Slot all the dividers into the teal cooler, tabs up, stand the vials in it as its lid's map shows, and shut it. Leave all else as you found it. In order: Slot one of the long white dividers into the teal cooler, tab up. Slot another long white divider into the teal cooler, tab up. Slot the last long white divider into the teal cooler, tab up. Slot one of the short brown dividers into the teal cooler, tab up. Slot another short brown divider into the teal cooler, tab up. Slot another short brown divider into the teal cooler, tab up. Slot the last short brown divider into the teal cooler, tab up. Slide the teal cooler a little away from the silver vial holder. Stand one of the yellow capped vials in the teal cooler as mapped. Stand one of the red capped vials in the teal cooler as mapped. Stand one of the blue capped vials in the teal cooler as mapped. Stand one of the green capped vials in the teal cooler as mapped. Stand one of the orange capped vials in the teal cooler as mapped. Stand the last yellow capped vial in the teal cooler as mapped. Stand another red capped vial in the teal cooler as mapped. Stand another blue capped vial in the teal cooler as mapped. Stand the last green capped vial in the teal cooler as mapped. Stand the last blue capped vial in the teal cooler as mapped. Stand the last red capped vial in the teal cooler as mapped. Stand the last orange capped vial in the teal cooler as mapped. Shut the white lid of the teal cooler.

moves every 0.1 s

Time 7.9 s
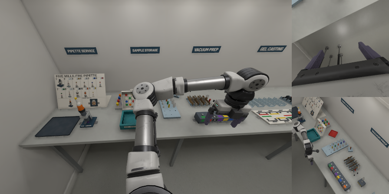C536 R586595327500600500599500488110e499558335

hold
B503498500
B511494500
B523488500
B534482500
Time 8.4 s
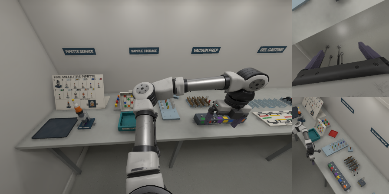C535 R586595327500600501599500488110e498558334

B544477500
B552473500
B559470500
B562468500
B563468500
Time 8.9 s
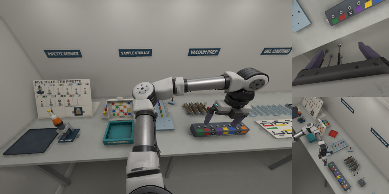C536 R586595327500600500599500488110e497558332

B561468500
B557470500
B551473501
B543478500
B533483500
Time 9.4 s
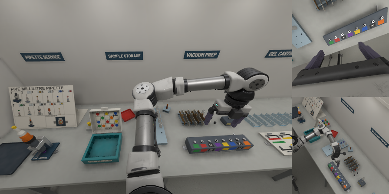C536 R586595327500600500599500488110e498558333

B521489500
B509495500
hold
hold
hold
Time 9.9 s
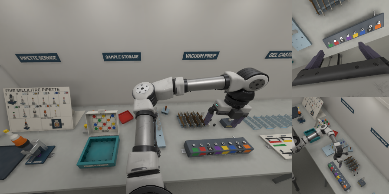C535 R586595327500600500599500488110e499558335

hold
hold
hold
R500505509500499500460
R500512519500498500460e495497499
R499520532500497500460e494497499
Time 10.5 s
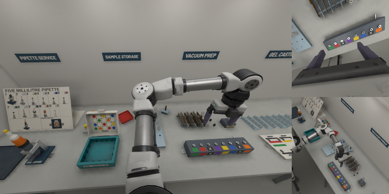C536 R586598332500600500599500490096e498558335

R499524540500496500460e495501500
R499528545500495500460
R500529547500495500460
R500529547500495500460
R500529548500495500500
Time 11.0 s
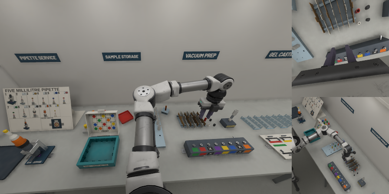C536 R586612355499600500600501498024e498562336

R499530547500495499500
R499529547501495499500
R500529541501495500500
R500529534501496500500
R500526521
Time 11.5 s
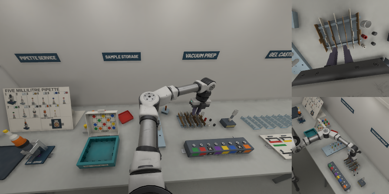C536 R586627375500600500600500506020e503571338

R500520510
R501511502
hold
hold
R500500500
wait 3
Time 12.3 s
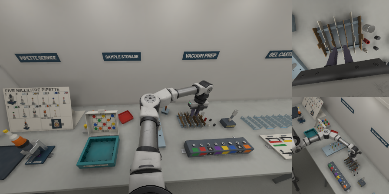C536 R586631376500600500600500506020e504574338

R500507507
R500514513
R500520512
R500520506
R500519501
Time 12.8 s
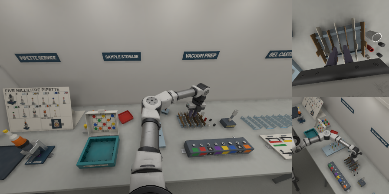C536 R586638380500600500600500506020e506577338

R500518500
R500511500
R500504500
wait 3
R500500500500500500480
hold
hold
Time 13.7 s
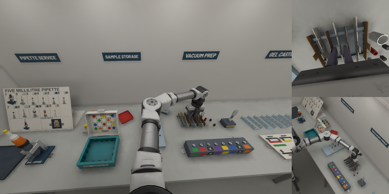C536 R586642380500600500600500506020e506580338

hold
hold
hold
R497500500
R492500499
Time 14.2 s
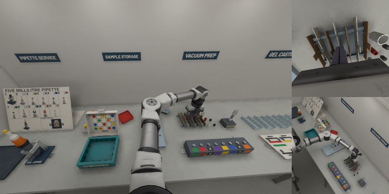C536 R585642380500600500600500505001e505580338

R488500499
R486500500
R489500500
hold
hold
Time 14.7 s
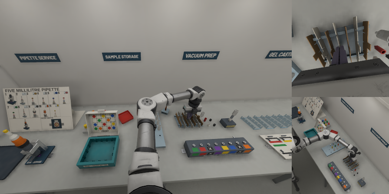C536 R581642380500600500600500506001e500579338

hold
hold
R500489500
R500476500
R499461500
R496455498
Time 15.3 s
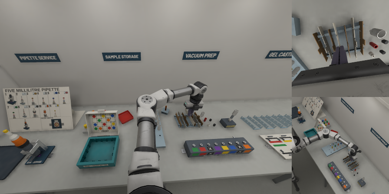C536 R580632380500600500600500506001e500575338

R486456493501496500500
R473462487501491500500
R457470481500487500500
R447477476500484501500
R440482472500481501500
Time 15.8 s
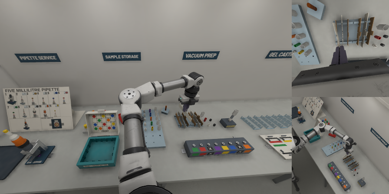C536 R562615372499600502597500525001e483565335

R437486470500480501500
R435491470500479500500
R434495469500479501500
R434499469500479501500
R434500469500480501500e442499458
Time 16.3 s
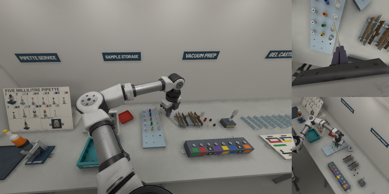C536 R530612357498600503582500557001e452560321

R434501469499480501500e444501453
R434500469499479501500e448503449
R434500469500479501500e452502443
R434500469500479501500
R434501469500479501500
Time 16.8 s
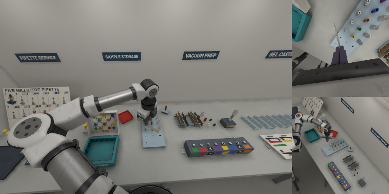C536 R497611341496600503557500582001e426561294

R434501469500479500500
R434501469500480500500
R435502469500480501500
R436506470500479501500
R436510470500479501500
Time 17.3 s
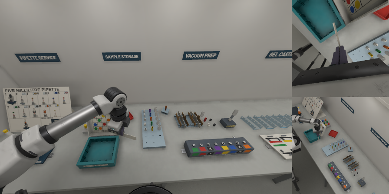C536 R465613326495600502525499597001e413565258

R436515471500480501500
R440518472499481501500
R448518475499484501500
R458517480500487501500
R473518488500492501500
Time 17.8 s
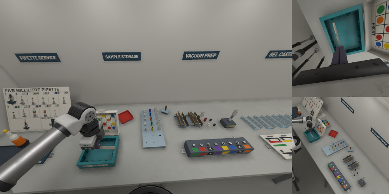C536 R439622314494600500497500600001e413572231

R487518494500496501500
R496512499
hold
R500500500500500500500
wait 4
R498501500
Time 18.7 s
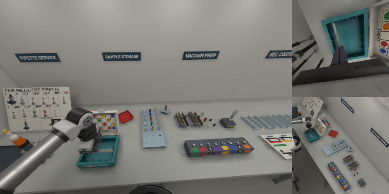C536 R437626313493600500495500600001e413575228

R496503499
R496506499
R498509499
R500511500
R501511500
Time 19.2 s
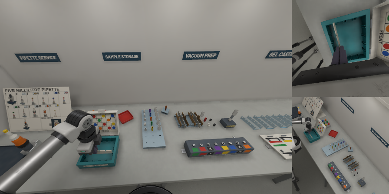C536 R435629313494600500495500600001e413576227

R502508500500500499500
R502506500500500498500
R501505500500500497500
R501507500500500497500
R500511500500500497500
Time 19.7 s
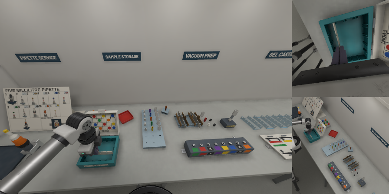C535 R436632313497600500495500600001e413579226

R500515500500500497500
R500518500500500498500
R501519500
R502517501
R502518501
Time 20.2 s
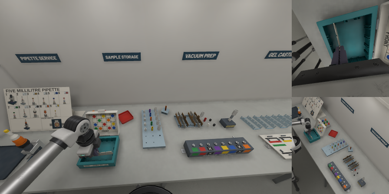C535 R435635314501600501495499600001e413582226

hold
R503518501
hold
hold
R503509501499500499500
R503500501
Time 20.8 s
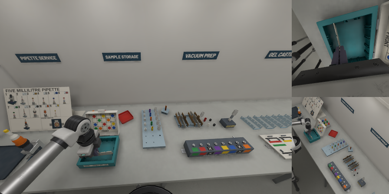C535 R435635313500600500495500600001e413581226

R503491501
R503481500
R501477500
R499480500
R499489500
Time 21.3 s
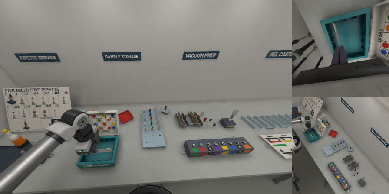C536 R435627313501600500495500600001e413577226

hold
R500500500
hold
R500500500
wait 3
R500495500500500503500
R500490500500500507500
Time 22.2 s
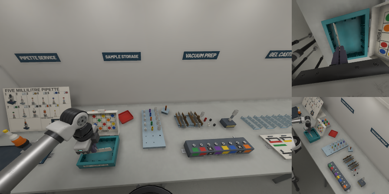C536 R435625313498600500495500600001e413576226

R499491500499500512500
R499497500499500515500
R498505500499500513500
R499510500500501509500
R500509500
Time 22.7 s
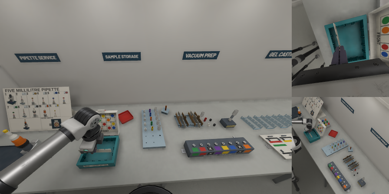C536 R435626313479598499495500600001e413569230

hold
hold
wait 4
R500505500
R499510500
R500512500
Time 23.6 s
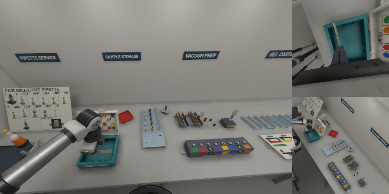C536 R435628313479598499495500600001e413570230

R500511500
R501509500500500499500
R502506500500500498500
R502505500500500497500
R501506500500500497500
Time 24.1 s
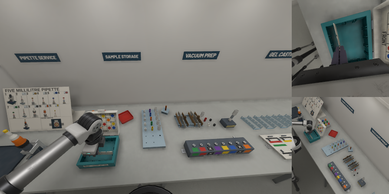C536 R435632313481598499496500600001e413572230

R499509500500500497500
R498512500500500497500
R498514500
R499513500500500498500
R499511500
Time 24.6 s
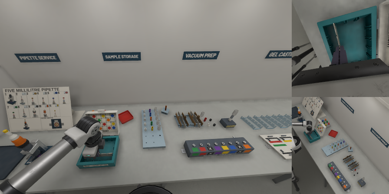C536 R435638313485599499496500600001e413576229

R499508500
hold
hold
R499502500500500501519
hold
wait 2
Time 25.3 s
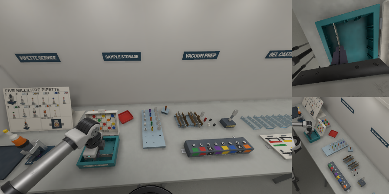C536 R435640313486599499496500600007e412577228

hold
R500500500
R501497500
R500488500
R501477500e500492498
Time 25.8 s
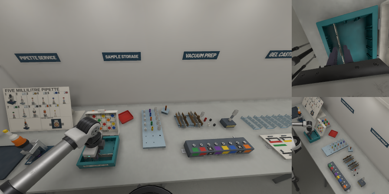C536 R435637313485599499496500600020e413577229

R505464502500501500500
R512458505500504499500
R525461513500509499500
R539469519500513499500
R552477526500517499500
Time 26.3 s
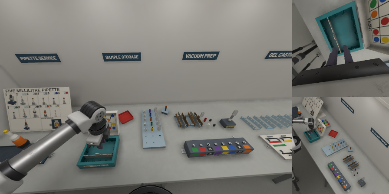C536 R446620318486599501509500600020e412569236

R559481529499520498500
R562486530499522497500
R563490531499522498500
R564494531499521498500
R564497531499522498500
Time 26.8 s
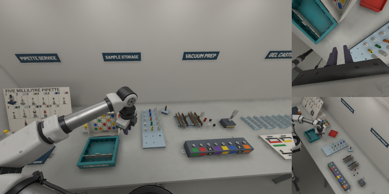C536 R478614334490599503544501590020e415562269

R564500531499522498500
R564501531499522498500
R564500531499522498500
R564500531499522498500
R564500531499522498500
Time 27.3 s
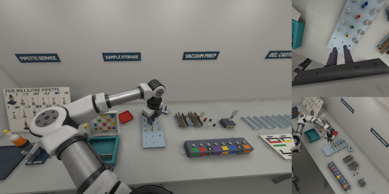C536 R510614349494600504575502566020e431561302

R564500531499521498500
R564502531499521498500
R564504531499522498500
R564508531499522498500
R563511531499521498500
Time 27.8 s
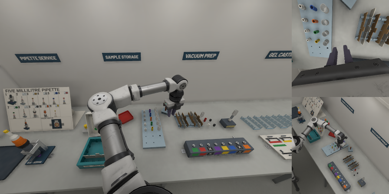C536 R542616364498600502594501534020e458563325

R560516530499521498500
R556520528499520499500
R546524523499516499500
R536526518499512499500
R520526512500507499500
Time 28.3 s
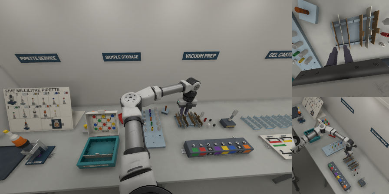C536 R566627375500600499600500506020e484571336

R508522506
R500514503
hold
R500501500500500500500
hold
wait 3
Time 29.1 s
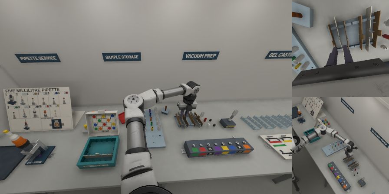C536 R567632376500600500600500505020e486574337

R500507506
R501514510
R501520509
R501520504
R500519501501500500500
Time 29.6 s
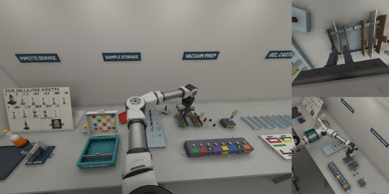C536 R568639379500600500600500505020e488577337

R500517500
hold
R500504500
hold
hold
R500500500500500500480
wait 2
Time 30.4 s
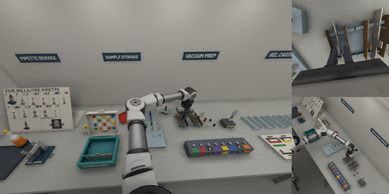C536 R568643379500600501600500505019e487579337

hold
hold
hold
R500493500
R500482500
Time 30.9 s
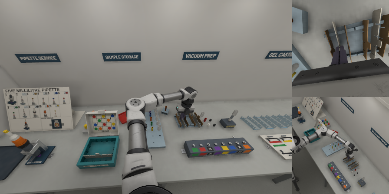C536 R568641379500600501600500505001e487579337

R500469500
R499459499
R492456496500497500500
R479459490500493500500
R464467484500488500500e463484489
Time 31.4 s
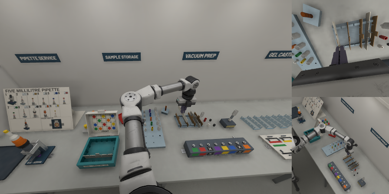C536 R562622376500600501599500511001e484569336

R452474478500484500500e451488484
R444480473500480501500
R438483471501478501500
R436488470501478501500
R435493469500478501500
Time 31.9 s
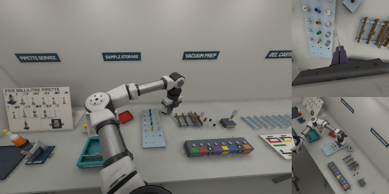C536 R534613363499600503590500544001e456563324

R435497469500478501500
R434500469500477501500
R434500469500477501500
R434501469500477501500
R435501469500477501500
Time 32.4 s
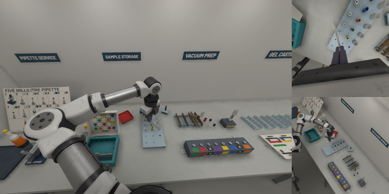C536 R501612348497600503566500575001e430561300

R435501469500477501500
R435502469500477501500
R434504470500478501500
R434508471500478501500
R434510473500478501500
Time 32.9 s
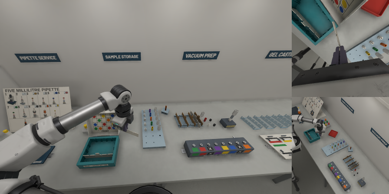C536 R468614333495600502532500595001e414564266

R435513475500478501500
R436515476500478501500
R441516478500480501500
R450515481500483501500
R464515487499488501500
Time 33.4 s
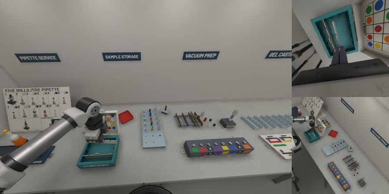C536 R439622322493600500499500600001e412570239

R480517493499494501500
R491515498500497501500
hold
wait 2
R500500500
hold
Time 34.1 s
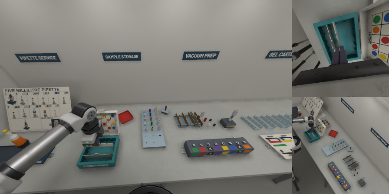C536 R436626321492600500495500600001e412572235

hold
hold
R500505500
R500510500
R500512499
R501511499
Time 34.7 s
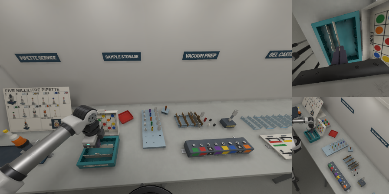C536 R436630321493600500495500600001e412574235

R501508500500500499500
R502506501500500498500
R502505500500500497500
R501506500500500497500
R500510500500500497500
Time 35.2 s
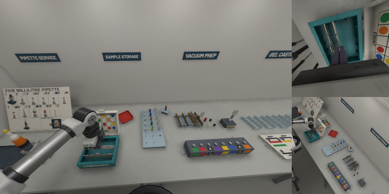C536 R436633321496600500495500600001e412576235

R499513500500500497500
R499514500500500497500
R499513500
R500510500
R500508500
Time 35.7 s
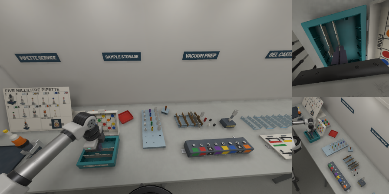C536 R436639321499600500495500600001e411580234

hold
hold
hold
R500500500500500500519
hold
hold
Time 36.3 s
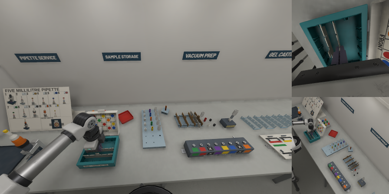C536 R436640321499600500495500600008e411581234

hold
hold
hold
R500494500
R500484500
R502471501500501500500
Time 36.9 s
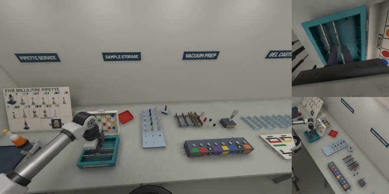C536 R436637321499600500495500600020e411579234

R506461502500502500500e500484504
R517459506500505500500
R531465511500509500500
R545473516500513500500
R555479520500516500500
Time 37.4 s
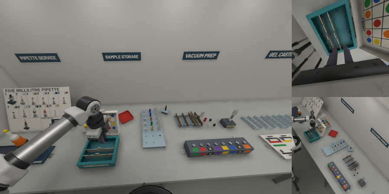C536 R447620325499600500506500600020e411571242

R561483522500518500500
R563487523500518499500
R564491523500518499500
R564496524500518499500
R565499524500518500500
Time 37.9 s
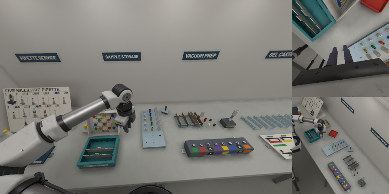C536 R478613336499600500537500593020e415564272

R564500523500518500500
R565500523500519500500
R564500524500519499500
R565500524500519499500
R564500524500518499500
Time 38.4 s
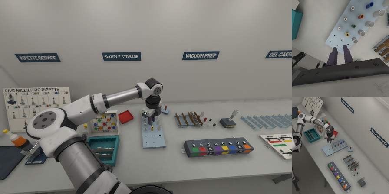C536 R511614347499600499564501577020e432562304

R564500523501518499500
R564500523501518500500
R564500523501519500500
R565500524500519499500
R564501524500518499500
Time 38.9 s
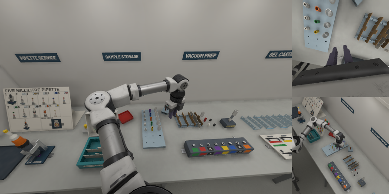C536 R543613359499600500585501552020e460562326

R564503524500518499500
R564506524501518500500
R564511524501518499500
R562515524501518499500
R558518523500517499500
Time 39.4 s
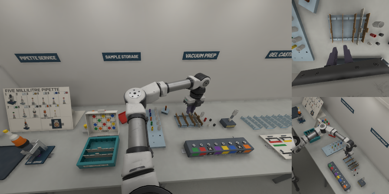C536 R575617370500600500597500523020e492566336

R551522520501515500500
R541526516501512500500
R526528511501508500500
R512525507
R503518503
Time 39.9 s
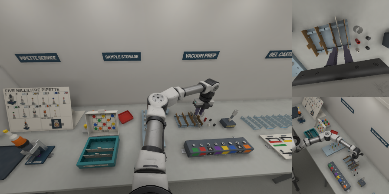C536 R593629376499600500600501505020e513573337

R500508501500500499500
R499502501
R499500501
hold
hold
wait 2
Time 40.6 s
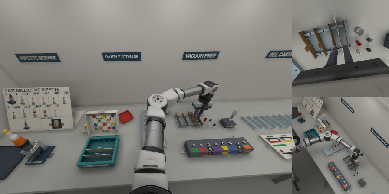C536 R593631377500600500600500505020e512574337

R501507506
R502513511501500500500
R501519510
R501520505
R500519501
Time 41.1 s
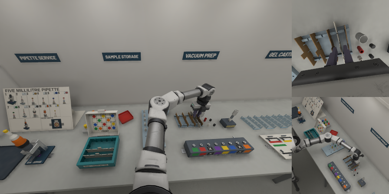C536 R594639380500600501600500505020e514577337

R501517500
R500510500
R500504500
hold
hold
R500500500500500500480
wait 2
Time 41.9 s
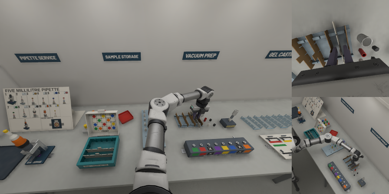C536 R594642380500600501600500505020e514580337

hold
hold
hold
R500494500
R500484500
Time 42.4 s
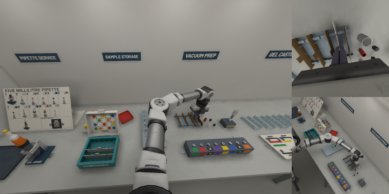C536 R594642380500600501600500505001e514579337

R500470500
R499459499
R492456497500498500500
R481460493500494500500
R466468488500490500500
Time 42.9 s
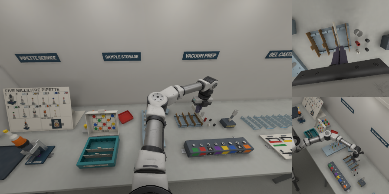C536 R591624379500600501600500509001e510570337

R453475483500487501500
R443480479500484501500
R438483477500482501500
R435487476500481500500
R434492476500481501500
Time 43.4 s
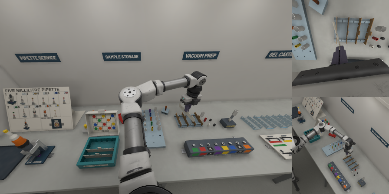C536 R563613369499600502594500535001e480562334

R434496476500481501500
R434499475500481501500
R433500475500481501500
R433501475500481501500
R434500476500481501500e445501458
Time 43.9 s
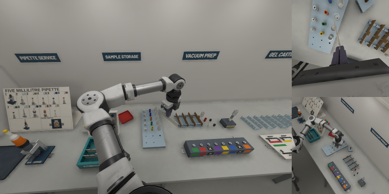C536 R531612357498600503578500563001e450559319

R434500476500481501500
R433501476500480501500
R433501475500480501500
R434500475500481500500
R434500475500481501500
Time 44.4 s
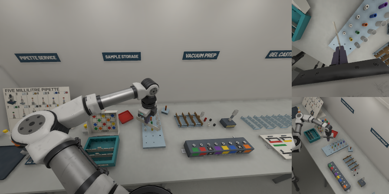C536 R498612345496600503553500585001e425560293

R434500477500481501500
R433500479500481501500
R433503481500481501500
R433508483500481501500
R434513485500482501500
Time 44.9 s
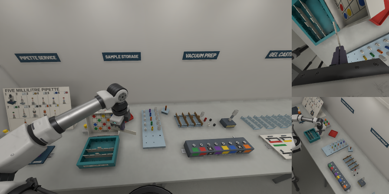C536 R464613335494600502522499597001e413563262

R435518486500482501500
R442519487500484501500
R452518489499487501500
R466517492500491501500
R480518496500494501500
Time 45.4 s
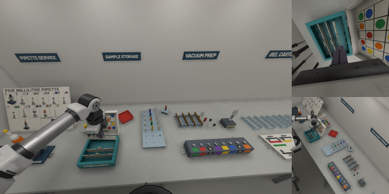C536 R437622329493600500497500600001e411569244

R492515498
R498508500
hold
hold
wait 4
R500501500
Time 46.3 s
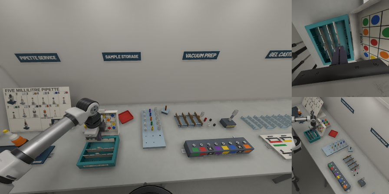C536 R435626328493600500495500600001e411571243

R500503500
R500507500500500499500
R500509500
R501508500500500499500
R502506500500500498500
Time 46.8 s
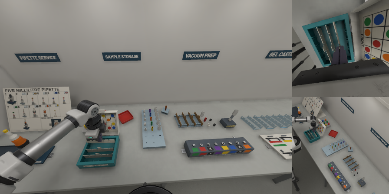C536 R435629328494600500495500600001e411573243

R502505500500500497500
R501507500500500497500
R500511500500500497500
R500515500500500497500
R500517500500500498500
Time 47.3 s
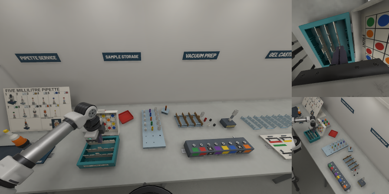C535 R435632329499600500495500600002e411576242

R501517501500500499500
R502516501
R502518501
hold
hold
R503510501
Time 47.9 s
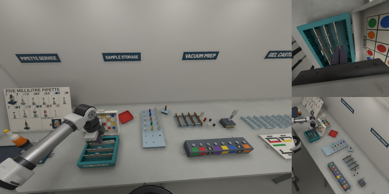C535 R434634329500600501495499600001e410577242

R503501501
R503491501
R502482500
R501477500
R500480500
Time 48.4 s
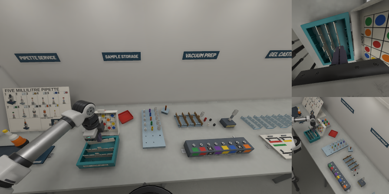C535 R435628328500600500495500600001e411574242

R500488501
hold
hold
hold
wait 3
R500494500500500503500
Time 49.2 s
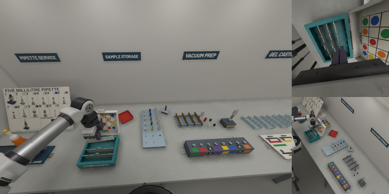C536 R435625329500600500495500600001e411572242

R500490500500500506500
R500491500499500511500
R499497499499500514500
R499505500499500513500
R500510500500500508500
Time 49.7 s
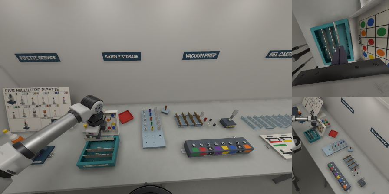C536 R435623328481598499495500600001e412565245

R500509500
R500504500500500501500
hold
hold
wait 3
R500505500
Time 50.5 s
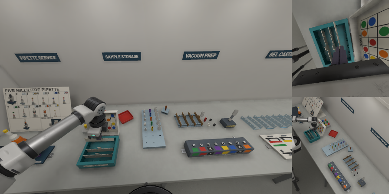C536 R435625328480598499495500600001e412565246

R500509499
R501512499
R501511500
R501508501500500499500
R502506500500500498500
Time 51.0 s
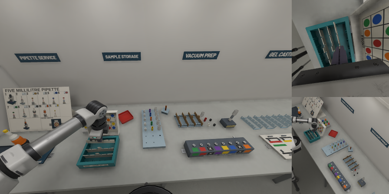C536 R435629328480598499495500600001e411567246

R501505500500500497500
R500506500500500497500
R500509500500500496500
R499512500500500497500
R499514500500500497500
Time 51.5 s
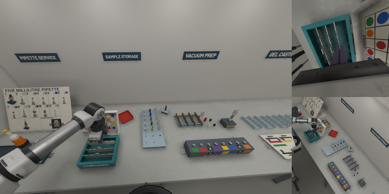C536 R435633328485599499495500600001e411571245

R499514500
R499511500
R500507500
R500503500
hold
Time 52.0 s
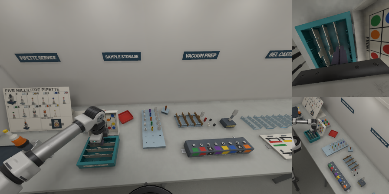C536 R435638328486599499495500600001e411573245

hold
R500501500500500500519
hold
hold
hold
hold
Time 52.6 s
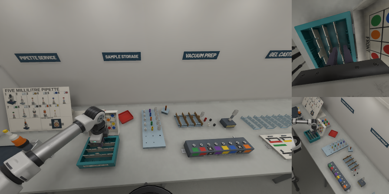C536 R435638328486599499495500600020e411573245

hold
R500493500
R500483500e500494497
R503469501500501500500e501489500
R508459503500503500500
R520458507500508499500
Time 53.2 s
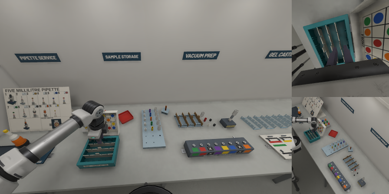C536 R436628329487599499497500600020e411569245

R535465513500513499500
R550474519500518498500
R560479523499521498500
R565483524499523498500
R567488524499524498500
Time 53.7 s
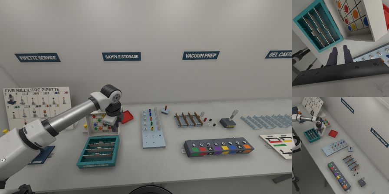C536 R461614338489599502527501596020e414562264

R567493525499524498500
R568497525499524498500
R568499525499524498500
R568500524499524498500
R568500525499524498500
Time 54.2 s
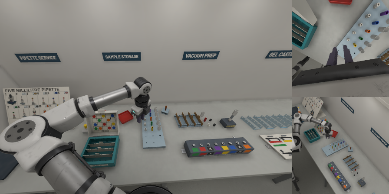C536 R495612350493600504564501577020e426560294

R568500525499524498500
R568501525499524498500
R568503524499525498500
R568506524499524498500
R567510525499524498500
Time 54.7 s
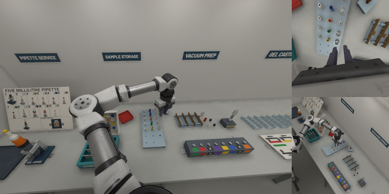C536 R529613362497600503590501544020e450562320

R565515524498523498500
R562518523498522499500
R554523520499519499500
R542529516500516499500
R526531511500510499500
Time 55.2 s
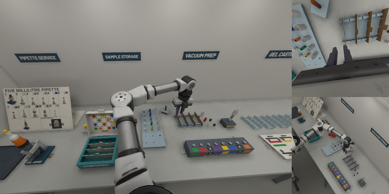C536 R558623372499600500600501510020e476569334

R512528506
R503519503500501500500
R500510501
hold
R500500500501500499500
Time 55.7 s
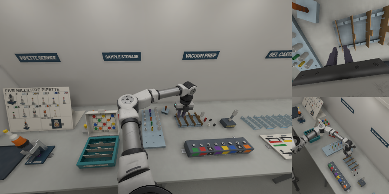C536 R561631373499600500600501505020e480573336

hold
hold
hold
hold
R500509502
R501518504
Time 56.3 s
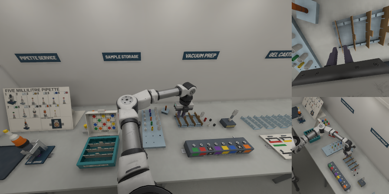C535 R561633374500600501600500505020e479574336

R501523503
R501522501
R500520500501500500500
R500518500
R500511500
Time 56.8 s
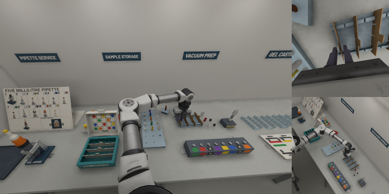C536 R561643374500600501600500505020e480579336

hold
R500500500
hold
hold
R500500500500500500480
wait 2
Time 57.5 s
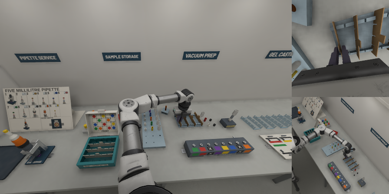C536 R562644374500600501600500505004e480579336

hold
hold
hold
R500494500
R500483500
R500469500
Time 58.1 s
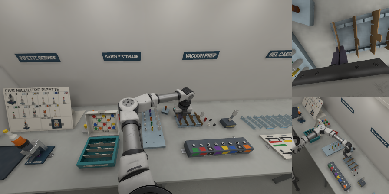C536 R562639374500600501600500505001e480578336

R499458499
R492457496
R480461490
R466469483
R453475476501500500500
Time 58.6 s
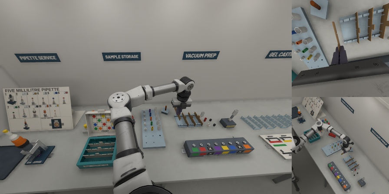C536 R552621370500600502600500505001e472568333

R445480471e445492474
R440483468e442495468
R438488468500500501500e442498463
R436493467501500501500
R436497467
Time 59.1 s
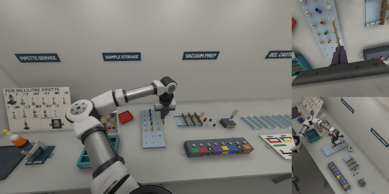C536 R522614354500600504600500505001e444566316

R436500467
R437501467500500500500
R437501466
R436500466501500501500
R436501467
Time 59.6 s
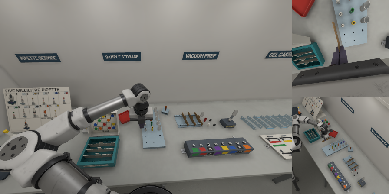C536 R490614338500600506600500505001e420570286

R436502468501500500500e473510422
R436502468e481500417
R435503470e488503419
R435507472500500501500e495512427
R435512477501500501500e500521435
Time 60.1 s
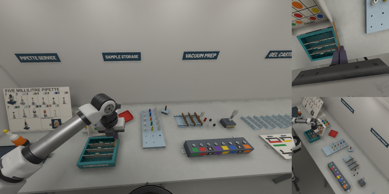C536 R458616323500600507600500505001e411574247

R434517482e504521445
R440518486
R449518489501500500500
R464518493
R479519496
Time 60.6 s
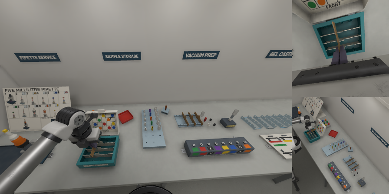C535 R433625317500600509600500505001e413583226

R492516499
hold
hold
hold
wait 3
R499500500
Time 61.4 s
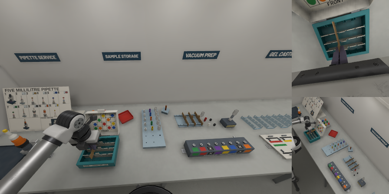C536 R432628317499600508600500505001e413585225

hold
hold
hold
R500505500e500509500
R500510500e501516501
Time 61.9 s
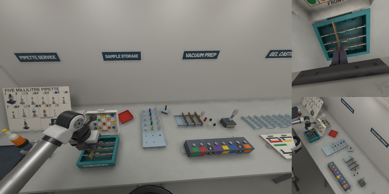C536 R432628317499600508600500505001e413586225

R500513500e501519500
R500511500e502518502
R500509499
R500504500
R500503498499500500500e500494501
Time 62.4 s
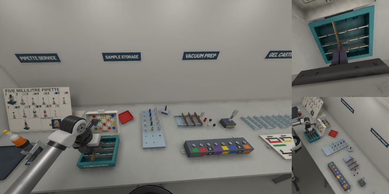C536 R432634317500600508600500505001e414594225

R500502498498500500500e499489501
R500503499497500500500e498490504
R500505499496500500500
R500508500496500500500
R499510500496500500500
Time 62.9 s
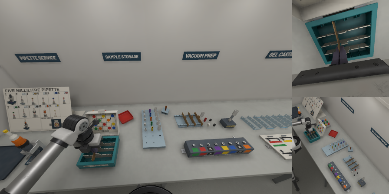C536 R432636316500600503600500505001e413591227

R500512501497500500500
R500513501
R500511501
R500508500
hold
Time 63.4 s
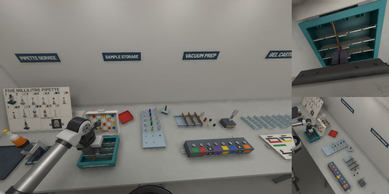C535 R432641317500600501600500505001e413593229

hold
R500501500500500500519
hold
hold
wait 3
R500498500
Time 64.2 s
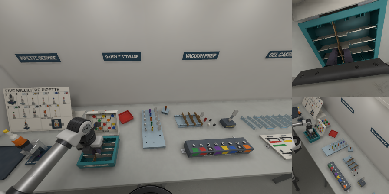C536 R432641317500600501600500505020e413593229

R500489500
R500478500
R502465501e497465503
R507458503
R520459508
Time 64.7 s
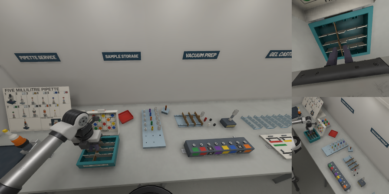C536 R433628317499600501600501505020e412581230

R535466514
R548474520
R556479523
R561484524
R563488525
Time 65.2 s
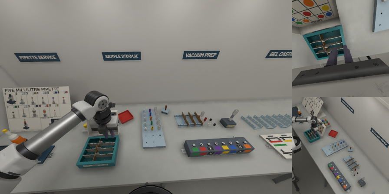C536 R456615327499600501600501505020e411571250

R564493526e509480563
R564496527
R563499526
R564500526500500499500
R564500527
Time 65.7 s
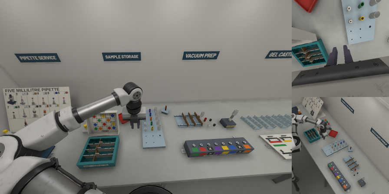C536 R488613339499600501600501505020e419563282

R564500527
R564500526
R564500526
R564500527
R563501527
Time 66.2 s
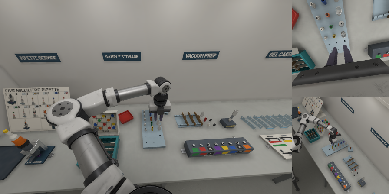C536 R521613352499600500600500505020e441559311

R564502527
R564504527
R563508527500500500500
R562512526
R560516525
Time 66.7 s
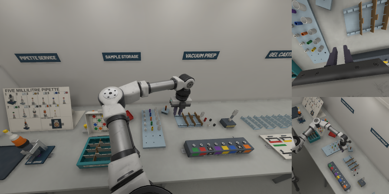C536 R553616365499600500600501505020e470560330

R556520524
R546524521
R534527516
R518526510
R507522505
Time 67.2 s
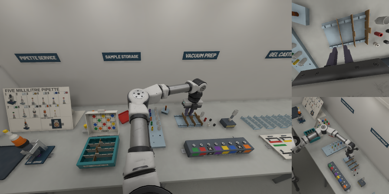C536 R574628373499600500600501505020e492567337

R501513502
hold
hold
hold
hold
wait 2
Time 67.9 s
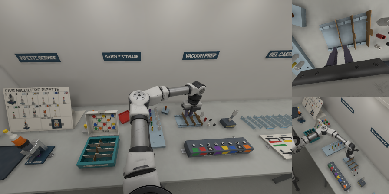C536 R574631374499600500600501505020e492569337

R501510503
R502519505
R502524504
R501522502
R500520500
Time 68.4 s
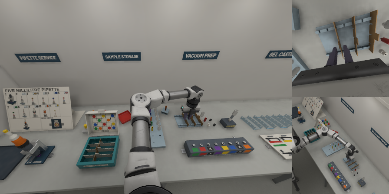C536 R575640375499600500600501505020e493573338

R500518500
R500511500
hold
hold
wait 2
R500500500501500500480
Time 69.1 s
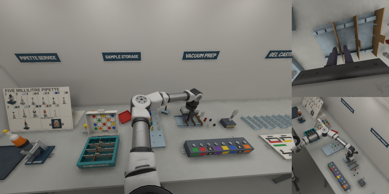C536 R575644375499600500600501505020e493575338

hold
hold
hold
hold
hold
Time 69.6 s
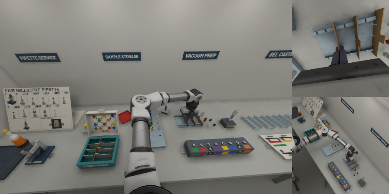C536 R575644375499600501600501505001e493575338

R500498500
R500490500
R500478500
R499465500
R497458499
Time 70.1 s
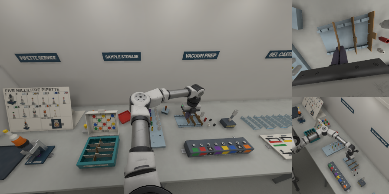C536 R574634375499600501600500505001e493571337

R489459494
R478464489
R463471483
R452478479
R445483474501500500500
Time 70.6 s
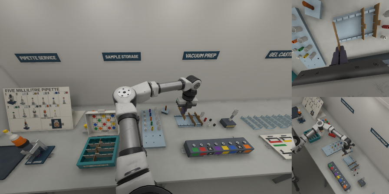C536 R558619368500600502600500505001e478562333

R441486472
R439490471
R438494471500500500500
R438498471
R438501471
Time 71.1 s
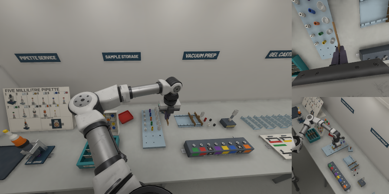C536 R528615354500600504600500505001e448558318

R438503471500500501500
R438503471501500501500
R438503471
R438502471e457506436
R438502471500500500500
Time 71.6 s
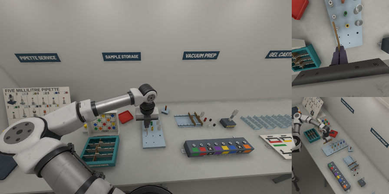C536 R497616340500600505600500505001e424561291

R438502471501500500500
R438503471
R438503472
R438504472
R438506474501500501500
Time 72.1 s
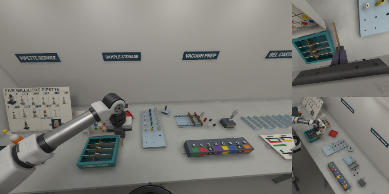C536 R466617325500600506600500505001e412569255

R439510477
R441514481
R449516485
R460517489500500500500
R476518494
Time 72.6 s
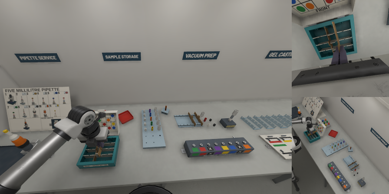C536 R441625317500600507600500505001e412578229

R488518498
R496511500
R499504500
hold
hold
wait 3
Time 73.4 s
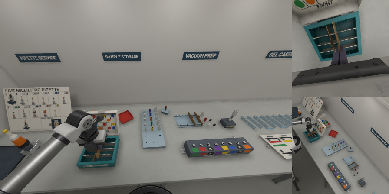C536 R439628317499600507600500505001e413581227

R501505500
R501510500
R501512500
R500510500
R500507500
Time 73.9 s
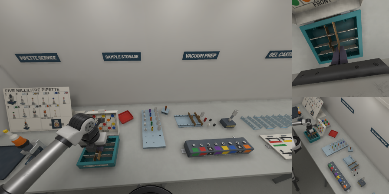C536 R440633317500600507600500505001e413583227

R500505499
R500503498499500500500
R500502498498500500500
R500503499497500500500
R500505499496500500500
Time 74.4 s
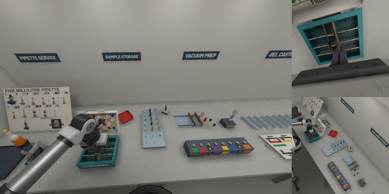C536 R440634317499600505600500505001e413583228

R500508500496500500500
R500511500496500500500
R500513500497500500500
R500513500
R500511500
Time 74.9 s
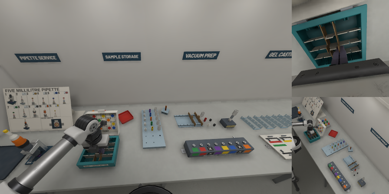C536 R440640317499600500600501504001e412584231

R500507500
R500503500
hold
R500501500
hold
R500501500499500500500
R500501500499500500519
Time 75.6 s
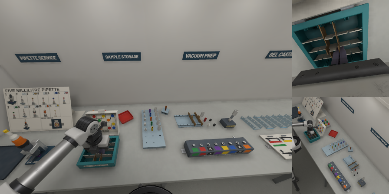C536 R440641317499600500600501505001e412585231

hold
hold
hold
hold
hold
R500494500
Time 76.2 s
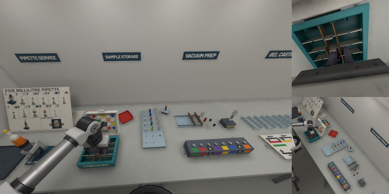C536 R440641317499600500600501505020e412585231

R500483500
R502470501
R505459502
R514457506
R529462511
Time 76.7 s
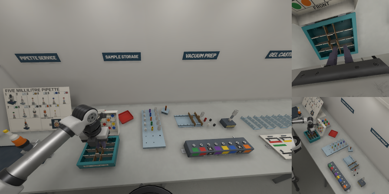C535 R443624319499600500600501505020e412577234

R544471517
R555477522
R561482525
R564486526
R565491526
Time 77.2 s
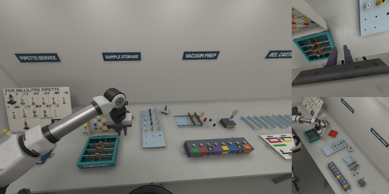C536 R472614330499600500600501505020e412566259

R566495526
R566498526
R566500527
R565500527
R566500527
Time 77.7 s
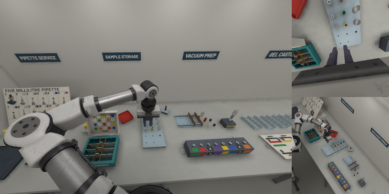C536 R505613343499600500600501505020e426559294

R566500526
R566501526
R565501527
R565500527
R565501527
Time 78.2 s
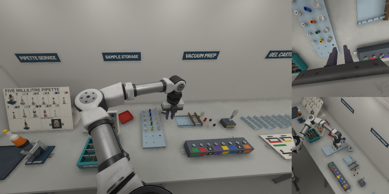C536 R538613355499600500600501505020e452556320

R565502527
R565506528
R565510528500499499500
R563515527
R560518526
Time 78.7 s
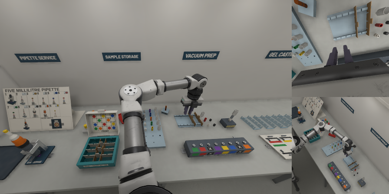C536 R571618368499600499600501506020e484560334

R553523523
R542528519
R528529513
R513526508
R503519504
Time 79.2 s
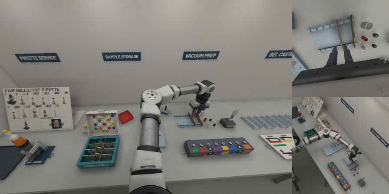C536 R587630375499600499600501506020e505568337

R499509502
hold
hold
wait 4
R502509503501500500500
R503518504
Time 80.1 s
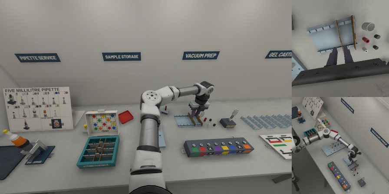C536 R587632375500600500600500505020e505570338

R503523503
R501522501
R500520501
R500518500
R500510500
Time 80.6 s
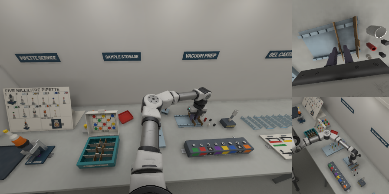C536 R588643376500600501600500505020e506575338

R500504500
hold
hold
R500500500500500500480
hold
hold
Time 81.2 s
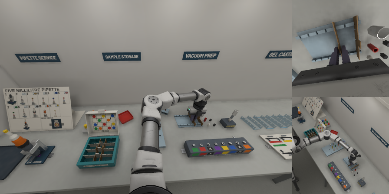C536 R588644376500600501600500505003e506575338

hold
hold
hold
R500494500
R500484500
R500470500
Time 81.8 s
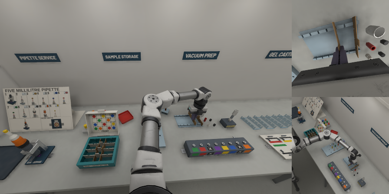C536 R588640376500600501600500505001e506574338

R499460499
R492457497
R481461492
R467468486
R455474481501500500500
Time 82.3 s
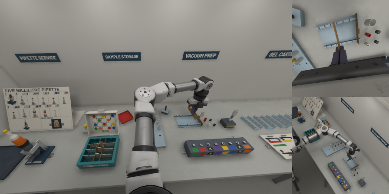C536 R578621372500600501600500505001e498564337

R445479477
R439484474e438481483
R437488473500500501500
R436492473
R436496473500500500500
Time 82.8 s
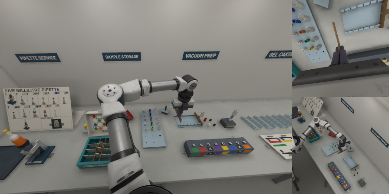C536 R548614360500600503600500505001e467556328

R435498473501500500500
R435500473
R435500472
R435501472500500500500
R435500473
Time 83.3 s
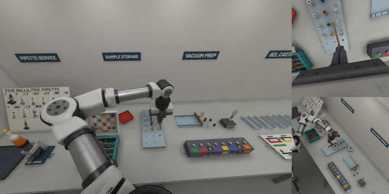C536 R516614346500600505600500505001e437556307

R435501473501500501500
R435500473
R435501473
R435502473500500500500
R436505473
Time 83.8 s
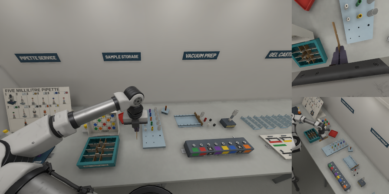C536 R484615333500600506600500505001e417562274

R437508473501500500500
R438513474e489519428
R439517474501500501500
R445518477
R454518481
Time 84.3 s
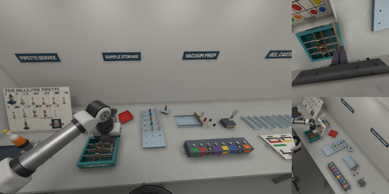C536 R454622320500600508600500505001e411572240

R468518487
R482519492
R493515497
hold
hold
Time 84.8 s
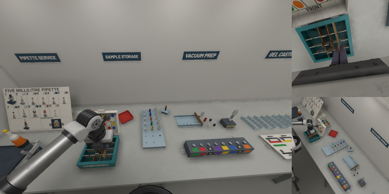C536 R447628318499600507600500505001e412578231

R500500500
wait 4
R500505501
R500510501501500500500
R500512501
R500510500
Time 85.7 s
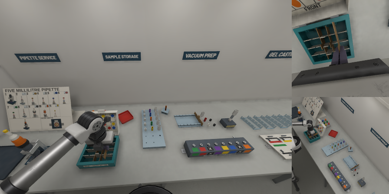C536 R447631318499600508600501505001e412579230

R500507500
R500505499499500500500
R500503498498500500500
R500502498498500500500
R500503499497500500500
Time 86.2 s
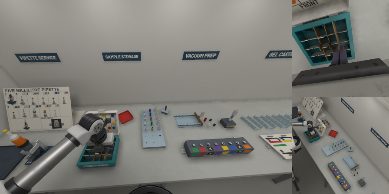C536 R447634317499600507600501505001e412580231

R500505500496500500500
R500508500496500500500
R500510501497500499500
R500512501497500499500
R500513501
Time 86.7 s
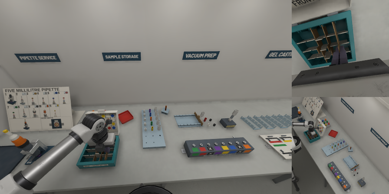C536 R447638318500600501600500505001e411581235

R500511500
R500507500
R500503500
hold
R500501500
hold
hold
R500501500500500500519
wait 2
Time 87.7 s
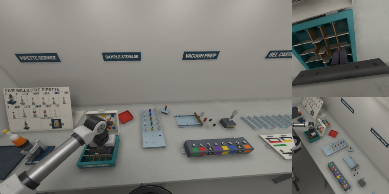C536 R447641318500600500600500505001e411582235

hold
hold
hold
hold
hold
R500494500
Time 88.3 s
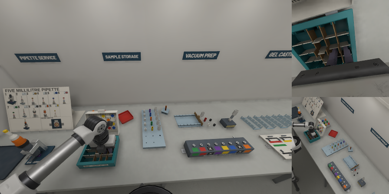C536 R447641318500600500600500505020e411582235

R500482500
R502468501
R506458502
R516457506
R531463512
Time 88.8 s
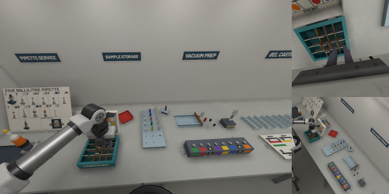C535 R452624319500600500600500505020e411574237

R547471518
R558477522
R564482524
R566487526
R567492526
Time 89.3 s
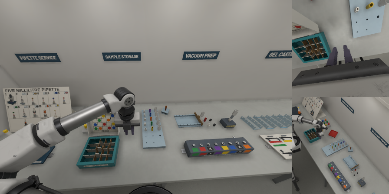C536 R481614331499600500600501505020e414562266

R567496526
R568499526
R567500527
R568501527
R567501527
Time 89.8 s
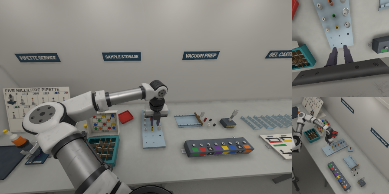C536 R515613343499600500600501505020e432556301

R568500527
R568500527
R568500527
R567501527
R567501527
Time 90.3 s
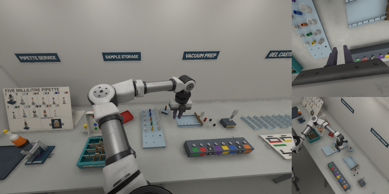C536 R549613356499600500600501505020e461554324

R567503527
R567506528
R566510528
R564514527
R562519526500500500500
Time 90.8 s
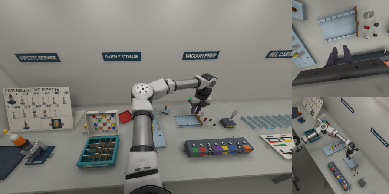C536 R583617369500600500600500505020e496559335

R555523524
R545528520
R529529515
R514527509
R503520505
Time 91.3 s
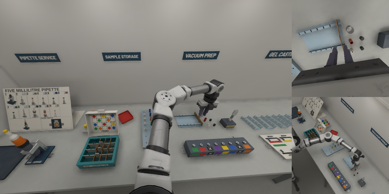C536 R600630375499600500600501505020e519568335

R500510502
hold
hold
R499501501
hold
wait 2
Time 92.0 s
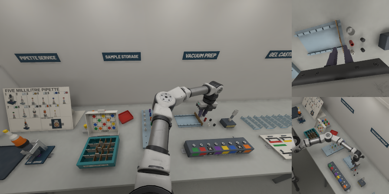C536 R600631376499600500600501505020e519570336

R501508502
R502517504
R502523504
R501522502501500500500
R500520500
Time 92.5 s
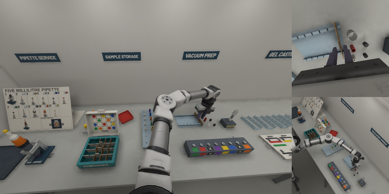C536 R600640377499600501600501505020e521574336

R500517500
R500511500
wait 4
R500500500500500500480
hold
hold
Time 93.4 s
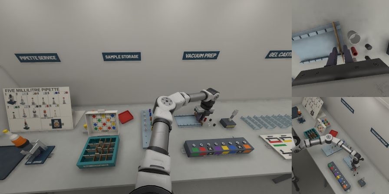C536 R600644377499600501600501505020e520576336

hold
hold
hold
R500499500
R500492500
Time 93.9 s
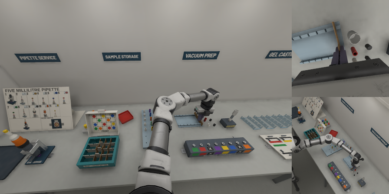C536 R600644377499600501600501505001e520576336

R500482500
R500471500
R500465500
R500462500
R500465500
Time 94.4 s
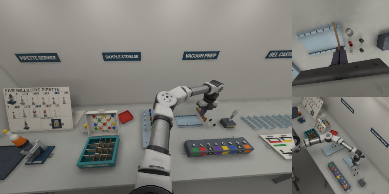C536 R600628377499600501600500505001e520569335

R500472500
R500480500
R500490500
hold
R500500500
hold
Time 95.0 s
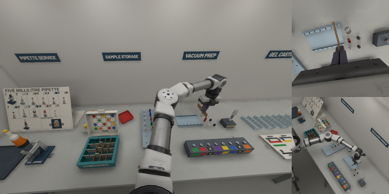C536 R600621377499600501600501505001e521565334

hold
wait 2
B497503500
B494509500
B490516500
B486522500
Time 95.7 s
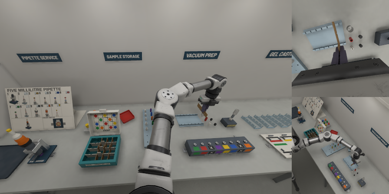C536 R600621377499600501600501505001e521565335

B482527500
B478532500
B476537500
B473541500
B472543500
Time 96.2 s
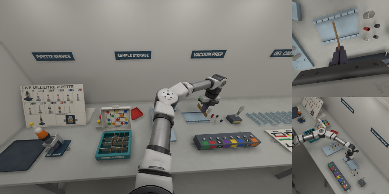C536 R600621377499600501600501505001e521565334

B471545500
B471545500
B471545500
B471543500
B473541499
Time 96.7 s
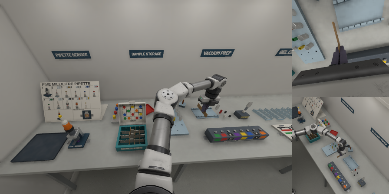C536 R600621377499600501600501505001e521565335

B475538499
B478534500
B481529500
B485523500
B489517500
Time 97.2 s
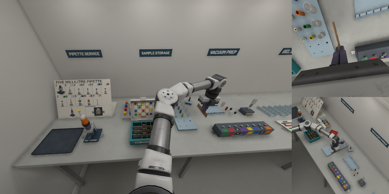C535 R600621377500600501600500505001e521565335

B493510500
hold
hold
hold
hold
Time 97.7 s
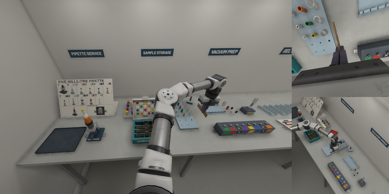C536 R600621377499600501600501505001e521565334

hold
R490497497
R479493494
R464487491501500500500
R454484488
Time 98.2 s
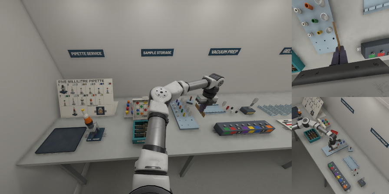C536 R593619375499600501600500505001e512562336

R444483486501500500500
R438484484
R435487483501500500500
R434491482
R434495482501500500500
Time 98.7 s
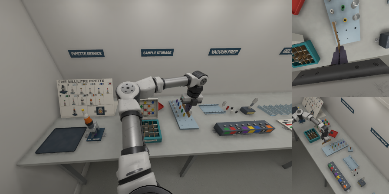C536 R563612367500600504600500505001e479556332

R434497483
R434499483
R434500483500500501500
R434502482501500501500
R434504482
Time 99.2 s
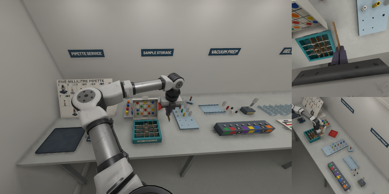C536 R530611359500600506600500505001e449554317

R434509483501500500500
R435513484e453509452
R438517484501500501500e459508451
R442518485e465511453
R453522487
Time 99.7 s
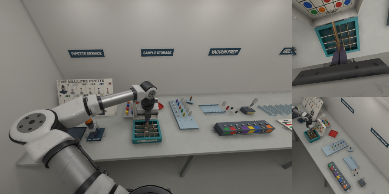C536 R499618351500600508600500505001e426559293

R464525491
R480524495
R491520498
R498512500501500500500
hold
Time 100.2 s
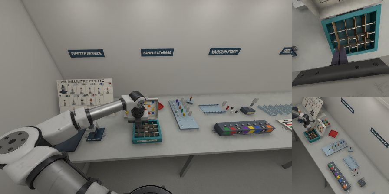C536 R489628348500600508600500505001e420565285

hold
hold
hold
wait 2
R501505500
R501510501
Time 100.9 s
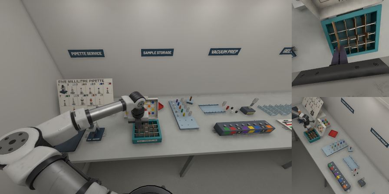C536 R489629348500600508600500505001e420565285

R501512501
R500510501
R500507500
R500505499
R500503498499500500500
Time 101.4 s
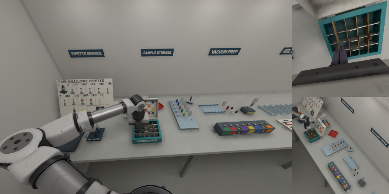C536 R489633348500600508600500505001e420568286

R500502498498500500500
R500503499497500500500
R500505499496500500500
R500508500495500500500
R500511500496500500500
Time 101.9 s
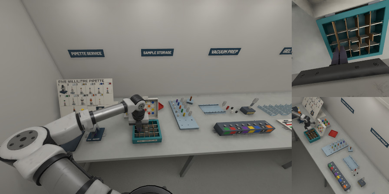C536 R489636348500600502600500505001e421568288

R500514500497500500500
R500513500
R500511500
R500508500
hold
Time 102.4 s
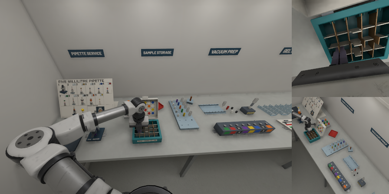C536 R489641348500600501600500505001e421571290

hold
hold
R500500500500500500519
hold
hold
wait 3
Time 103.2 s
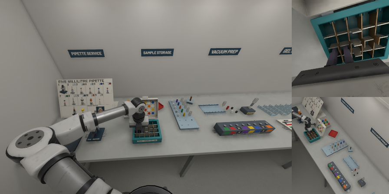C536 R489641348500600501600500505020e421571290

R500494500
R500483500
R502475499
R505473497
R513481492
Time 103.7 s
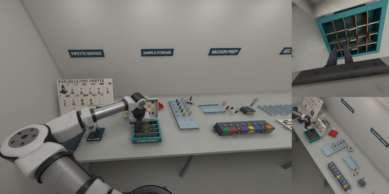C536 R490631348499600501600500505020e422567289

R523492487
R527501484499500500500
R525504485
R516503490
R508502495
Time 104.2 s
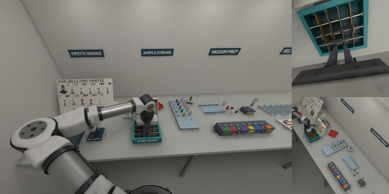C536 R501631341499600500600501505020e424565294

hold
hold
hold
R500500500500500499531
hold
R500500500500500500500
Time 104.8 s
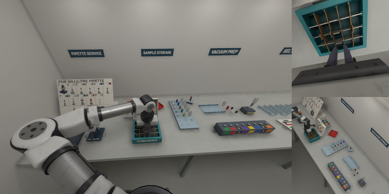C536 R501632341500600500600500505021e424566294

hold
hold
hold
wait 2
R500505500
R500514500
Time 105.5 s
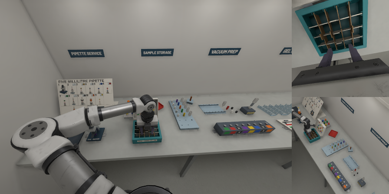C536 R501632341500600500600500505051e425566294

R500521499
R500523498
R500519493
R501511487
R501503483
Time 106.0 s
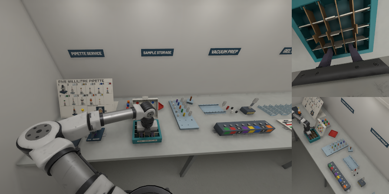C536 R501641339500600501600500505051e424570294

R501502479
R501502479
R502502479
R501501482
R501501486
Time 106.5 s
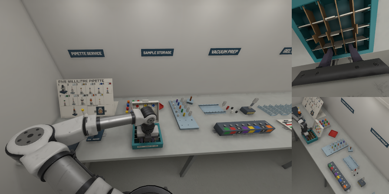C536 R501641331500600501600500505051e422569290

R501500492
R501498498
R500491500
R500480501
R500476501
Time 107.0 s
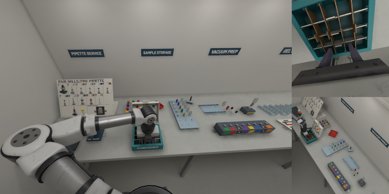C536 R502638329500600500600500505051e422567289

R500477501
R500484500
R500492500
hold
hold
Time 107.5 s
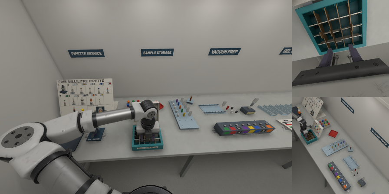C536 R502631330500600500600500505051e422564288

R498492507500500500479
R496483516
R493471527
R492463535500501500500
R490455542
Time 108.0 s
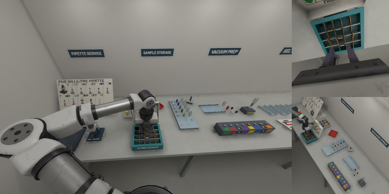C536 R499621339500600500600500505031e424560290

R490452545
R489452547
R490454549
R490458552
R490463553
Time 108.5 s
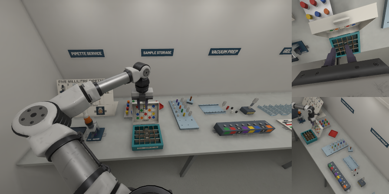C536 R494597363500600500600500504030e432552299

R489474553501499500500
R489488553501498500500
R489507549
R490524545
R489540543
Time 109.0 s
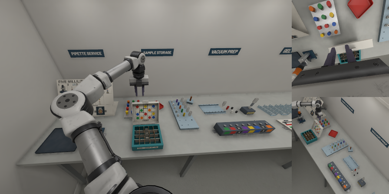C536 R489594388501600500600499506030e444553312

R489549543
R490554543
R490554541
R492550534
R494545526501501500500
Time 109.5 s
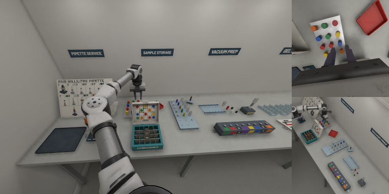C536 R484618408500600500600500506030e453567323

R497536515
R498527506
R500514501
hold
hold
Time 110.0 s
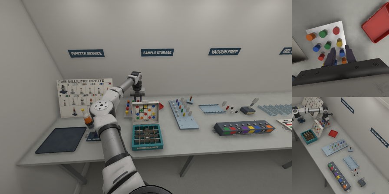C536 R484629412500600500600500505030e455573326

hold
hold
R499508503
R499517506
R499522506
R500519503
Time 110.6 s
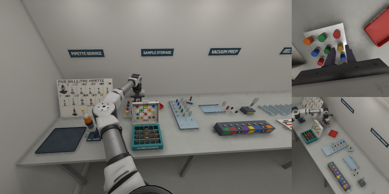C536 R483635413500600500600500505030e457576327

R500511500
hold
hold
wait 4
R501500501
hold
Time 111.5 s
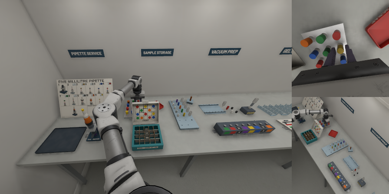C536 R483637414500600500600500505030e457577327

hold
hold
R500500500500500500485
hold
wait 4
R500498500500500500494
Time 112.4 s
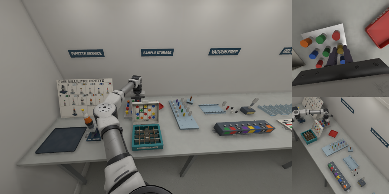C536 R483637414500600500600500505020e457577327

R500488499
R500476499
R500462500
R500455498
R500451489
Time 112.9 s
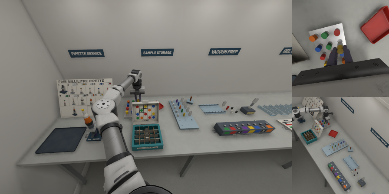C536 R483624413500600501600500505020e457571327

R500449479
R500445469
R501442463
R501442459
R503445456499501500500
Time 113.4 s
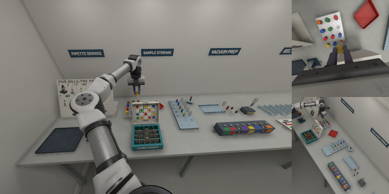C536 R484597398500600501600500505020e448556317

R507453451
R510463448498501500500
R514479448498501500500e482483472
R517496451498501500500
R520519455
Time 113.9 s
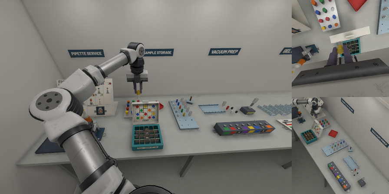C536 R489581374499600500600501503020e439546303

R521538459
R521553464499499500500
R520559468500498500500
R517559474
R512554481501499499500
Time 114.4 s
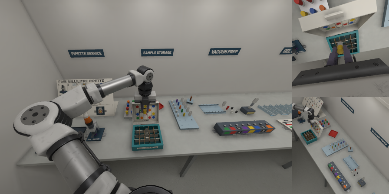C536 R499606356499600500600501505020e431554298

R507542490e494515500
R503528496
R501514499
hold
hold
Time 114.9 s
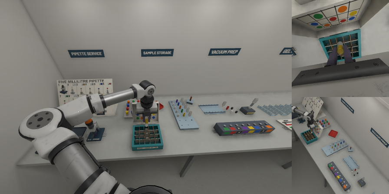C536 R500619354500600500600500505020e429560298

hold
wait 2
R499508501
R499517502
R499525502
R499527501
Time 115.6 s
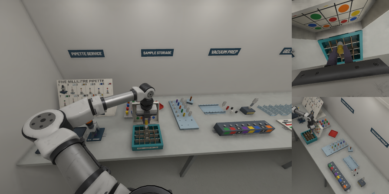C536 R500624354500600500600500505020e429562299

R500525500
R500521500
R500516500
R500511500
hold
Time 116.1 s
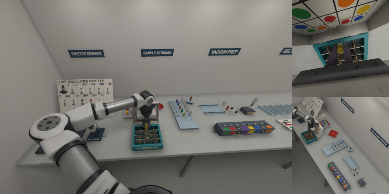C536 R500634354500600500600500505020e428567300

hold
hold
R500501500500500500510
hold
hold
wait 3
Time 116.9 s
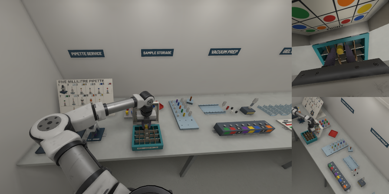C536 R500635354500600500600500505030e428567300

R500494500
R500484500
R495476500
R487474501
R474475503499499500500
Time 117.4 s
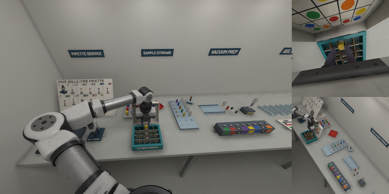C536 R498627354500600500600500505030e428564298

R461478505
R450481506499499499500
R443481506498500499500
R443481509499499500500
R449483514500498501500
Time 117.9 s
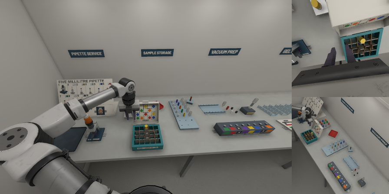C536 R474616358501600498600499506030e421562285

R459488525502496501500
R470494539503494501500
R482500552505496501500
R492505562507502501500
R499510564505506500500
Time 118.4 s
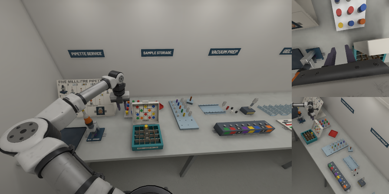C536 R460614378500600504599500511030e425563293

R503516560500506500500
R505523549497504500500
R506529535496502501500
R504529521497500501500
R503525510
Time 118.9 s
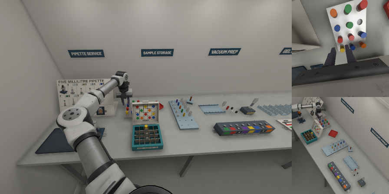C536 R462625399500600500600500505030e438570312

R501517503500500500500
R501508500
hold
hold
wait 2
R500509503
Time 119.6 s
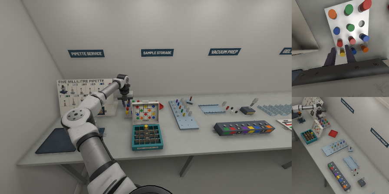C536 R462629400500600500600500505030e438572313

R500517506
R500522505
R500518502
R500511500
R500504500
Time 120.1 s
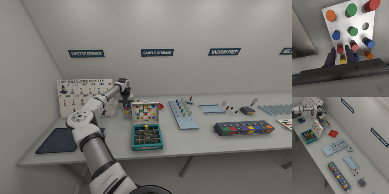C536 R462637402500600500600500505030e439576314

hold
hold
hold
R500500500500500500485
hold
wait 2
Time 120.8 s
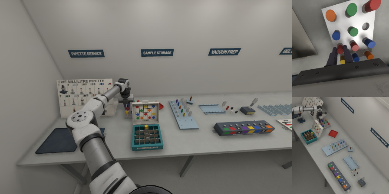C536 R462637402500600500600500505020e439576314

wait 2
R500494500500500500494
R500485500
R500472500
R500463500
R500460495
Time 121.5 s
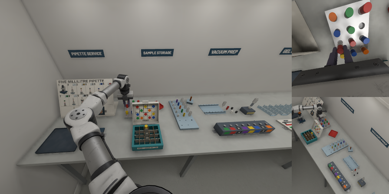C536 R462628402500600500600500505020e440572314

R500462487
R500471475
R500483463
R501493453
R501497448
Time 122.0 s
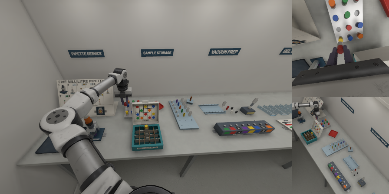C536 R462616388500600501600500505020e431564303

R501497446
R501498445
R505500449
R511502456499500500500
R523503466
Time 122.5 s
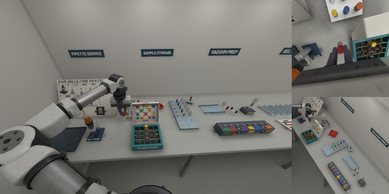C536 R464615363500600501600500505020e420562284

R535504477
R542504485
R542503489
R533504491
R522507494
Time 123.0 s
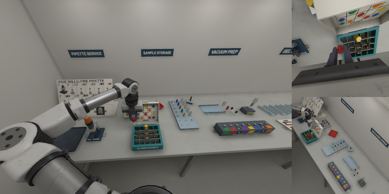C536 R482617354500600500600500505019e422561287

R511508497
hold
hold
hold
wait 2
R500509500
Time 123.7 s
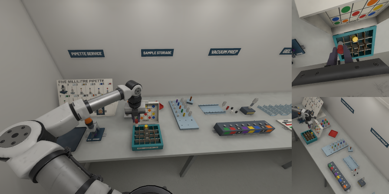C536 R485619353500600500600500505019e422562288

R499518500
R500525500
R500526501
R500525500
R499521500
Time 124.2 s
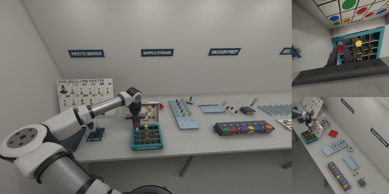C536 R485630353500600500600500505019e421567289

R500515500
R500510500
R500505500
R500502500
hold
hold
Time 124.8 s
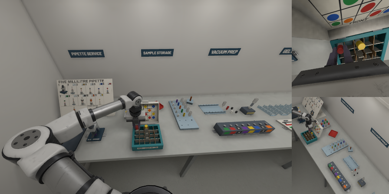C536 R485634353500600500600500505019e421569289

R500501500500500500511
hold
hold
hold
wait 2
R500493500
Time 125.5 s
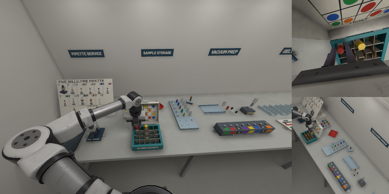C536 R485635353500600500600500505030e421569289

R500483500
R494474501
R484471504
R470470507500499500500
R458470511499499500500
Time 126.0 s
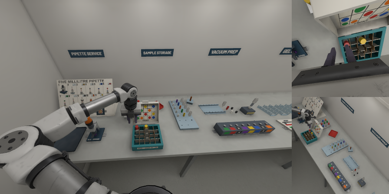C536 R476621355500600500600500506030e420564286

R454473519499497500500
R457479532500493500500
R468487546502489501500
R480496559504486501500
R493505565504488501500
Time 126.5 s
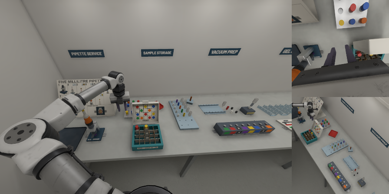C536 R460614376500600502598500521030e423562290

R504512568503491501500
R508516567501497500500
R506518564499502500500
R501520555498505500500
R500520543498505500500
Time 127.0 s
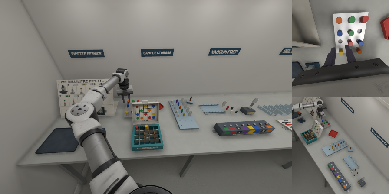C536 R461622406500600500598500522030e442568315

R500521528
R501521513
R501518504
hold
hold
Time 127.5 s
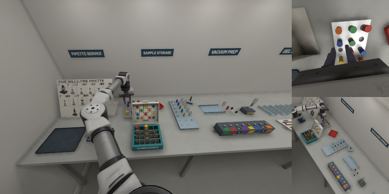C536 R462629411500600500598500521030e449573321

hold
R500500500500501500500
hold
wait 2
R499509504
R498518506
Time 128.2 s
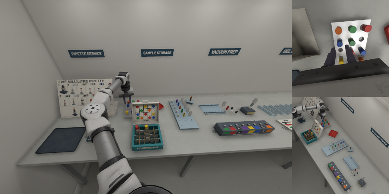C535 R461630411500600500598500520030e449573322

R498522505
R499519502
R500511500
hold
hold
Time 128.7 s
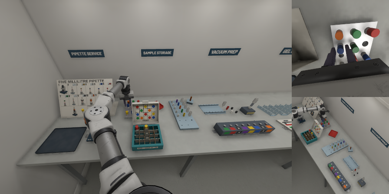C536 R461637413500600500598500520030e450577323

hold
R500500500500500500485
hold
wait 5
R500500500500500500494
R500494500
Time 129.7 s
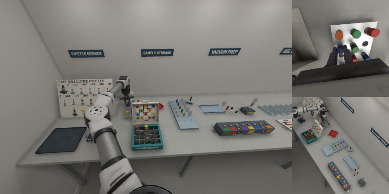C536 R461637413500600500598500520019e450577323

R500483500
R500470500
R500460500
R500459494
R501465484
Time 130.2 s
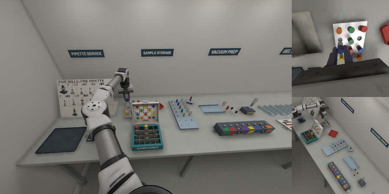C536 R461621411500600500598500520019e450570322

R501472470
R502473456500501500500
R501474444499502500500
R500475435497502499500
R500477432494501498500
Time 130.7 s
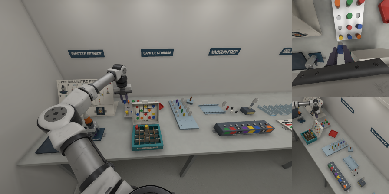C536 R461608386500600499598500518019e433561305

R502480432492501498500e475483457
R510485437492503499500
R523492446493504499500
R537500460496504499500
R549507476500504499500
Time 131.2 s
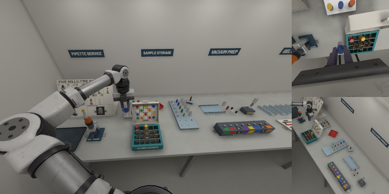C536 R472604360501600490599500513019e425555289

R559512487502504500500
R566515492504504500500
R568516494505503500500
R566516494505503500500e522496529
R559515494504502500500
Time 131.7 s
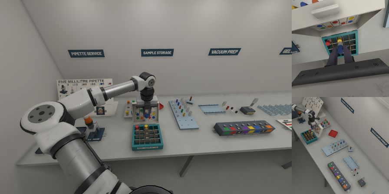C536 R504611356500600497600501507019e432555300

R548514495503502500500
R533515497
R518517499502501500500
R507515500
R501508500
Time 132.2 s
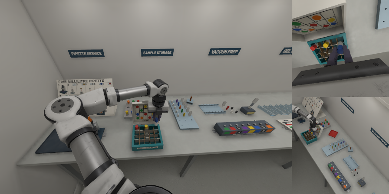C536 R516618355499600501600501505019e439556308

hold
hold
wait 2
R499509501
R499518501
R500525501
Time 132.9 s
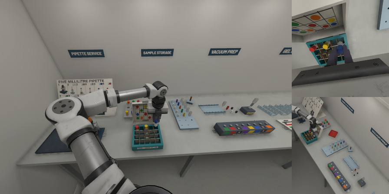C536 R515622355499600501600501505019e438557309

R500526500
R500524500
R500521500
R500516500
R500511500
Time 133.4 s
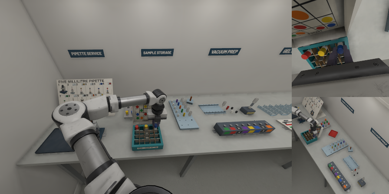C536 R515633355499600501600501505019e438563310

hold
hold
hold
R500500500500500499511
hold
hold
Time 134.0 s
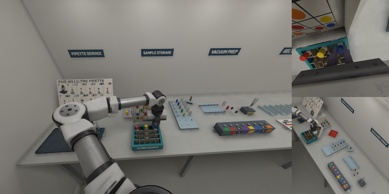C536 R515634355500600501600500505019e438564310

hold
hold
hold
R500495500
R500485500
R498472502
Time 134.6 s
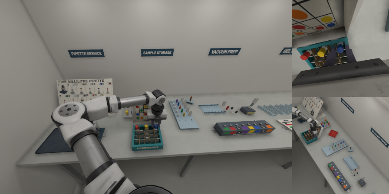C536 R515632355500600501600500505030e438562310

R495459505
R489451511
R483446519
R478446524
R477445526
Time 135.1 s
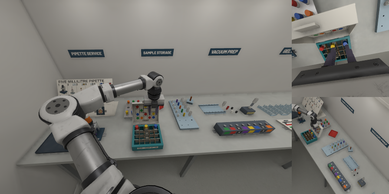C536 R509608362500600501600500505030e438553306

R475451528
R473459533
R470474540
R467488547
R465506550
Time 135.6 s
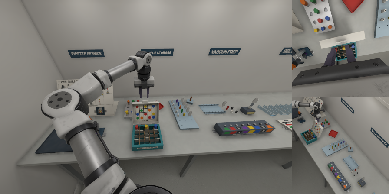C536 R495590380500600500600499505030e442549309

R465521549
R467534546
R469542542
R471547539
R473549537
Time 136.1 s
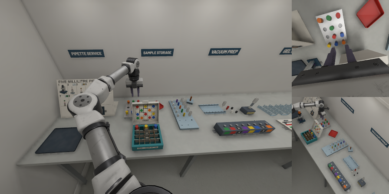C536 R479606402500600500600500505030e448560318

R478550530
R485549521
R491542512
R496531505
R499518501500500500500
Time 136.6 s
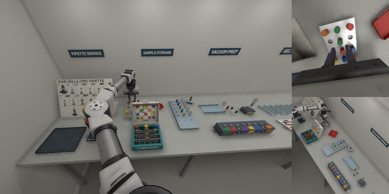C536 R472627411500600500600500505030e452571323

R501508500
hold
hold
R500500500
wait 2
R500507503
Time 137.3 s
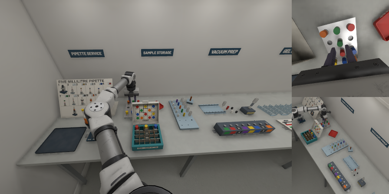C536 R472629411500600500600500505030e452572323

R500515506
R500519506
R500515503
R499509500
hold
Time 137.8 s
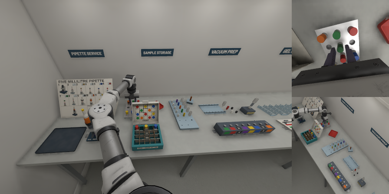C536 R472636413500600500600500505030e453576325

hold
hold
R500500500500500500485
hold
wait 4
R500498500
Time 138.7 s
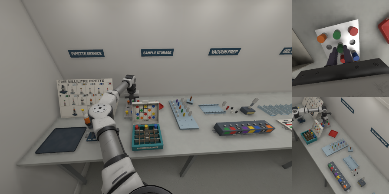C536 R472636413500600500600500505020e453576325

R500489500500500500494
R500477500
R500466500
R500461499
R497465492
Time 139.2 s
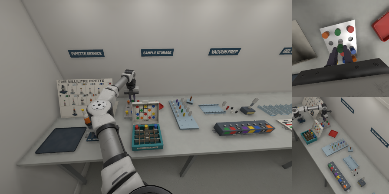C536 R472624413500600500600500505019e454570325

R493472483500499500500
R486477469501498500500
R482477459501498500500
R479477448500497500500
R480476442499496500500e460480451
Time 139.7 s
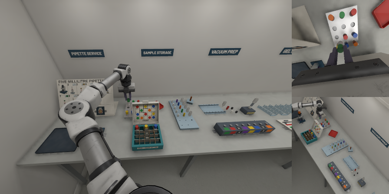C536 R465611397499600502600500508019e439562311

R486480436498495499500e463481447
R494485433497495499500
R506493434
R517498439497500500500
R532505449498502500500
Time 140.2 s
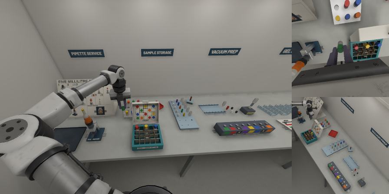C536 R464605366500600499599500514019e423555286

R544510460499504500500
R552514467500504500500
R553515471501505499500
R546515476501504499500
R535514482501503499500
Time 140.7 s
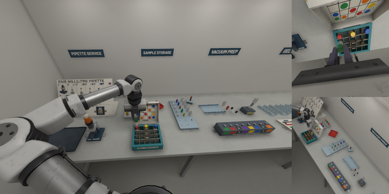C536 R487611349499600500600500507019e423555285

R521516490500502500500e503500507
R510517495
R503512499
hold
R500500500
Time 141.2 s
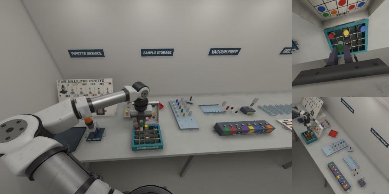C536 R493617346499600500600501505019e424556288

hold
hold
hold
R500508501
R500517501
R500525500
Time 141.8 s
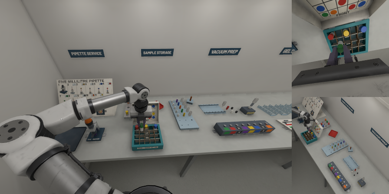C536 R493620346500600500600500505019e424557288

R500527500
R500525500
R500521500
R500515500
R500510500
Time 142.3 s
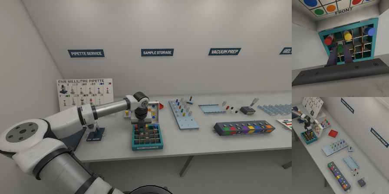C536 R493631346500600500600500505019e423562290

R500505500
hold
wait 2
R500500500500500500511
hold
hold
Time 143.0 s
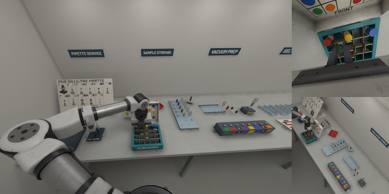C536 R493633346500600500600500505019e423563290

hold
hold
hold
R500494500
R499484501
R491477504500499500500
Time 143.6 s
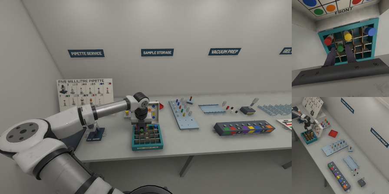C536 R493630346500600500600500505030e423562290

R480477509
R465478515501497500500
R453477521501496500500
R446477526501495500500
R445478532502495500500
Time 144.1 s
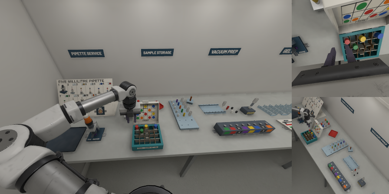C536 R475618354500600501599500510030e420559282

R454483542504492500500
R467489554506489501500
R482497565507489502500
R495502571507492502500
R503506574507497502500
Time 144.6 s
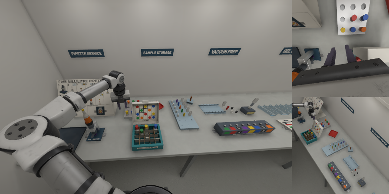C536 R460614381498600510597499525030e426560293

R505509574505501502500
R504512572503503501500
R502513568502504501500
R501516558
R500521545502503501500
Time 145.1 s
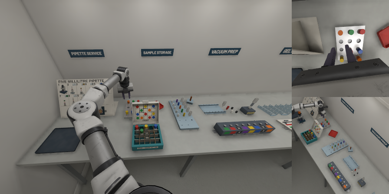C536 R461619415497599514598500522030e446567318

R500525529
R501525515
R501518506
R501510501
hold
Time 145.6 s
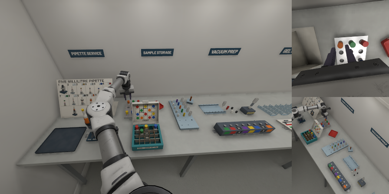C536 R461628423497599515598500520030e453573324

R501500500500500500500
hold
hold
hold
R499507503
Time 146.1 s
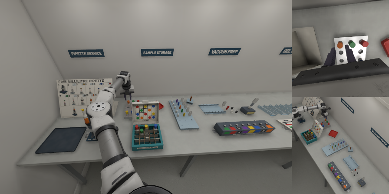C536 R461628423497599515598500520030e453573324

R498515505
R499519504
R500516502
R500508500
R500503500
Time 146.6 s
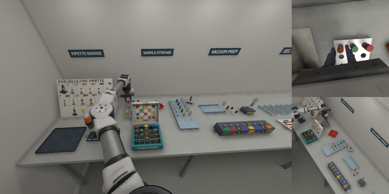C536 R461635424497599515598500520030e454577325

hold
hold
R500500500500500500484
hold
hold
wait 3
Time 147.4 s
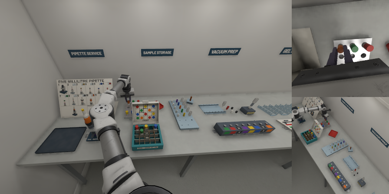C536 R461635424497599515598500520019e454577325

R500493500500500500494
R500482500
R500469500
R500461500
R500462494
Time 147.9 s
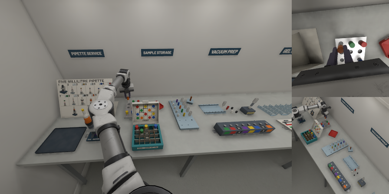C536 R461623424497599515598500520019e455572325

R501469484500501500500
R501475469
R501478453500502500500
R501477441500502500500
R501477434
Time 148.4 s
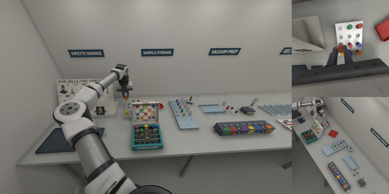C536 R461610404496599516598501517019e439562311

R501479431
R500482429498497499500
R502485429498495499500
R509489430497494499500
R522495438497496499500
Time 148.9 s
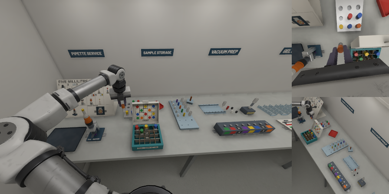C536 R463603369496599515597500524019e423554284

R536502449497499499500e495489478
R549508462498503500500
R560513472499507500500
R566515478501509500500e506514527
R566516480501510499500e509517534
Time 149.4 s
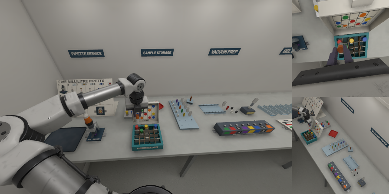C536 R490608352497599514599501515019e423551283

R559515482501509499500e513511533
R549514486501508500500
R534515490501505500500
R518517495
R506515498500501499500
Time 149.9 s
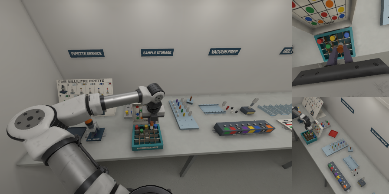C536 R508616347499599515600500506019e429555296

hold
R500502500
hold
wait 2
R500508501
R500517501
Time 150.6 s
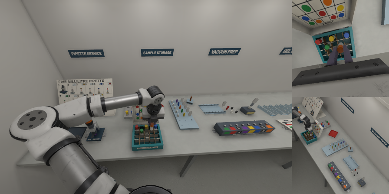C535 R508619347499599515600500505019e429556296

R501525501
R500526500
R500524500
R500521500
R500515500
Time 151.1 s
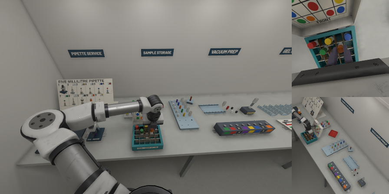C536 R509630347499599515600500505019e429561298

R500510500
R500505500
hold
hold
R500500500500500500511
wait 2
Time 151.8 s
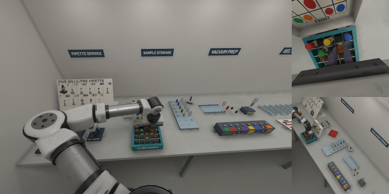C536 R508632347499599515600500505019e429563299

hold
R500499500
R501490501
R503480502
R511477507499499500500
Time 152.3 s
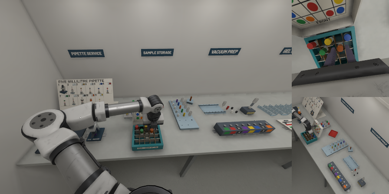C536 R509628348499599515600500505030e429561299

R522479512
R536481520498498500500
R545481526498497500500
R550481532498496500500
R549483536498497499500
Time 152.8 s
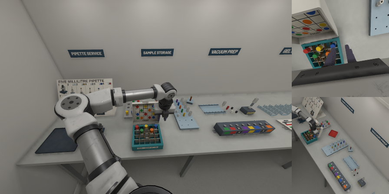C536 R526618358498599512600500509030e445556314

R540487545497497499500
R528491554497498499500
R511494561496499499500
R496495563496501499500
R479496558496502499500
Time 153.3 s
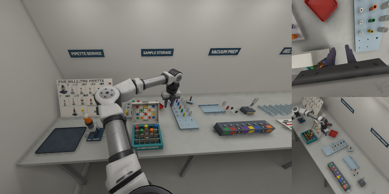C536 R538613384500600505599500512030e466558328

R468497549496502500500
R455499531497501500500
R445502513499499500500
R435504499500498500500
R432504492500497500500
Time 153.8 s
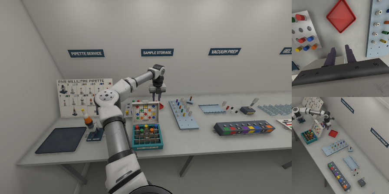C536 R516613398500600501599500512030e461561326

R432504489500497500500
R432504488500497500500
R432505488500497500500
R433505488500497500500
R438506489500497500500
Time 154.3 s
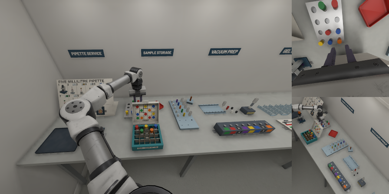C536 R482616392500600501599500517030e440563312

R445508491499497500500
R458519493
R471529495500499501500
R485530497
R494523499
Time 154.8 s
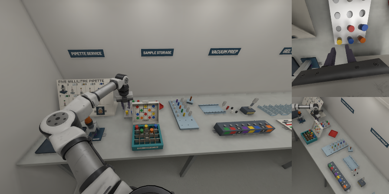C536 R463626389500600500598500520030e431568304

R500513500
hold
hold
hold
hold
R500507504
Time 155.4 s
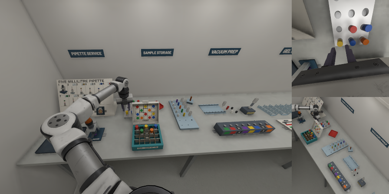C536 R462629389500600500598500520030e431569304

R499514506
R499518505
R500515502
R500509500
hold
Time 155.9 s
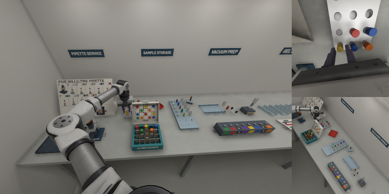C536 R462635390500600500598500519030e432573306

hold
hold
R500500501500499500485
hold
R500500500
hold
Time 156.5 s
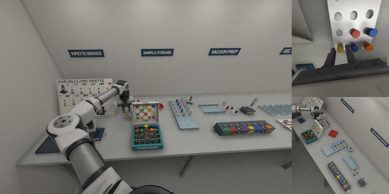C536 R462636391500600500598500520025e432573306

hold
hold
R500498500
R500489500500500500494
R500478500
R500466500
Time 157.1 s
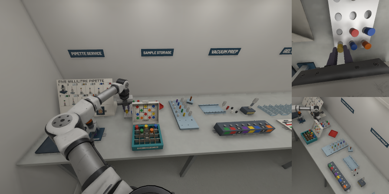C536 R462631391500600501598500520019e432571305

R500460498
R499462491499501500500
R498468481499502500500
R497473467499503500500
R498474455499504499500
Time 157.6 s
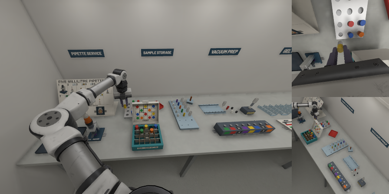C536 R462614384500600500598500518019e429562300

R503477448499505499500
R511480447500505500500
R526485450500506500500
R540490455500505500500e496486481
R553498463499504500500
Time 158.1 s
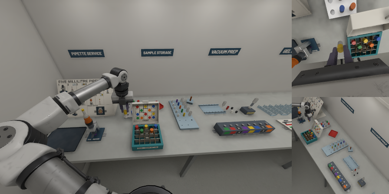C536 R470605359500600501600500509019e422555283

R560505469499503500500
R563510474
R564512476500501499500
R562512477500501499500
R559511479e518502532
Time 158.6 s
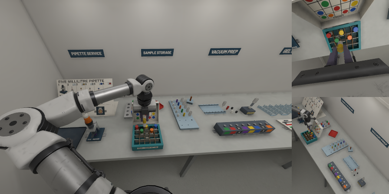C536 R500609345499600500600501506019e428552292

R549511483e517511533
R537511487500501499500e515512527
R522514492
R510515496
R502511499
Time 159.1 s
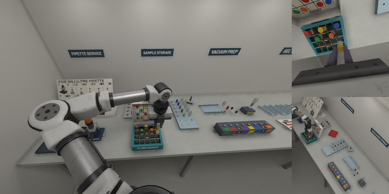C536 R517616339500600500600500505019e434556303

R500505500
hold
hold
hold
R500509501
R500518501
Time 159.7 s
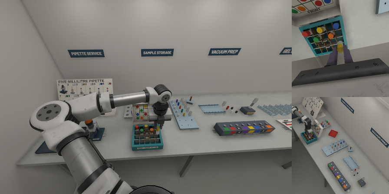C536 R517618339500600500600500505019e434557303

R500526501
R500527501
R500525500
R500522500
R499516500
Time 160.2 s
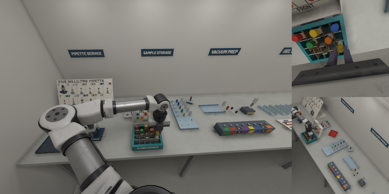C536 R517630340500600500600500505019e433563305

R500511500
R500505500
hold
hold
R500502500500500500511
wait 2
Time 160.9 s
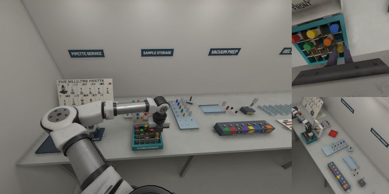C535 R517633340500600501600500505019e433564306

hold
hold
R500500500
R500494500
R499485501
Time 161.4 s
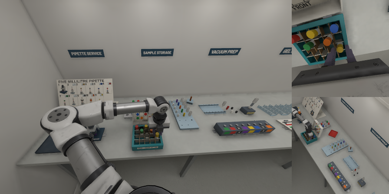C536 R517632340500600501600500505030e433564305

R495474505
R489468513
R481463522500501500500
R475460530
R470457535500502500500
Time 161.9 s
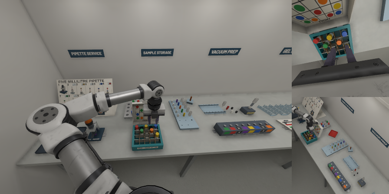C536 R508614349500600501600500504030e432558301

R468455538500502500500
R468456539500503501500
R467458541500503501500
R467464542500503500500
R468471543500503500500
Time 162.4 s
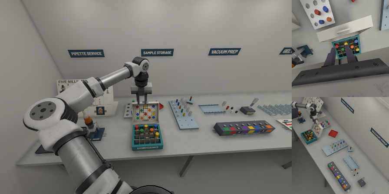C536 R492594370501600500600499499030e434553301

R469485544500504500500
R470502545501504501500
R472522543501503501500
R477538538501502500500
R481549533501502500500
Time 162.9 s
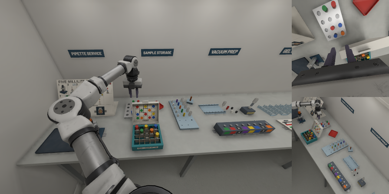C536 R479600390501600500600499494030e439557309

R482556531500503501500
R485557527500503501500
R490555521
R494546512
R497533505
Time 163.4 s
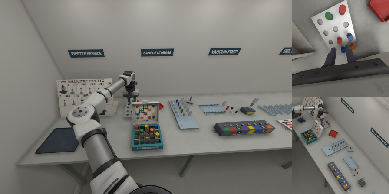C536 R473625400500600499600500490030e442571316

R499519501
R501508500
hold
R500500500
hold
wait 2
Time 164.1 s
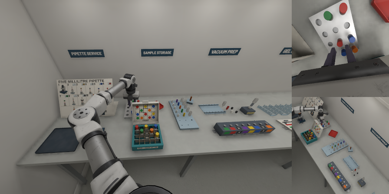C536 R473629400500600500600500490030e441573316

R500508503
R500515506
R500518505
R500515502
R500509500
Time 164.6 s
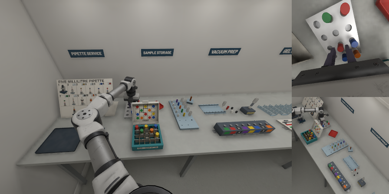C536 R473635402500600500600500490030e442576317

hold
hold
hold
R500500500500500500485
hold
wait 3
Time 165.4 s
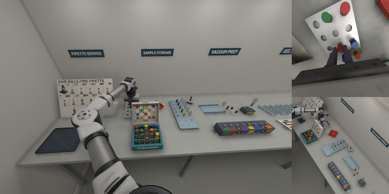C536 R473636402500600500600500490020e442577317

hold
R500498500
R500489500500500500494
R500478500
R500466500
R499460499
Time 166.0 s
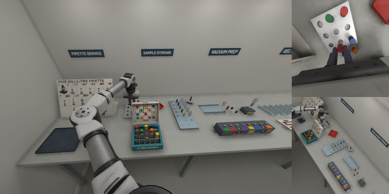C536 R472626402500600500600500491019e443573317

R495462493
R489468485500499500500
R480471474500498500500
R475471465500498500500
R475472454500497500500
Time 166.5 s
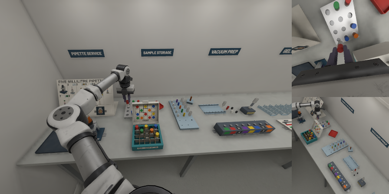C536 R464610391499600501600501493019e436564308

R482477447499496499500
R495485440499496500500
R510494438498496500500
R527501440499496500500e483492464
R540506446499496499500
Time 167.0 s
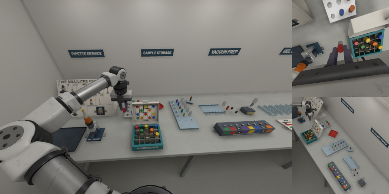C536 R468605362499600501600501500019e422559286

R550510454499497500500
R555513461499497499500
R557514465
R554514468500498499500
R546512473
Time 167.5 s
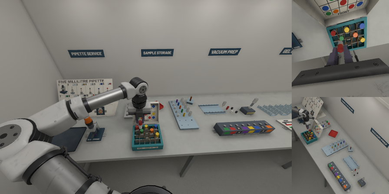C536 R493611343500600501600500504019e423557286

R535512480500499500500
R521515488
R510517495
R503512499
hold
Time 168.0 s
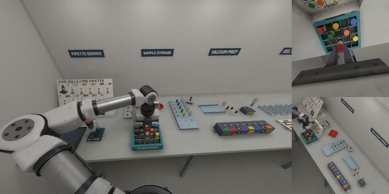C536 R501618339500600500600500505019e425558291

hold
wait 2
R500508500
R500517500e499505501
R500525500500500499500e499508501
R500526500e499510502
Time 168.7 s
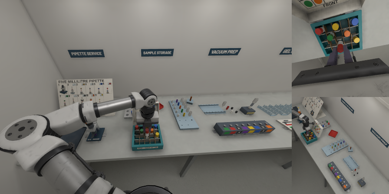C536 R501623339500600500600500505019e424560291

R500524500
R500521500
R500515500
R500510500
R500505500
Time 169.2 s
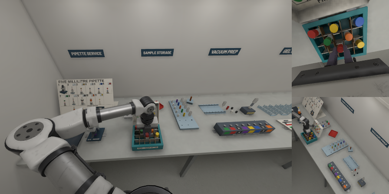C536 R501633339501600500600499505019e424564292

hold
hold
R500501500500500500511
hold
hold
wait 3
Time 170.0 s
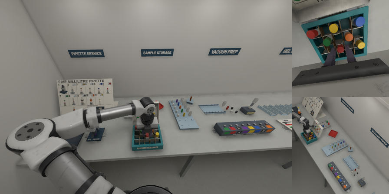C536 R501633339501600500600499505030e424565292

R500494500
R500483501500499500500
R498470506500496500500
R495458515500490500500
R491451525499483500500
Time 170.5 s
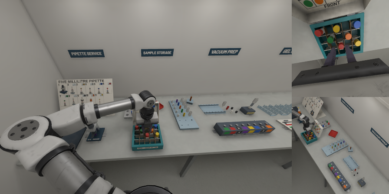C536 R500623341501600501599499511030e425560291

R489447534500478500500
R488447541500474500500
R487449546500472501500
R486455550500471501500e520486521
R486462553500470500500e521495526
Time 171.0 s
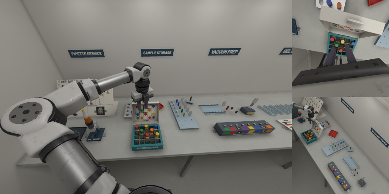C536 R494597362500600500585500552030e432548297

R486477556500468500500e523499528
R486495558500467500500
R487516557500466501500
R488534554501464500500
R490549547501465501500
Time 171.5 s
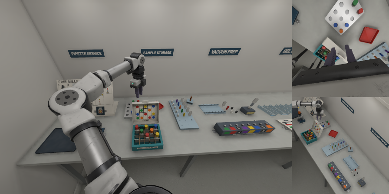C536 R488596389500600499543500590030e445550311

R492558538501467500500
R494561528500473500500
R496559518501481500500
R498549509501489501500
R499536503
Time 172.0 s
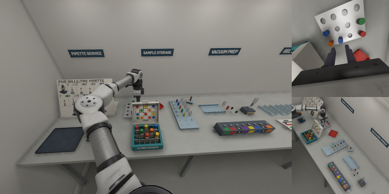C536 R485623402500600500503500600030e449563319

R500521501
hold
R500502500
hold
hold
hold
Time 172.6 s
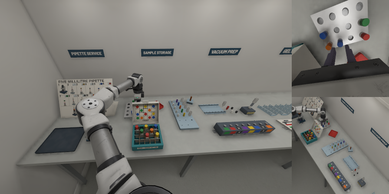C536 R485629402500600500502500600030e448566320

R497507500
R495515501
R495518501
R498515500
R500509500
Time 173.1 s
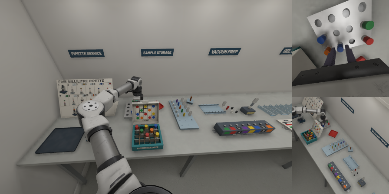C536 R483635402500600500502500600030e447569320

hold
hold
hold
R500499500500500500485
hold
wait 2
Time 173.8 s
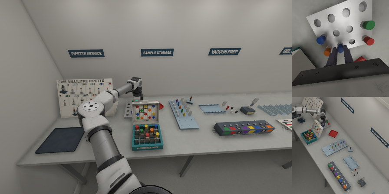C536 R483635403500600500502500600020e447569320

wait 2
R500499500500500500494
R500490500
R500479500
R500467500
R499461499
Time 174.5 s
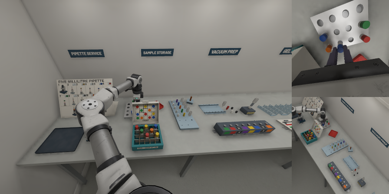C536 R483628403500600501502499600019e448566319

R494465496499504499500
R486472492499510499500
R473478486500517499500
R463478480500524499500
R459479469500530499500
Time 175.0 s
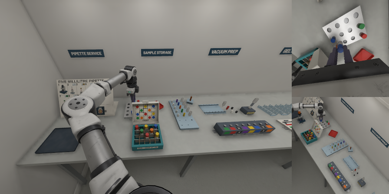C536 R474614397501600500523500597019e442559313

R462479459500534499500
R471482448500535500500
R483485441500536500500
R500491437500536501500
R514495437500536501500
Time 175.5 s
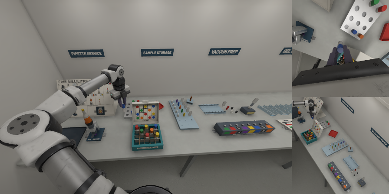C536 R462606372501600500574499567019e425556290

R527500440500534501500
R534505443500532500500e488501472
R539510448499529500500
R540514454499526500500
R536518464499521500500
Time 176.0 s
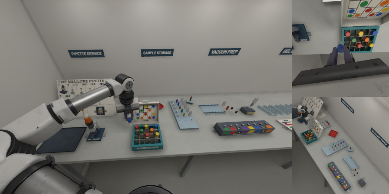C535 R478608345499600501598500520019e419557277

R528519474500515499500
R517520485500508499500
R507519494500504499500
R502512499
R501505500
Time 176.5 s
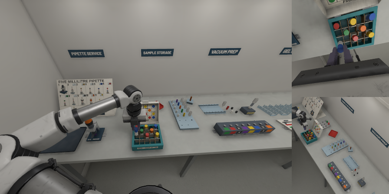C536 R486617338500600500600499505019e418562278

hold
hold
hold
R500508501
R500517501
R500525500
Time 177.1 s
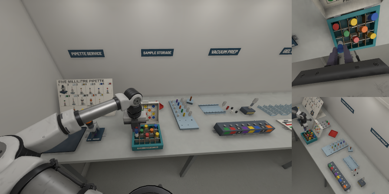C536 R486622338500600500600499505019e418563278

R500526500
R500525500
R500521500
R500515500
R500510500
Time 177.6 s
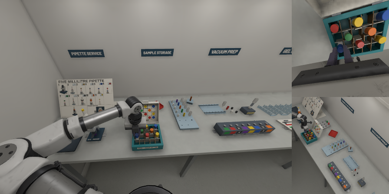C536 R486632338501600501600499505019e417569279

R500505500
R500502500
hold
hold
R500501500500500501511
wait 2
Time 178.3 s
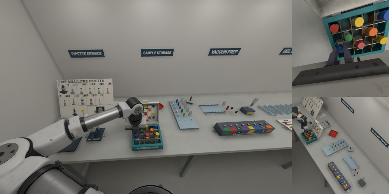C536 R486633338500600501600500505019e417569280

hold
hold
hold
R499494500
R499483501
R494476506500499500500
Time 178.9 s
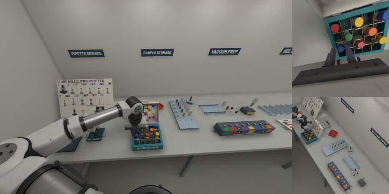C536 R485630338500600501600500505030e417568279

R485476515499498499500
R474479527499496499500
R464479537499495500500
R459479545499494500500
R457479550499492500500
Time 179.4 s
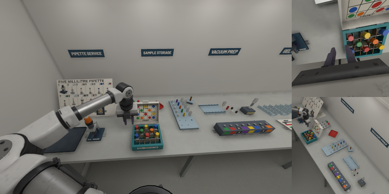C536 R472619352500600499599500512030e418564280

R463484556501489501500
R472491564505484502500
R486498570506482502500
R498504572506483502500
R509509572505490502500
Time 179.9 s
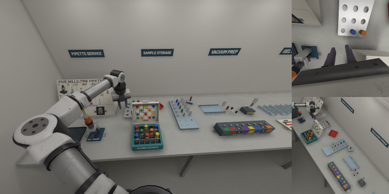C536 R461615384499600504593500536030e428563298

R516513571505499502500
R520514569505507502500
R521515565505512502500
R519515556505513502500
R515516543504511501500
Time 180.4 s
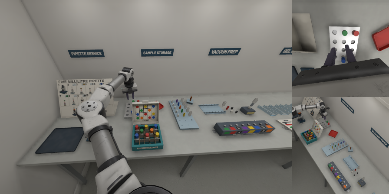C536 R469621416497599511596500527030e450569322

R509518527503507501500
R505520514502504501500
R502517505
R501510501
hold
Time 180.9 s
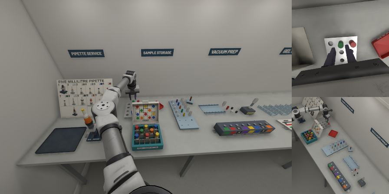C536 R471629423497599513598500520030e457574326

hold
hold
hold
R500509502
R500517504
R501522504
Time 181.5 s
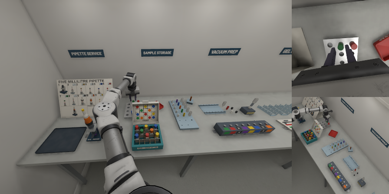C536 R471633424497599513598500520030e457575327

R501518502
R500511500
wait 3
R500500500500500500485
hold
hold
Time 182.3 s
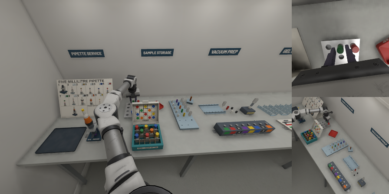C536 R472637424497599514598500520030e457578327

hold
hold
hold
R500498500
R500489500500500500494
R500478500
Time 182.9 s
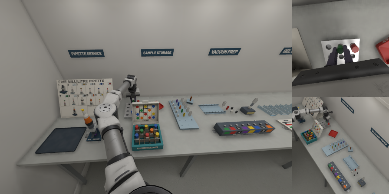C536 R472636424497599514598500520019e457577327

R500466500
R500461499
R497464492
R493471483
R488476469500501500500
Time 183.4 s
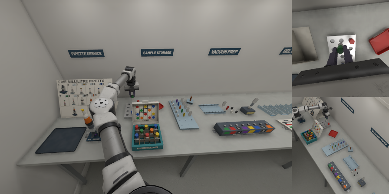C536 R470619421497599514598500520019e455569325

R486477457
R483478445500502500500
R483479439500502500500
R486482435499503500500
R490485433499504499500
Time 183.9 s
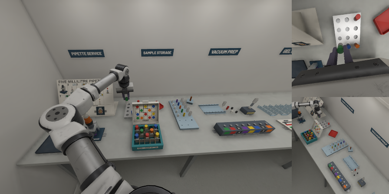C536 R463609395497599515599501517019e432561303

R495489432499505499500
R501493431499505499500
R513499433499504500500
R523505435499504500500
R531510438
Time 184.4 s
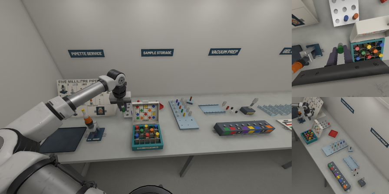C536 R466606362498599515600501509019e419558277

R534512441499503499500
R537514445
R536514449499502500500
R531514458
R524514468499501499500
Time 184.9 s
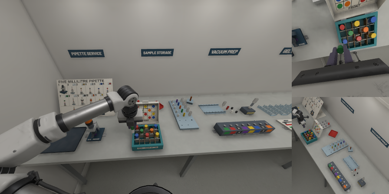C536 R482612335498599515600501506019e416558267

R515516481
R507517491
R503512498
hold
hold
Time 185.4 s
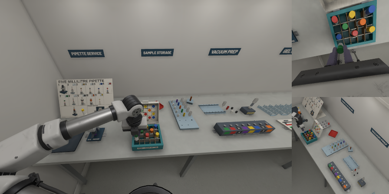C536 R486619330499599514600500506019e415560267

hold
hold
R499509501
R499518501
R500525501
R501526500
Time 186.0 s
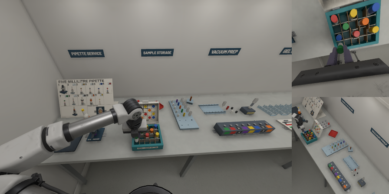C536 R486624331499599514600500506019e415563268

R500525500
R500521500
R500515500
R500510500
R500505500
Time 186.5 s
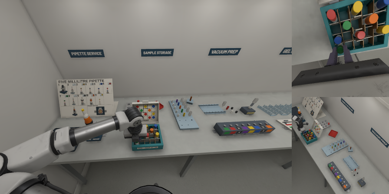C536 R486634330499599514600500505019e414567269

R500502500
hold
hold
R500501500500500500511
hold
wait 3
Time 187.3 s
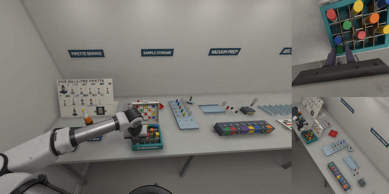C536 R486634330499599514600500506030e414567269

hold
R500494500
R500484500
R496477504499500500500
R489476512497499500500
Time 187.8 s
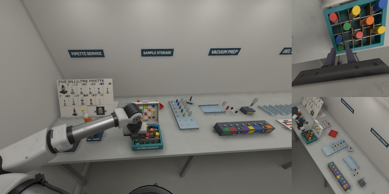C536 R485628332499599513600500506030e414565268

R480478523493498500500
R471478533490496499500
R465477543488495498500
R463477549488494498500
R465481555489491498500
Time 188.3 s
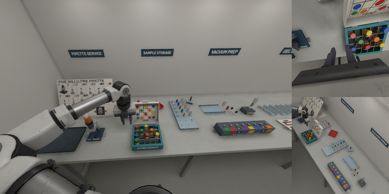C536 R470617351502600495599499514030e418561277

R468486559490487499500
R475495561491483499500
R486505560493481499500
R503514554491485498500
R521518545487495496500
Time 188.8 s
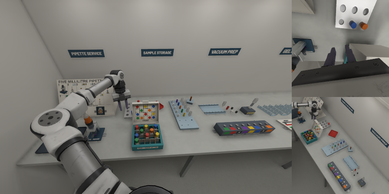C536 R463617379509597480592500539030e430563302

R532519535486504495500
R532520525487507496500
R523520514491506497500
R511521506
R502518502499501500500
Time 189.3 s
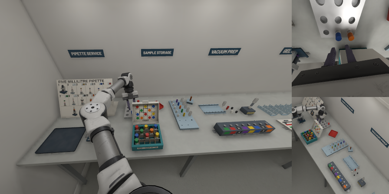C536 R474627388512592463595500531030e449572321

hold
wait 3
R500500500
hold
hold
R499506503
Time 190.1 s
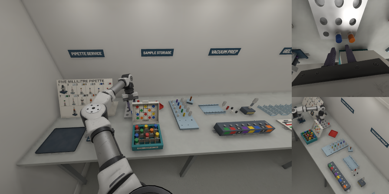C536 R474628388512592463595500531030e449573321

R498511506
R499516506
R500516503
R500515501
R499512500
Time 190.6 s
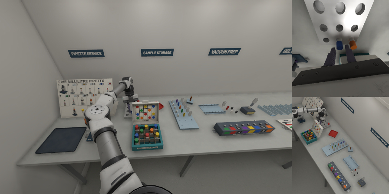C536 R474635390512592463595500531030e450577323

R500507500
hold
R500500500
hold
hold
R500500500500500500485
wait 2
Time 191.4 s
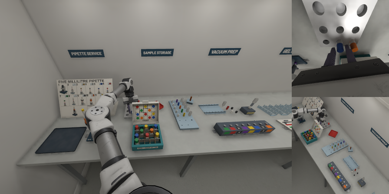C536 R473637390512592463595500531025e450578323

hold
hold
hold
R500494500500500500494
R500484500
R500471500
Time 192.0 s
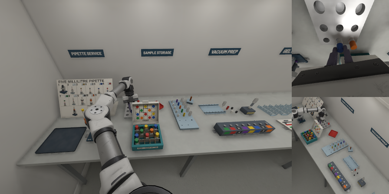C536 R474633390512592463595500531019e450576323

R500461500
R497454498e503470498
R492449495e501464493
R484446490501500500500e495464488
R478446485501499500500
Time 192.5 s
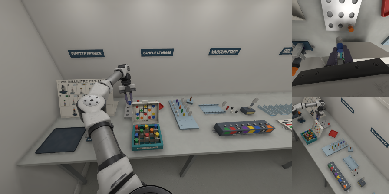C536 R469608387512593464595500531019e450562320

R480452474
R489460461500501500500
R502472450499503500500
R515484443498504499500
R527496441498503499500e474485461
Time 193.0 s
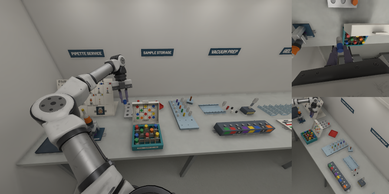C536 R469593366511592463596500528019e437550304

R536504444498502499500
R545511451e486499480
R551517459e491506491
R555522465
R557524468500499500500
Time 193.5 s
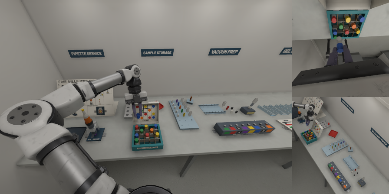C536 R492600344510592462596500527019e430549294

R557526470500498500500
R556527472
R549526476500498499500
R541524481500498499500
R528522487500498499500
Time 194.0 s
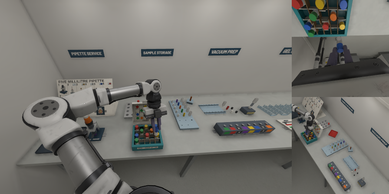C536 R515613331511592463595500530019e434552301

R515521494
R505516498
hold
hold
hold
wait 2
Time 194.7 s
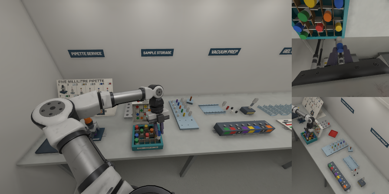C536 R517618330512592463595500531019e435555303

R500509501
R500518502
R500525501500499500500
R499526501
R500525500
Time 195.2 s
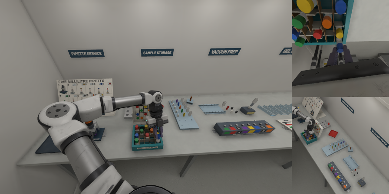C536 R517628331512592463595500531019e434559305

R500521501
R500515500
R500510500
R500505500
hold
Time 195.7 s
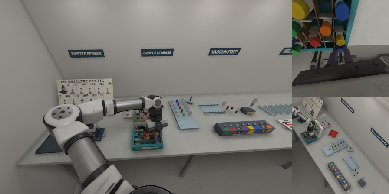C536 R517634331512592463595500531019e434563306

hold
hold
R500500500500500500511
hold
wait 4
R500494500
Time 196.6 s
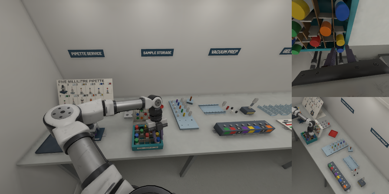C536 R517634331512592463595500531030e434563306

R500484500
R498474505501500500500
R496468513502498501500
R494464525503497501500
R491459536504495502500e509478500
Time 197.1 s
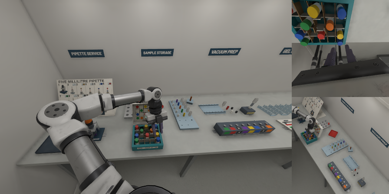C536 R516621336512593466594500533030e435557305

R489456543505494502500e511476501
R488453547506493503500e512484505
R487455550507492503500e512495510
R486459553507490504500
R484465557509487505500
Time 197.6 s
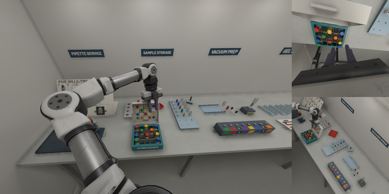C536 R510599360512597477589500545030e441550308

R483470561511485507500
R480482564512482509500
R476496566513480511500
R473513564513479511500e520508521
R473526561511480511500e517519521
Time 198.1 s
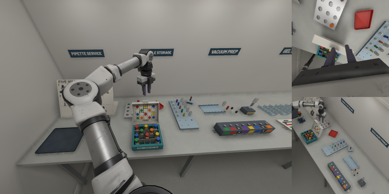C536 R500592391501600498571501570030e453546315

R474539555509483509500
R476546551507488508500
R477549546505490507500
R478550544505491506500
R480547538504493505500
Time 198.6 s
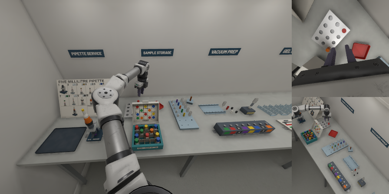C536 R488612415488599507553500585030e463559327

R484542530503495505500
R490535520502496503500
R496528511502498502500
R498520503
hold
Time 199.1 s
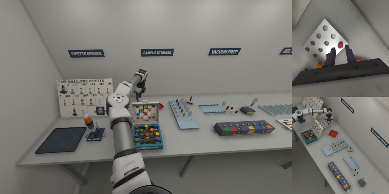C536 R483628424483598509549500587030e469568332

R500503500
hold
hold
hold
R498509501
R496518503
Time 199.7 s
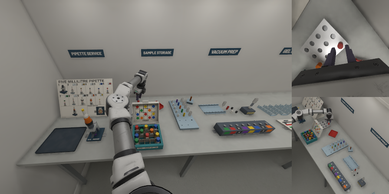C536 R483629424483598510549500587030e469569332

R496522503
R498519501
R499511500
hold
hold
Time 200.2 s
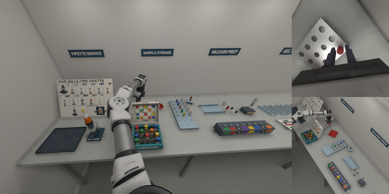C536 R482637425482598510549500587030e469573332

hold
R501500500500500500485
hold
hold
hold
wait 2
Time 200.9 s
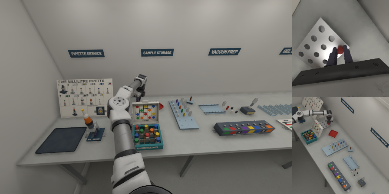C536 R482637425482598510549500587020e469573332

R500494500
R500483500500500500494
R500470500
R500461499
R497462495
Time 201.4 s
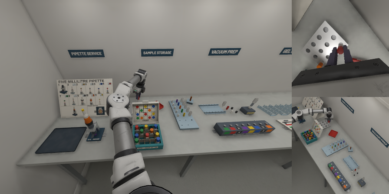C536 R482625425483598510549500587019e470568332

R493469487500499500500
R486477475500498499500
R479479463499496498500
R474479452499495498500
R472478444498494498500
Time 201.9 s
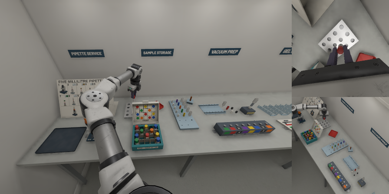C536 R473613409484598509544499590019e454558321

R473479438498492499500
R475480435498491499500e455485450
R481483433499490499500e458490448
R488487431499489500500e463496449
R500491431500489501500e469500454
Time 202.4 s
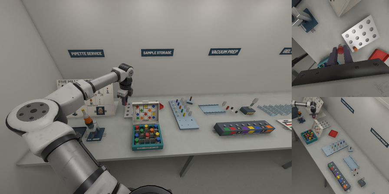C536 R464604376483598506529499596019e431550296

R514497433500490501500e477500461
R529503439499493501500
R544509448499496501500
R554512456
R558514460e507502515
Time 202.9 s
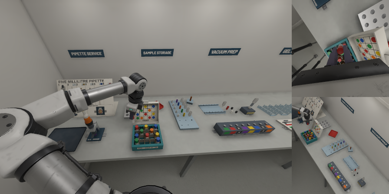C536 R482607349481598505521499598019e426548285

R558514462499500500500e508512525
R556514464e513509530
R550513468500500500500e517501528
R541511473
R528513481
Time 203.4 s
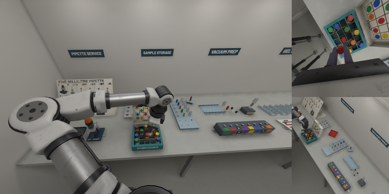C536 R506614333480598505521499598019e433549297

R515516490
R506515496
hold
hold
hold
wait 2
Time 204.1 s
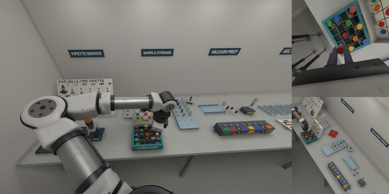C536 R509618331481598505521499598019e435550301

R500509501
R501519501
R501526501
R501527500
R500525500
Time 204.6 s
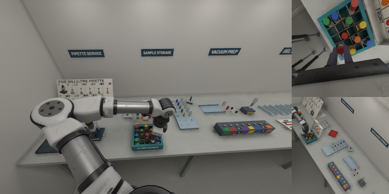C536 R509628332481598504521500598019e435554303

R500522500
R500516500
R500510500
R500505500
hold
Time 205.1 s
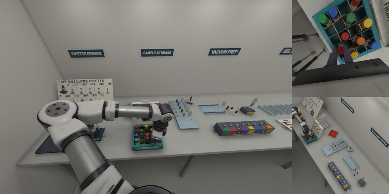C535 R509634332481598505521499598019e435557305

hold
R500501500499500500511
hold
hold
hold
hold
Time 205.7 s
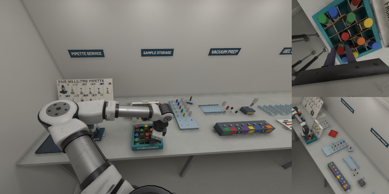C536 R509635332481598504521500598030e435558305

hold
R500494500
R500483500
R499471505500504499500
R498463513499510497500
R496457524498517495500
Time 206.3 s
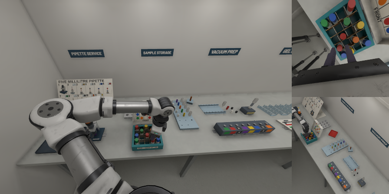C536 R508625334483598505526500596030e434554302

R495452535497523493500
R493450542496528491500
R492451545494529491500
R491453548493529491500
R492457551492528491500
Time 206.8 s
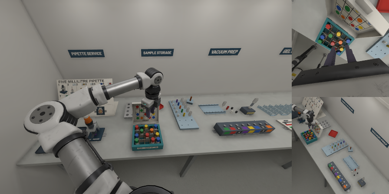C536 R505600354498600500566501575030e433556302

R489465555491527491500e524494525
R486476559491525493500e532493530
R483490560491524494500e538493533
R482505560491523495500e543501536
R478520551490523496500e542505533
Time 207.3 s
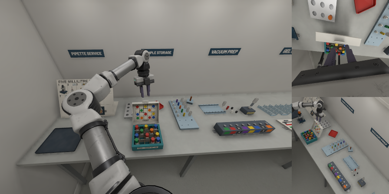C536 R498590382508598482591500541030e449554317

R475537535490523497500e533513527
R473550517490522498500e519516517
R474558502491520499500e505520509
R479558495492516499500e498524505
R486555494495511500500e494525502
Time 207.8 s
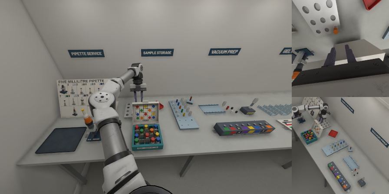C536 R486613390503593463600500506030e458563325

R492544497498506500500e495520502
R497532499
R499519500
R500509500
hold
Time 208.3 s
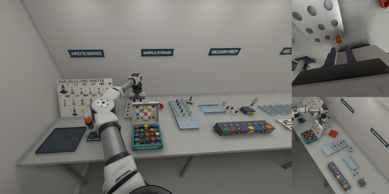C536 R484628389501592462600500501030e456570326

hold
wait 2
R501509502
R501518505
R501523504
R500519502
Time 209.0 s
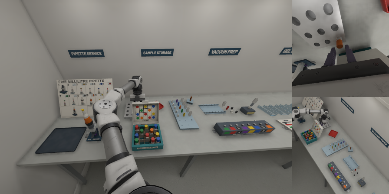C536 R484634390501592462600500501030e458573327

R500511500
R500504500500500500500
hold
hold
R500500500500500500485
hold
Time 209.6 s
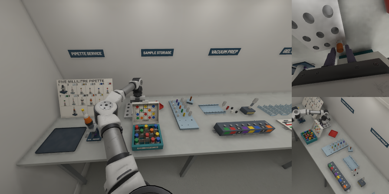C536 R484637390500592461600500501030e458575327

hold
hold
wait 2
R500494500500500500494
R500484500
R500472500
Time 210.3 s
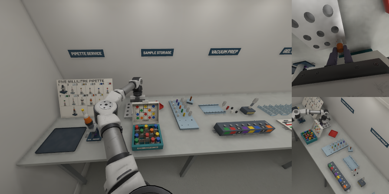C536 R484634390500592461600500501019e458573327

R500462500
R495459500500497500500
R489460500502492501500
R479462499505484502500
R469460499507476502500
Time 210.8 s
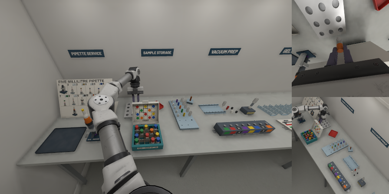C536 R480615390503594465599501512019e455564324

R463459495508472502500
R464461490506471501500
R472467478503473500500e468478463
R481475462498475498500e466480458
R494486449495478497500
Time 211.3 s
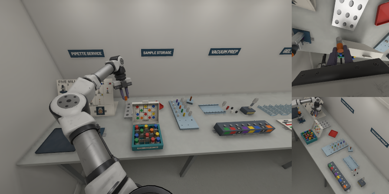C536 R465598382516596477583500556019e439553308

R507497441494480495500
R520507440495481495500
R529514442495482495500
R536519445496482496500e475507456
R539521448497481497500e478511459
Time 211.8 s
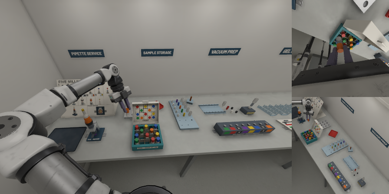C536 R474601354530593478560500580019e423551283

R540522451499478498500
R540522455499476499500
R536522462500477499500e489509470
R530521470500482499500e490513478
R520520480500488499500e493512487
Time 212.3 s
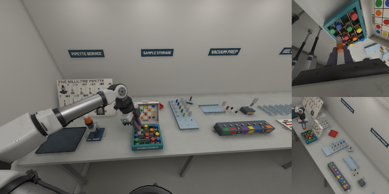C536 R492612333538592490526500596019e417555266

R510520490500494500500
R504516497
hold
R500502500500500500500
hold
hold
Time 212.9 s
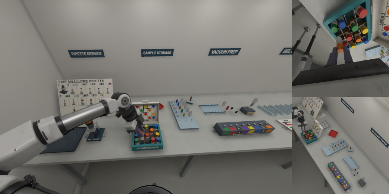C536 R495618330538592492521500598019e416557265

hold
R499508500
R498517500
R499525500
R499527500
R500525500
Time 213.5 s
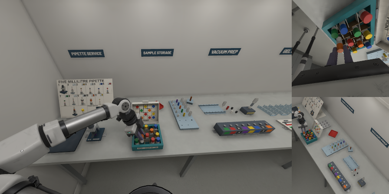C536 R494626330538592492521500598019e415560266

R500521500
R500515501
R500510500
R500506500
R500502500500499500500
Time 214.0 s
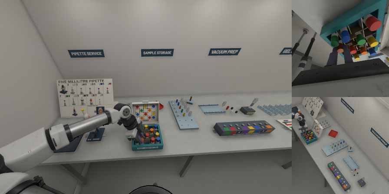C536 R494634330538592492521500598019e414564267

hold
hold
hold
R500500500500500500511
hold
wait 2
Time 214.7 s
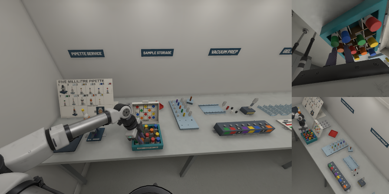C536 R494634330538592492520500598030e414564267

hold
hold
R500494500
R500485500
R501474502501504501500
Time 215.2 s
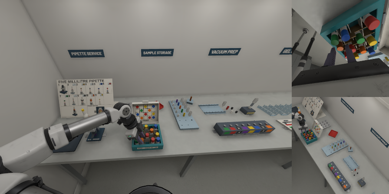C536 R494631330538592492520500598030e414563267

R501467506502510502500
R503467511504517504500
R503472516506522505500e510486523
R504477518507526506500
R503478519507527506500
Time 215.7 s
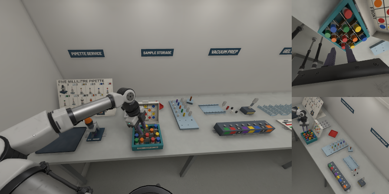C536 R496616336529595490548495587030e418556275

R504479520506527506500
R504479520507527506500
R504479520507527506500
R503478520507527506500
R503478520507527506500
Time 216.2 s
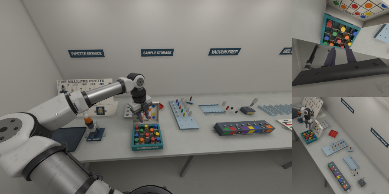C536 R497605346514599491583493555030e425553288

R503478521507527506500e515489519
R504479520507527506500
R504480519506525506500
R503483516505521505500
R502487512504515503500
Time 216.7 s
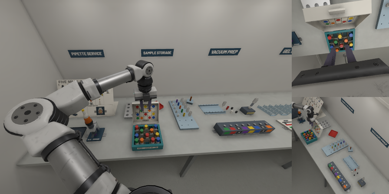C536 R499595356502600498599499514030e432549297

R501493507503509502500
hold
hold
R500500500
hold
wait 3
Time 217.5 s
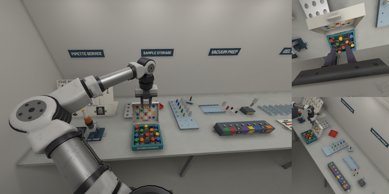C536 R500593358500600500600500506030e433548298

R499500510500500500527
R499500521
R499501530
R499501534
R498501536
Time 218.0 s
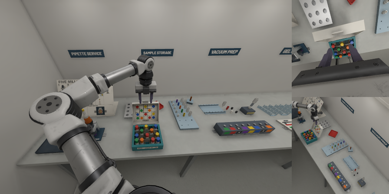C536 R499593370500600500600500506057e438549304

R499503534
R499510526
R499516516
R499518507
R500515502
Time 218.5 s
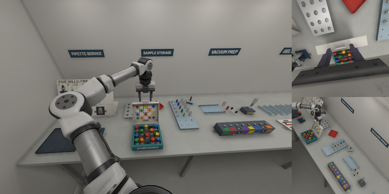C536 R499600379500600500600500506057e442553310

R501509499
hold
R500500500
hold
hold
R500500500500500500479
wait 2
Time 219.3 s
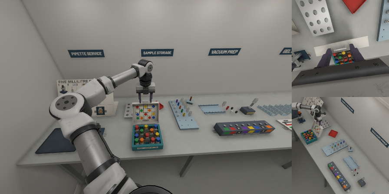C536 R499601379500600500600500506052e441554310

hold
hold
hold
R500499497
R501497492
R501494485
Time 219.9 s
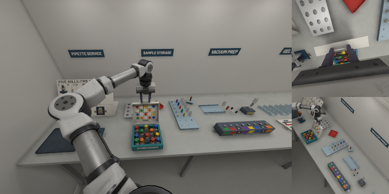C536 R499601378500600501600500506040e441554309

R501492478e492491487
R502492471
R502493465
R502496461
R502500459
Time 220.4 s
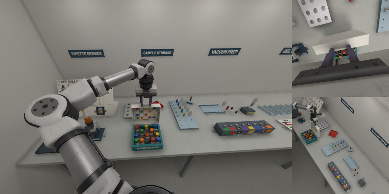C536 R500597363500600501600500505040e435550301

R503505457
R503510455
R503515455
R502520457e486503478
R502525460
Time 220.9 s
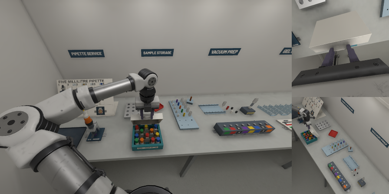C536 R501602342500600501600500505040e427551290

R502529463
R502532468
R501534472
R501534477
R501534482
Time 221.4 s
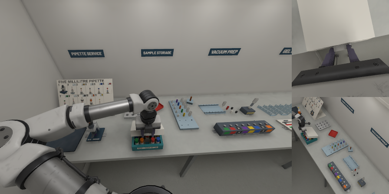C536 R502618326500600501600500505040e422556283

R501532487
R500530490
R500527493
R500523496
R500517498
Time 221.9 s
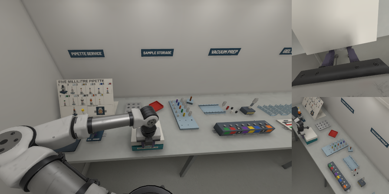C536 R502632321500600501600500505040e420562284

R500511499
R500506500
hold
R500502500
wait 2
R500502500499500500530
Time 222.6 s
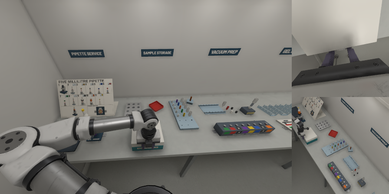C535 R502635321500600500600500505040e420563284

hold
hold
hold
hold
hold
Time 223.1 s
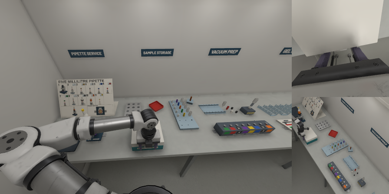C536 R502636320500600500600500505070e420564285

hold
hold
R500495499
R500486497
R501475496
R503466495
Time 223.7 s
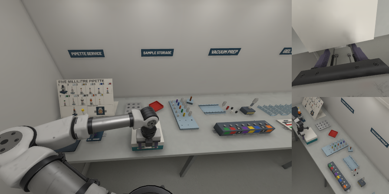C536 R502631320500600500600500505070e420561283

R506459496
R510454498
R514453499
R514455499e513476506
R512462500e511478504
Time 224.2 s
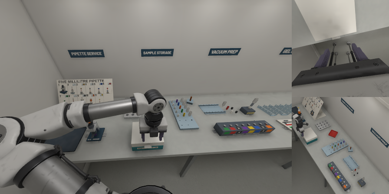C536 R507609318500600500600500505070e424551283

R509472500e508489506
R506484500500500500500e504501508
R502493500e501505506
hold
hold
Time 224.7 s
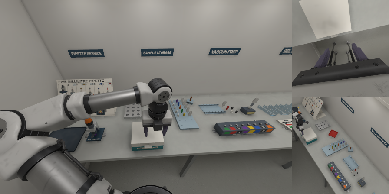C536 R510600318500600500600500505070e426549286

hold
hold
hold
hold
hold
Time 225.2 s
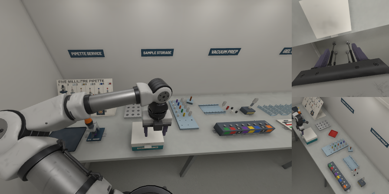C536 R510600318500600500600500505070e426549286

hold
hold
hold
hold
hold
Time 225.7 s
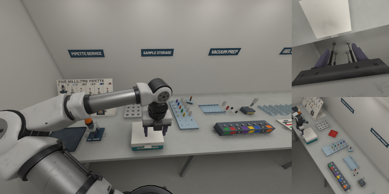C536 R510600318500600500600500505070e426549286

done
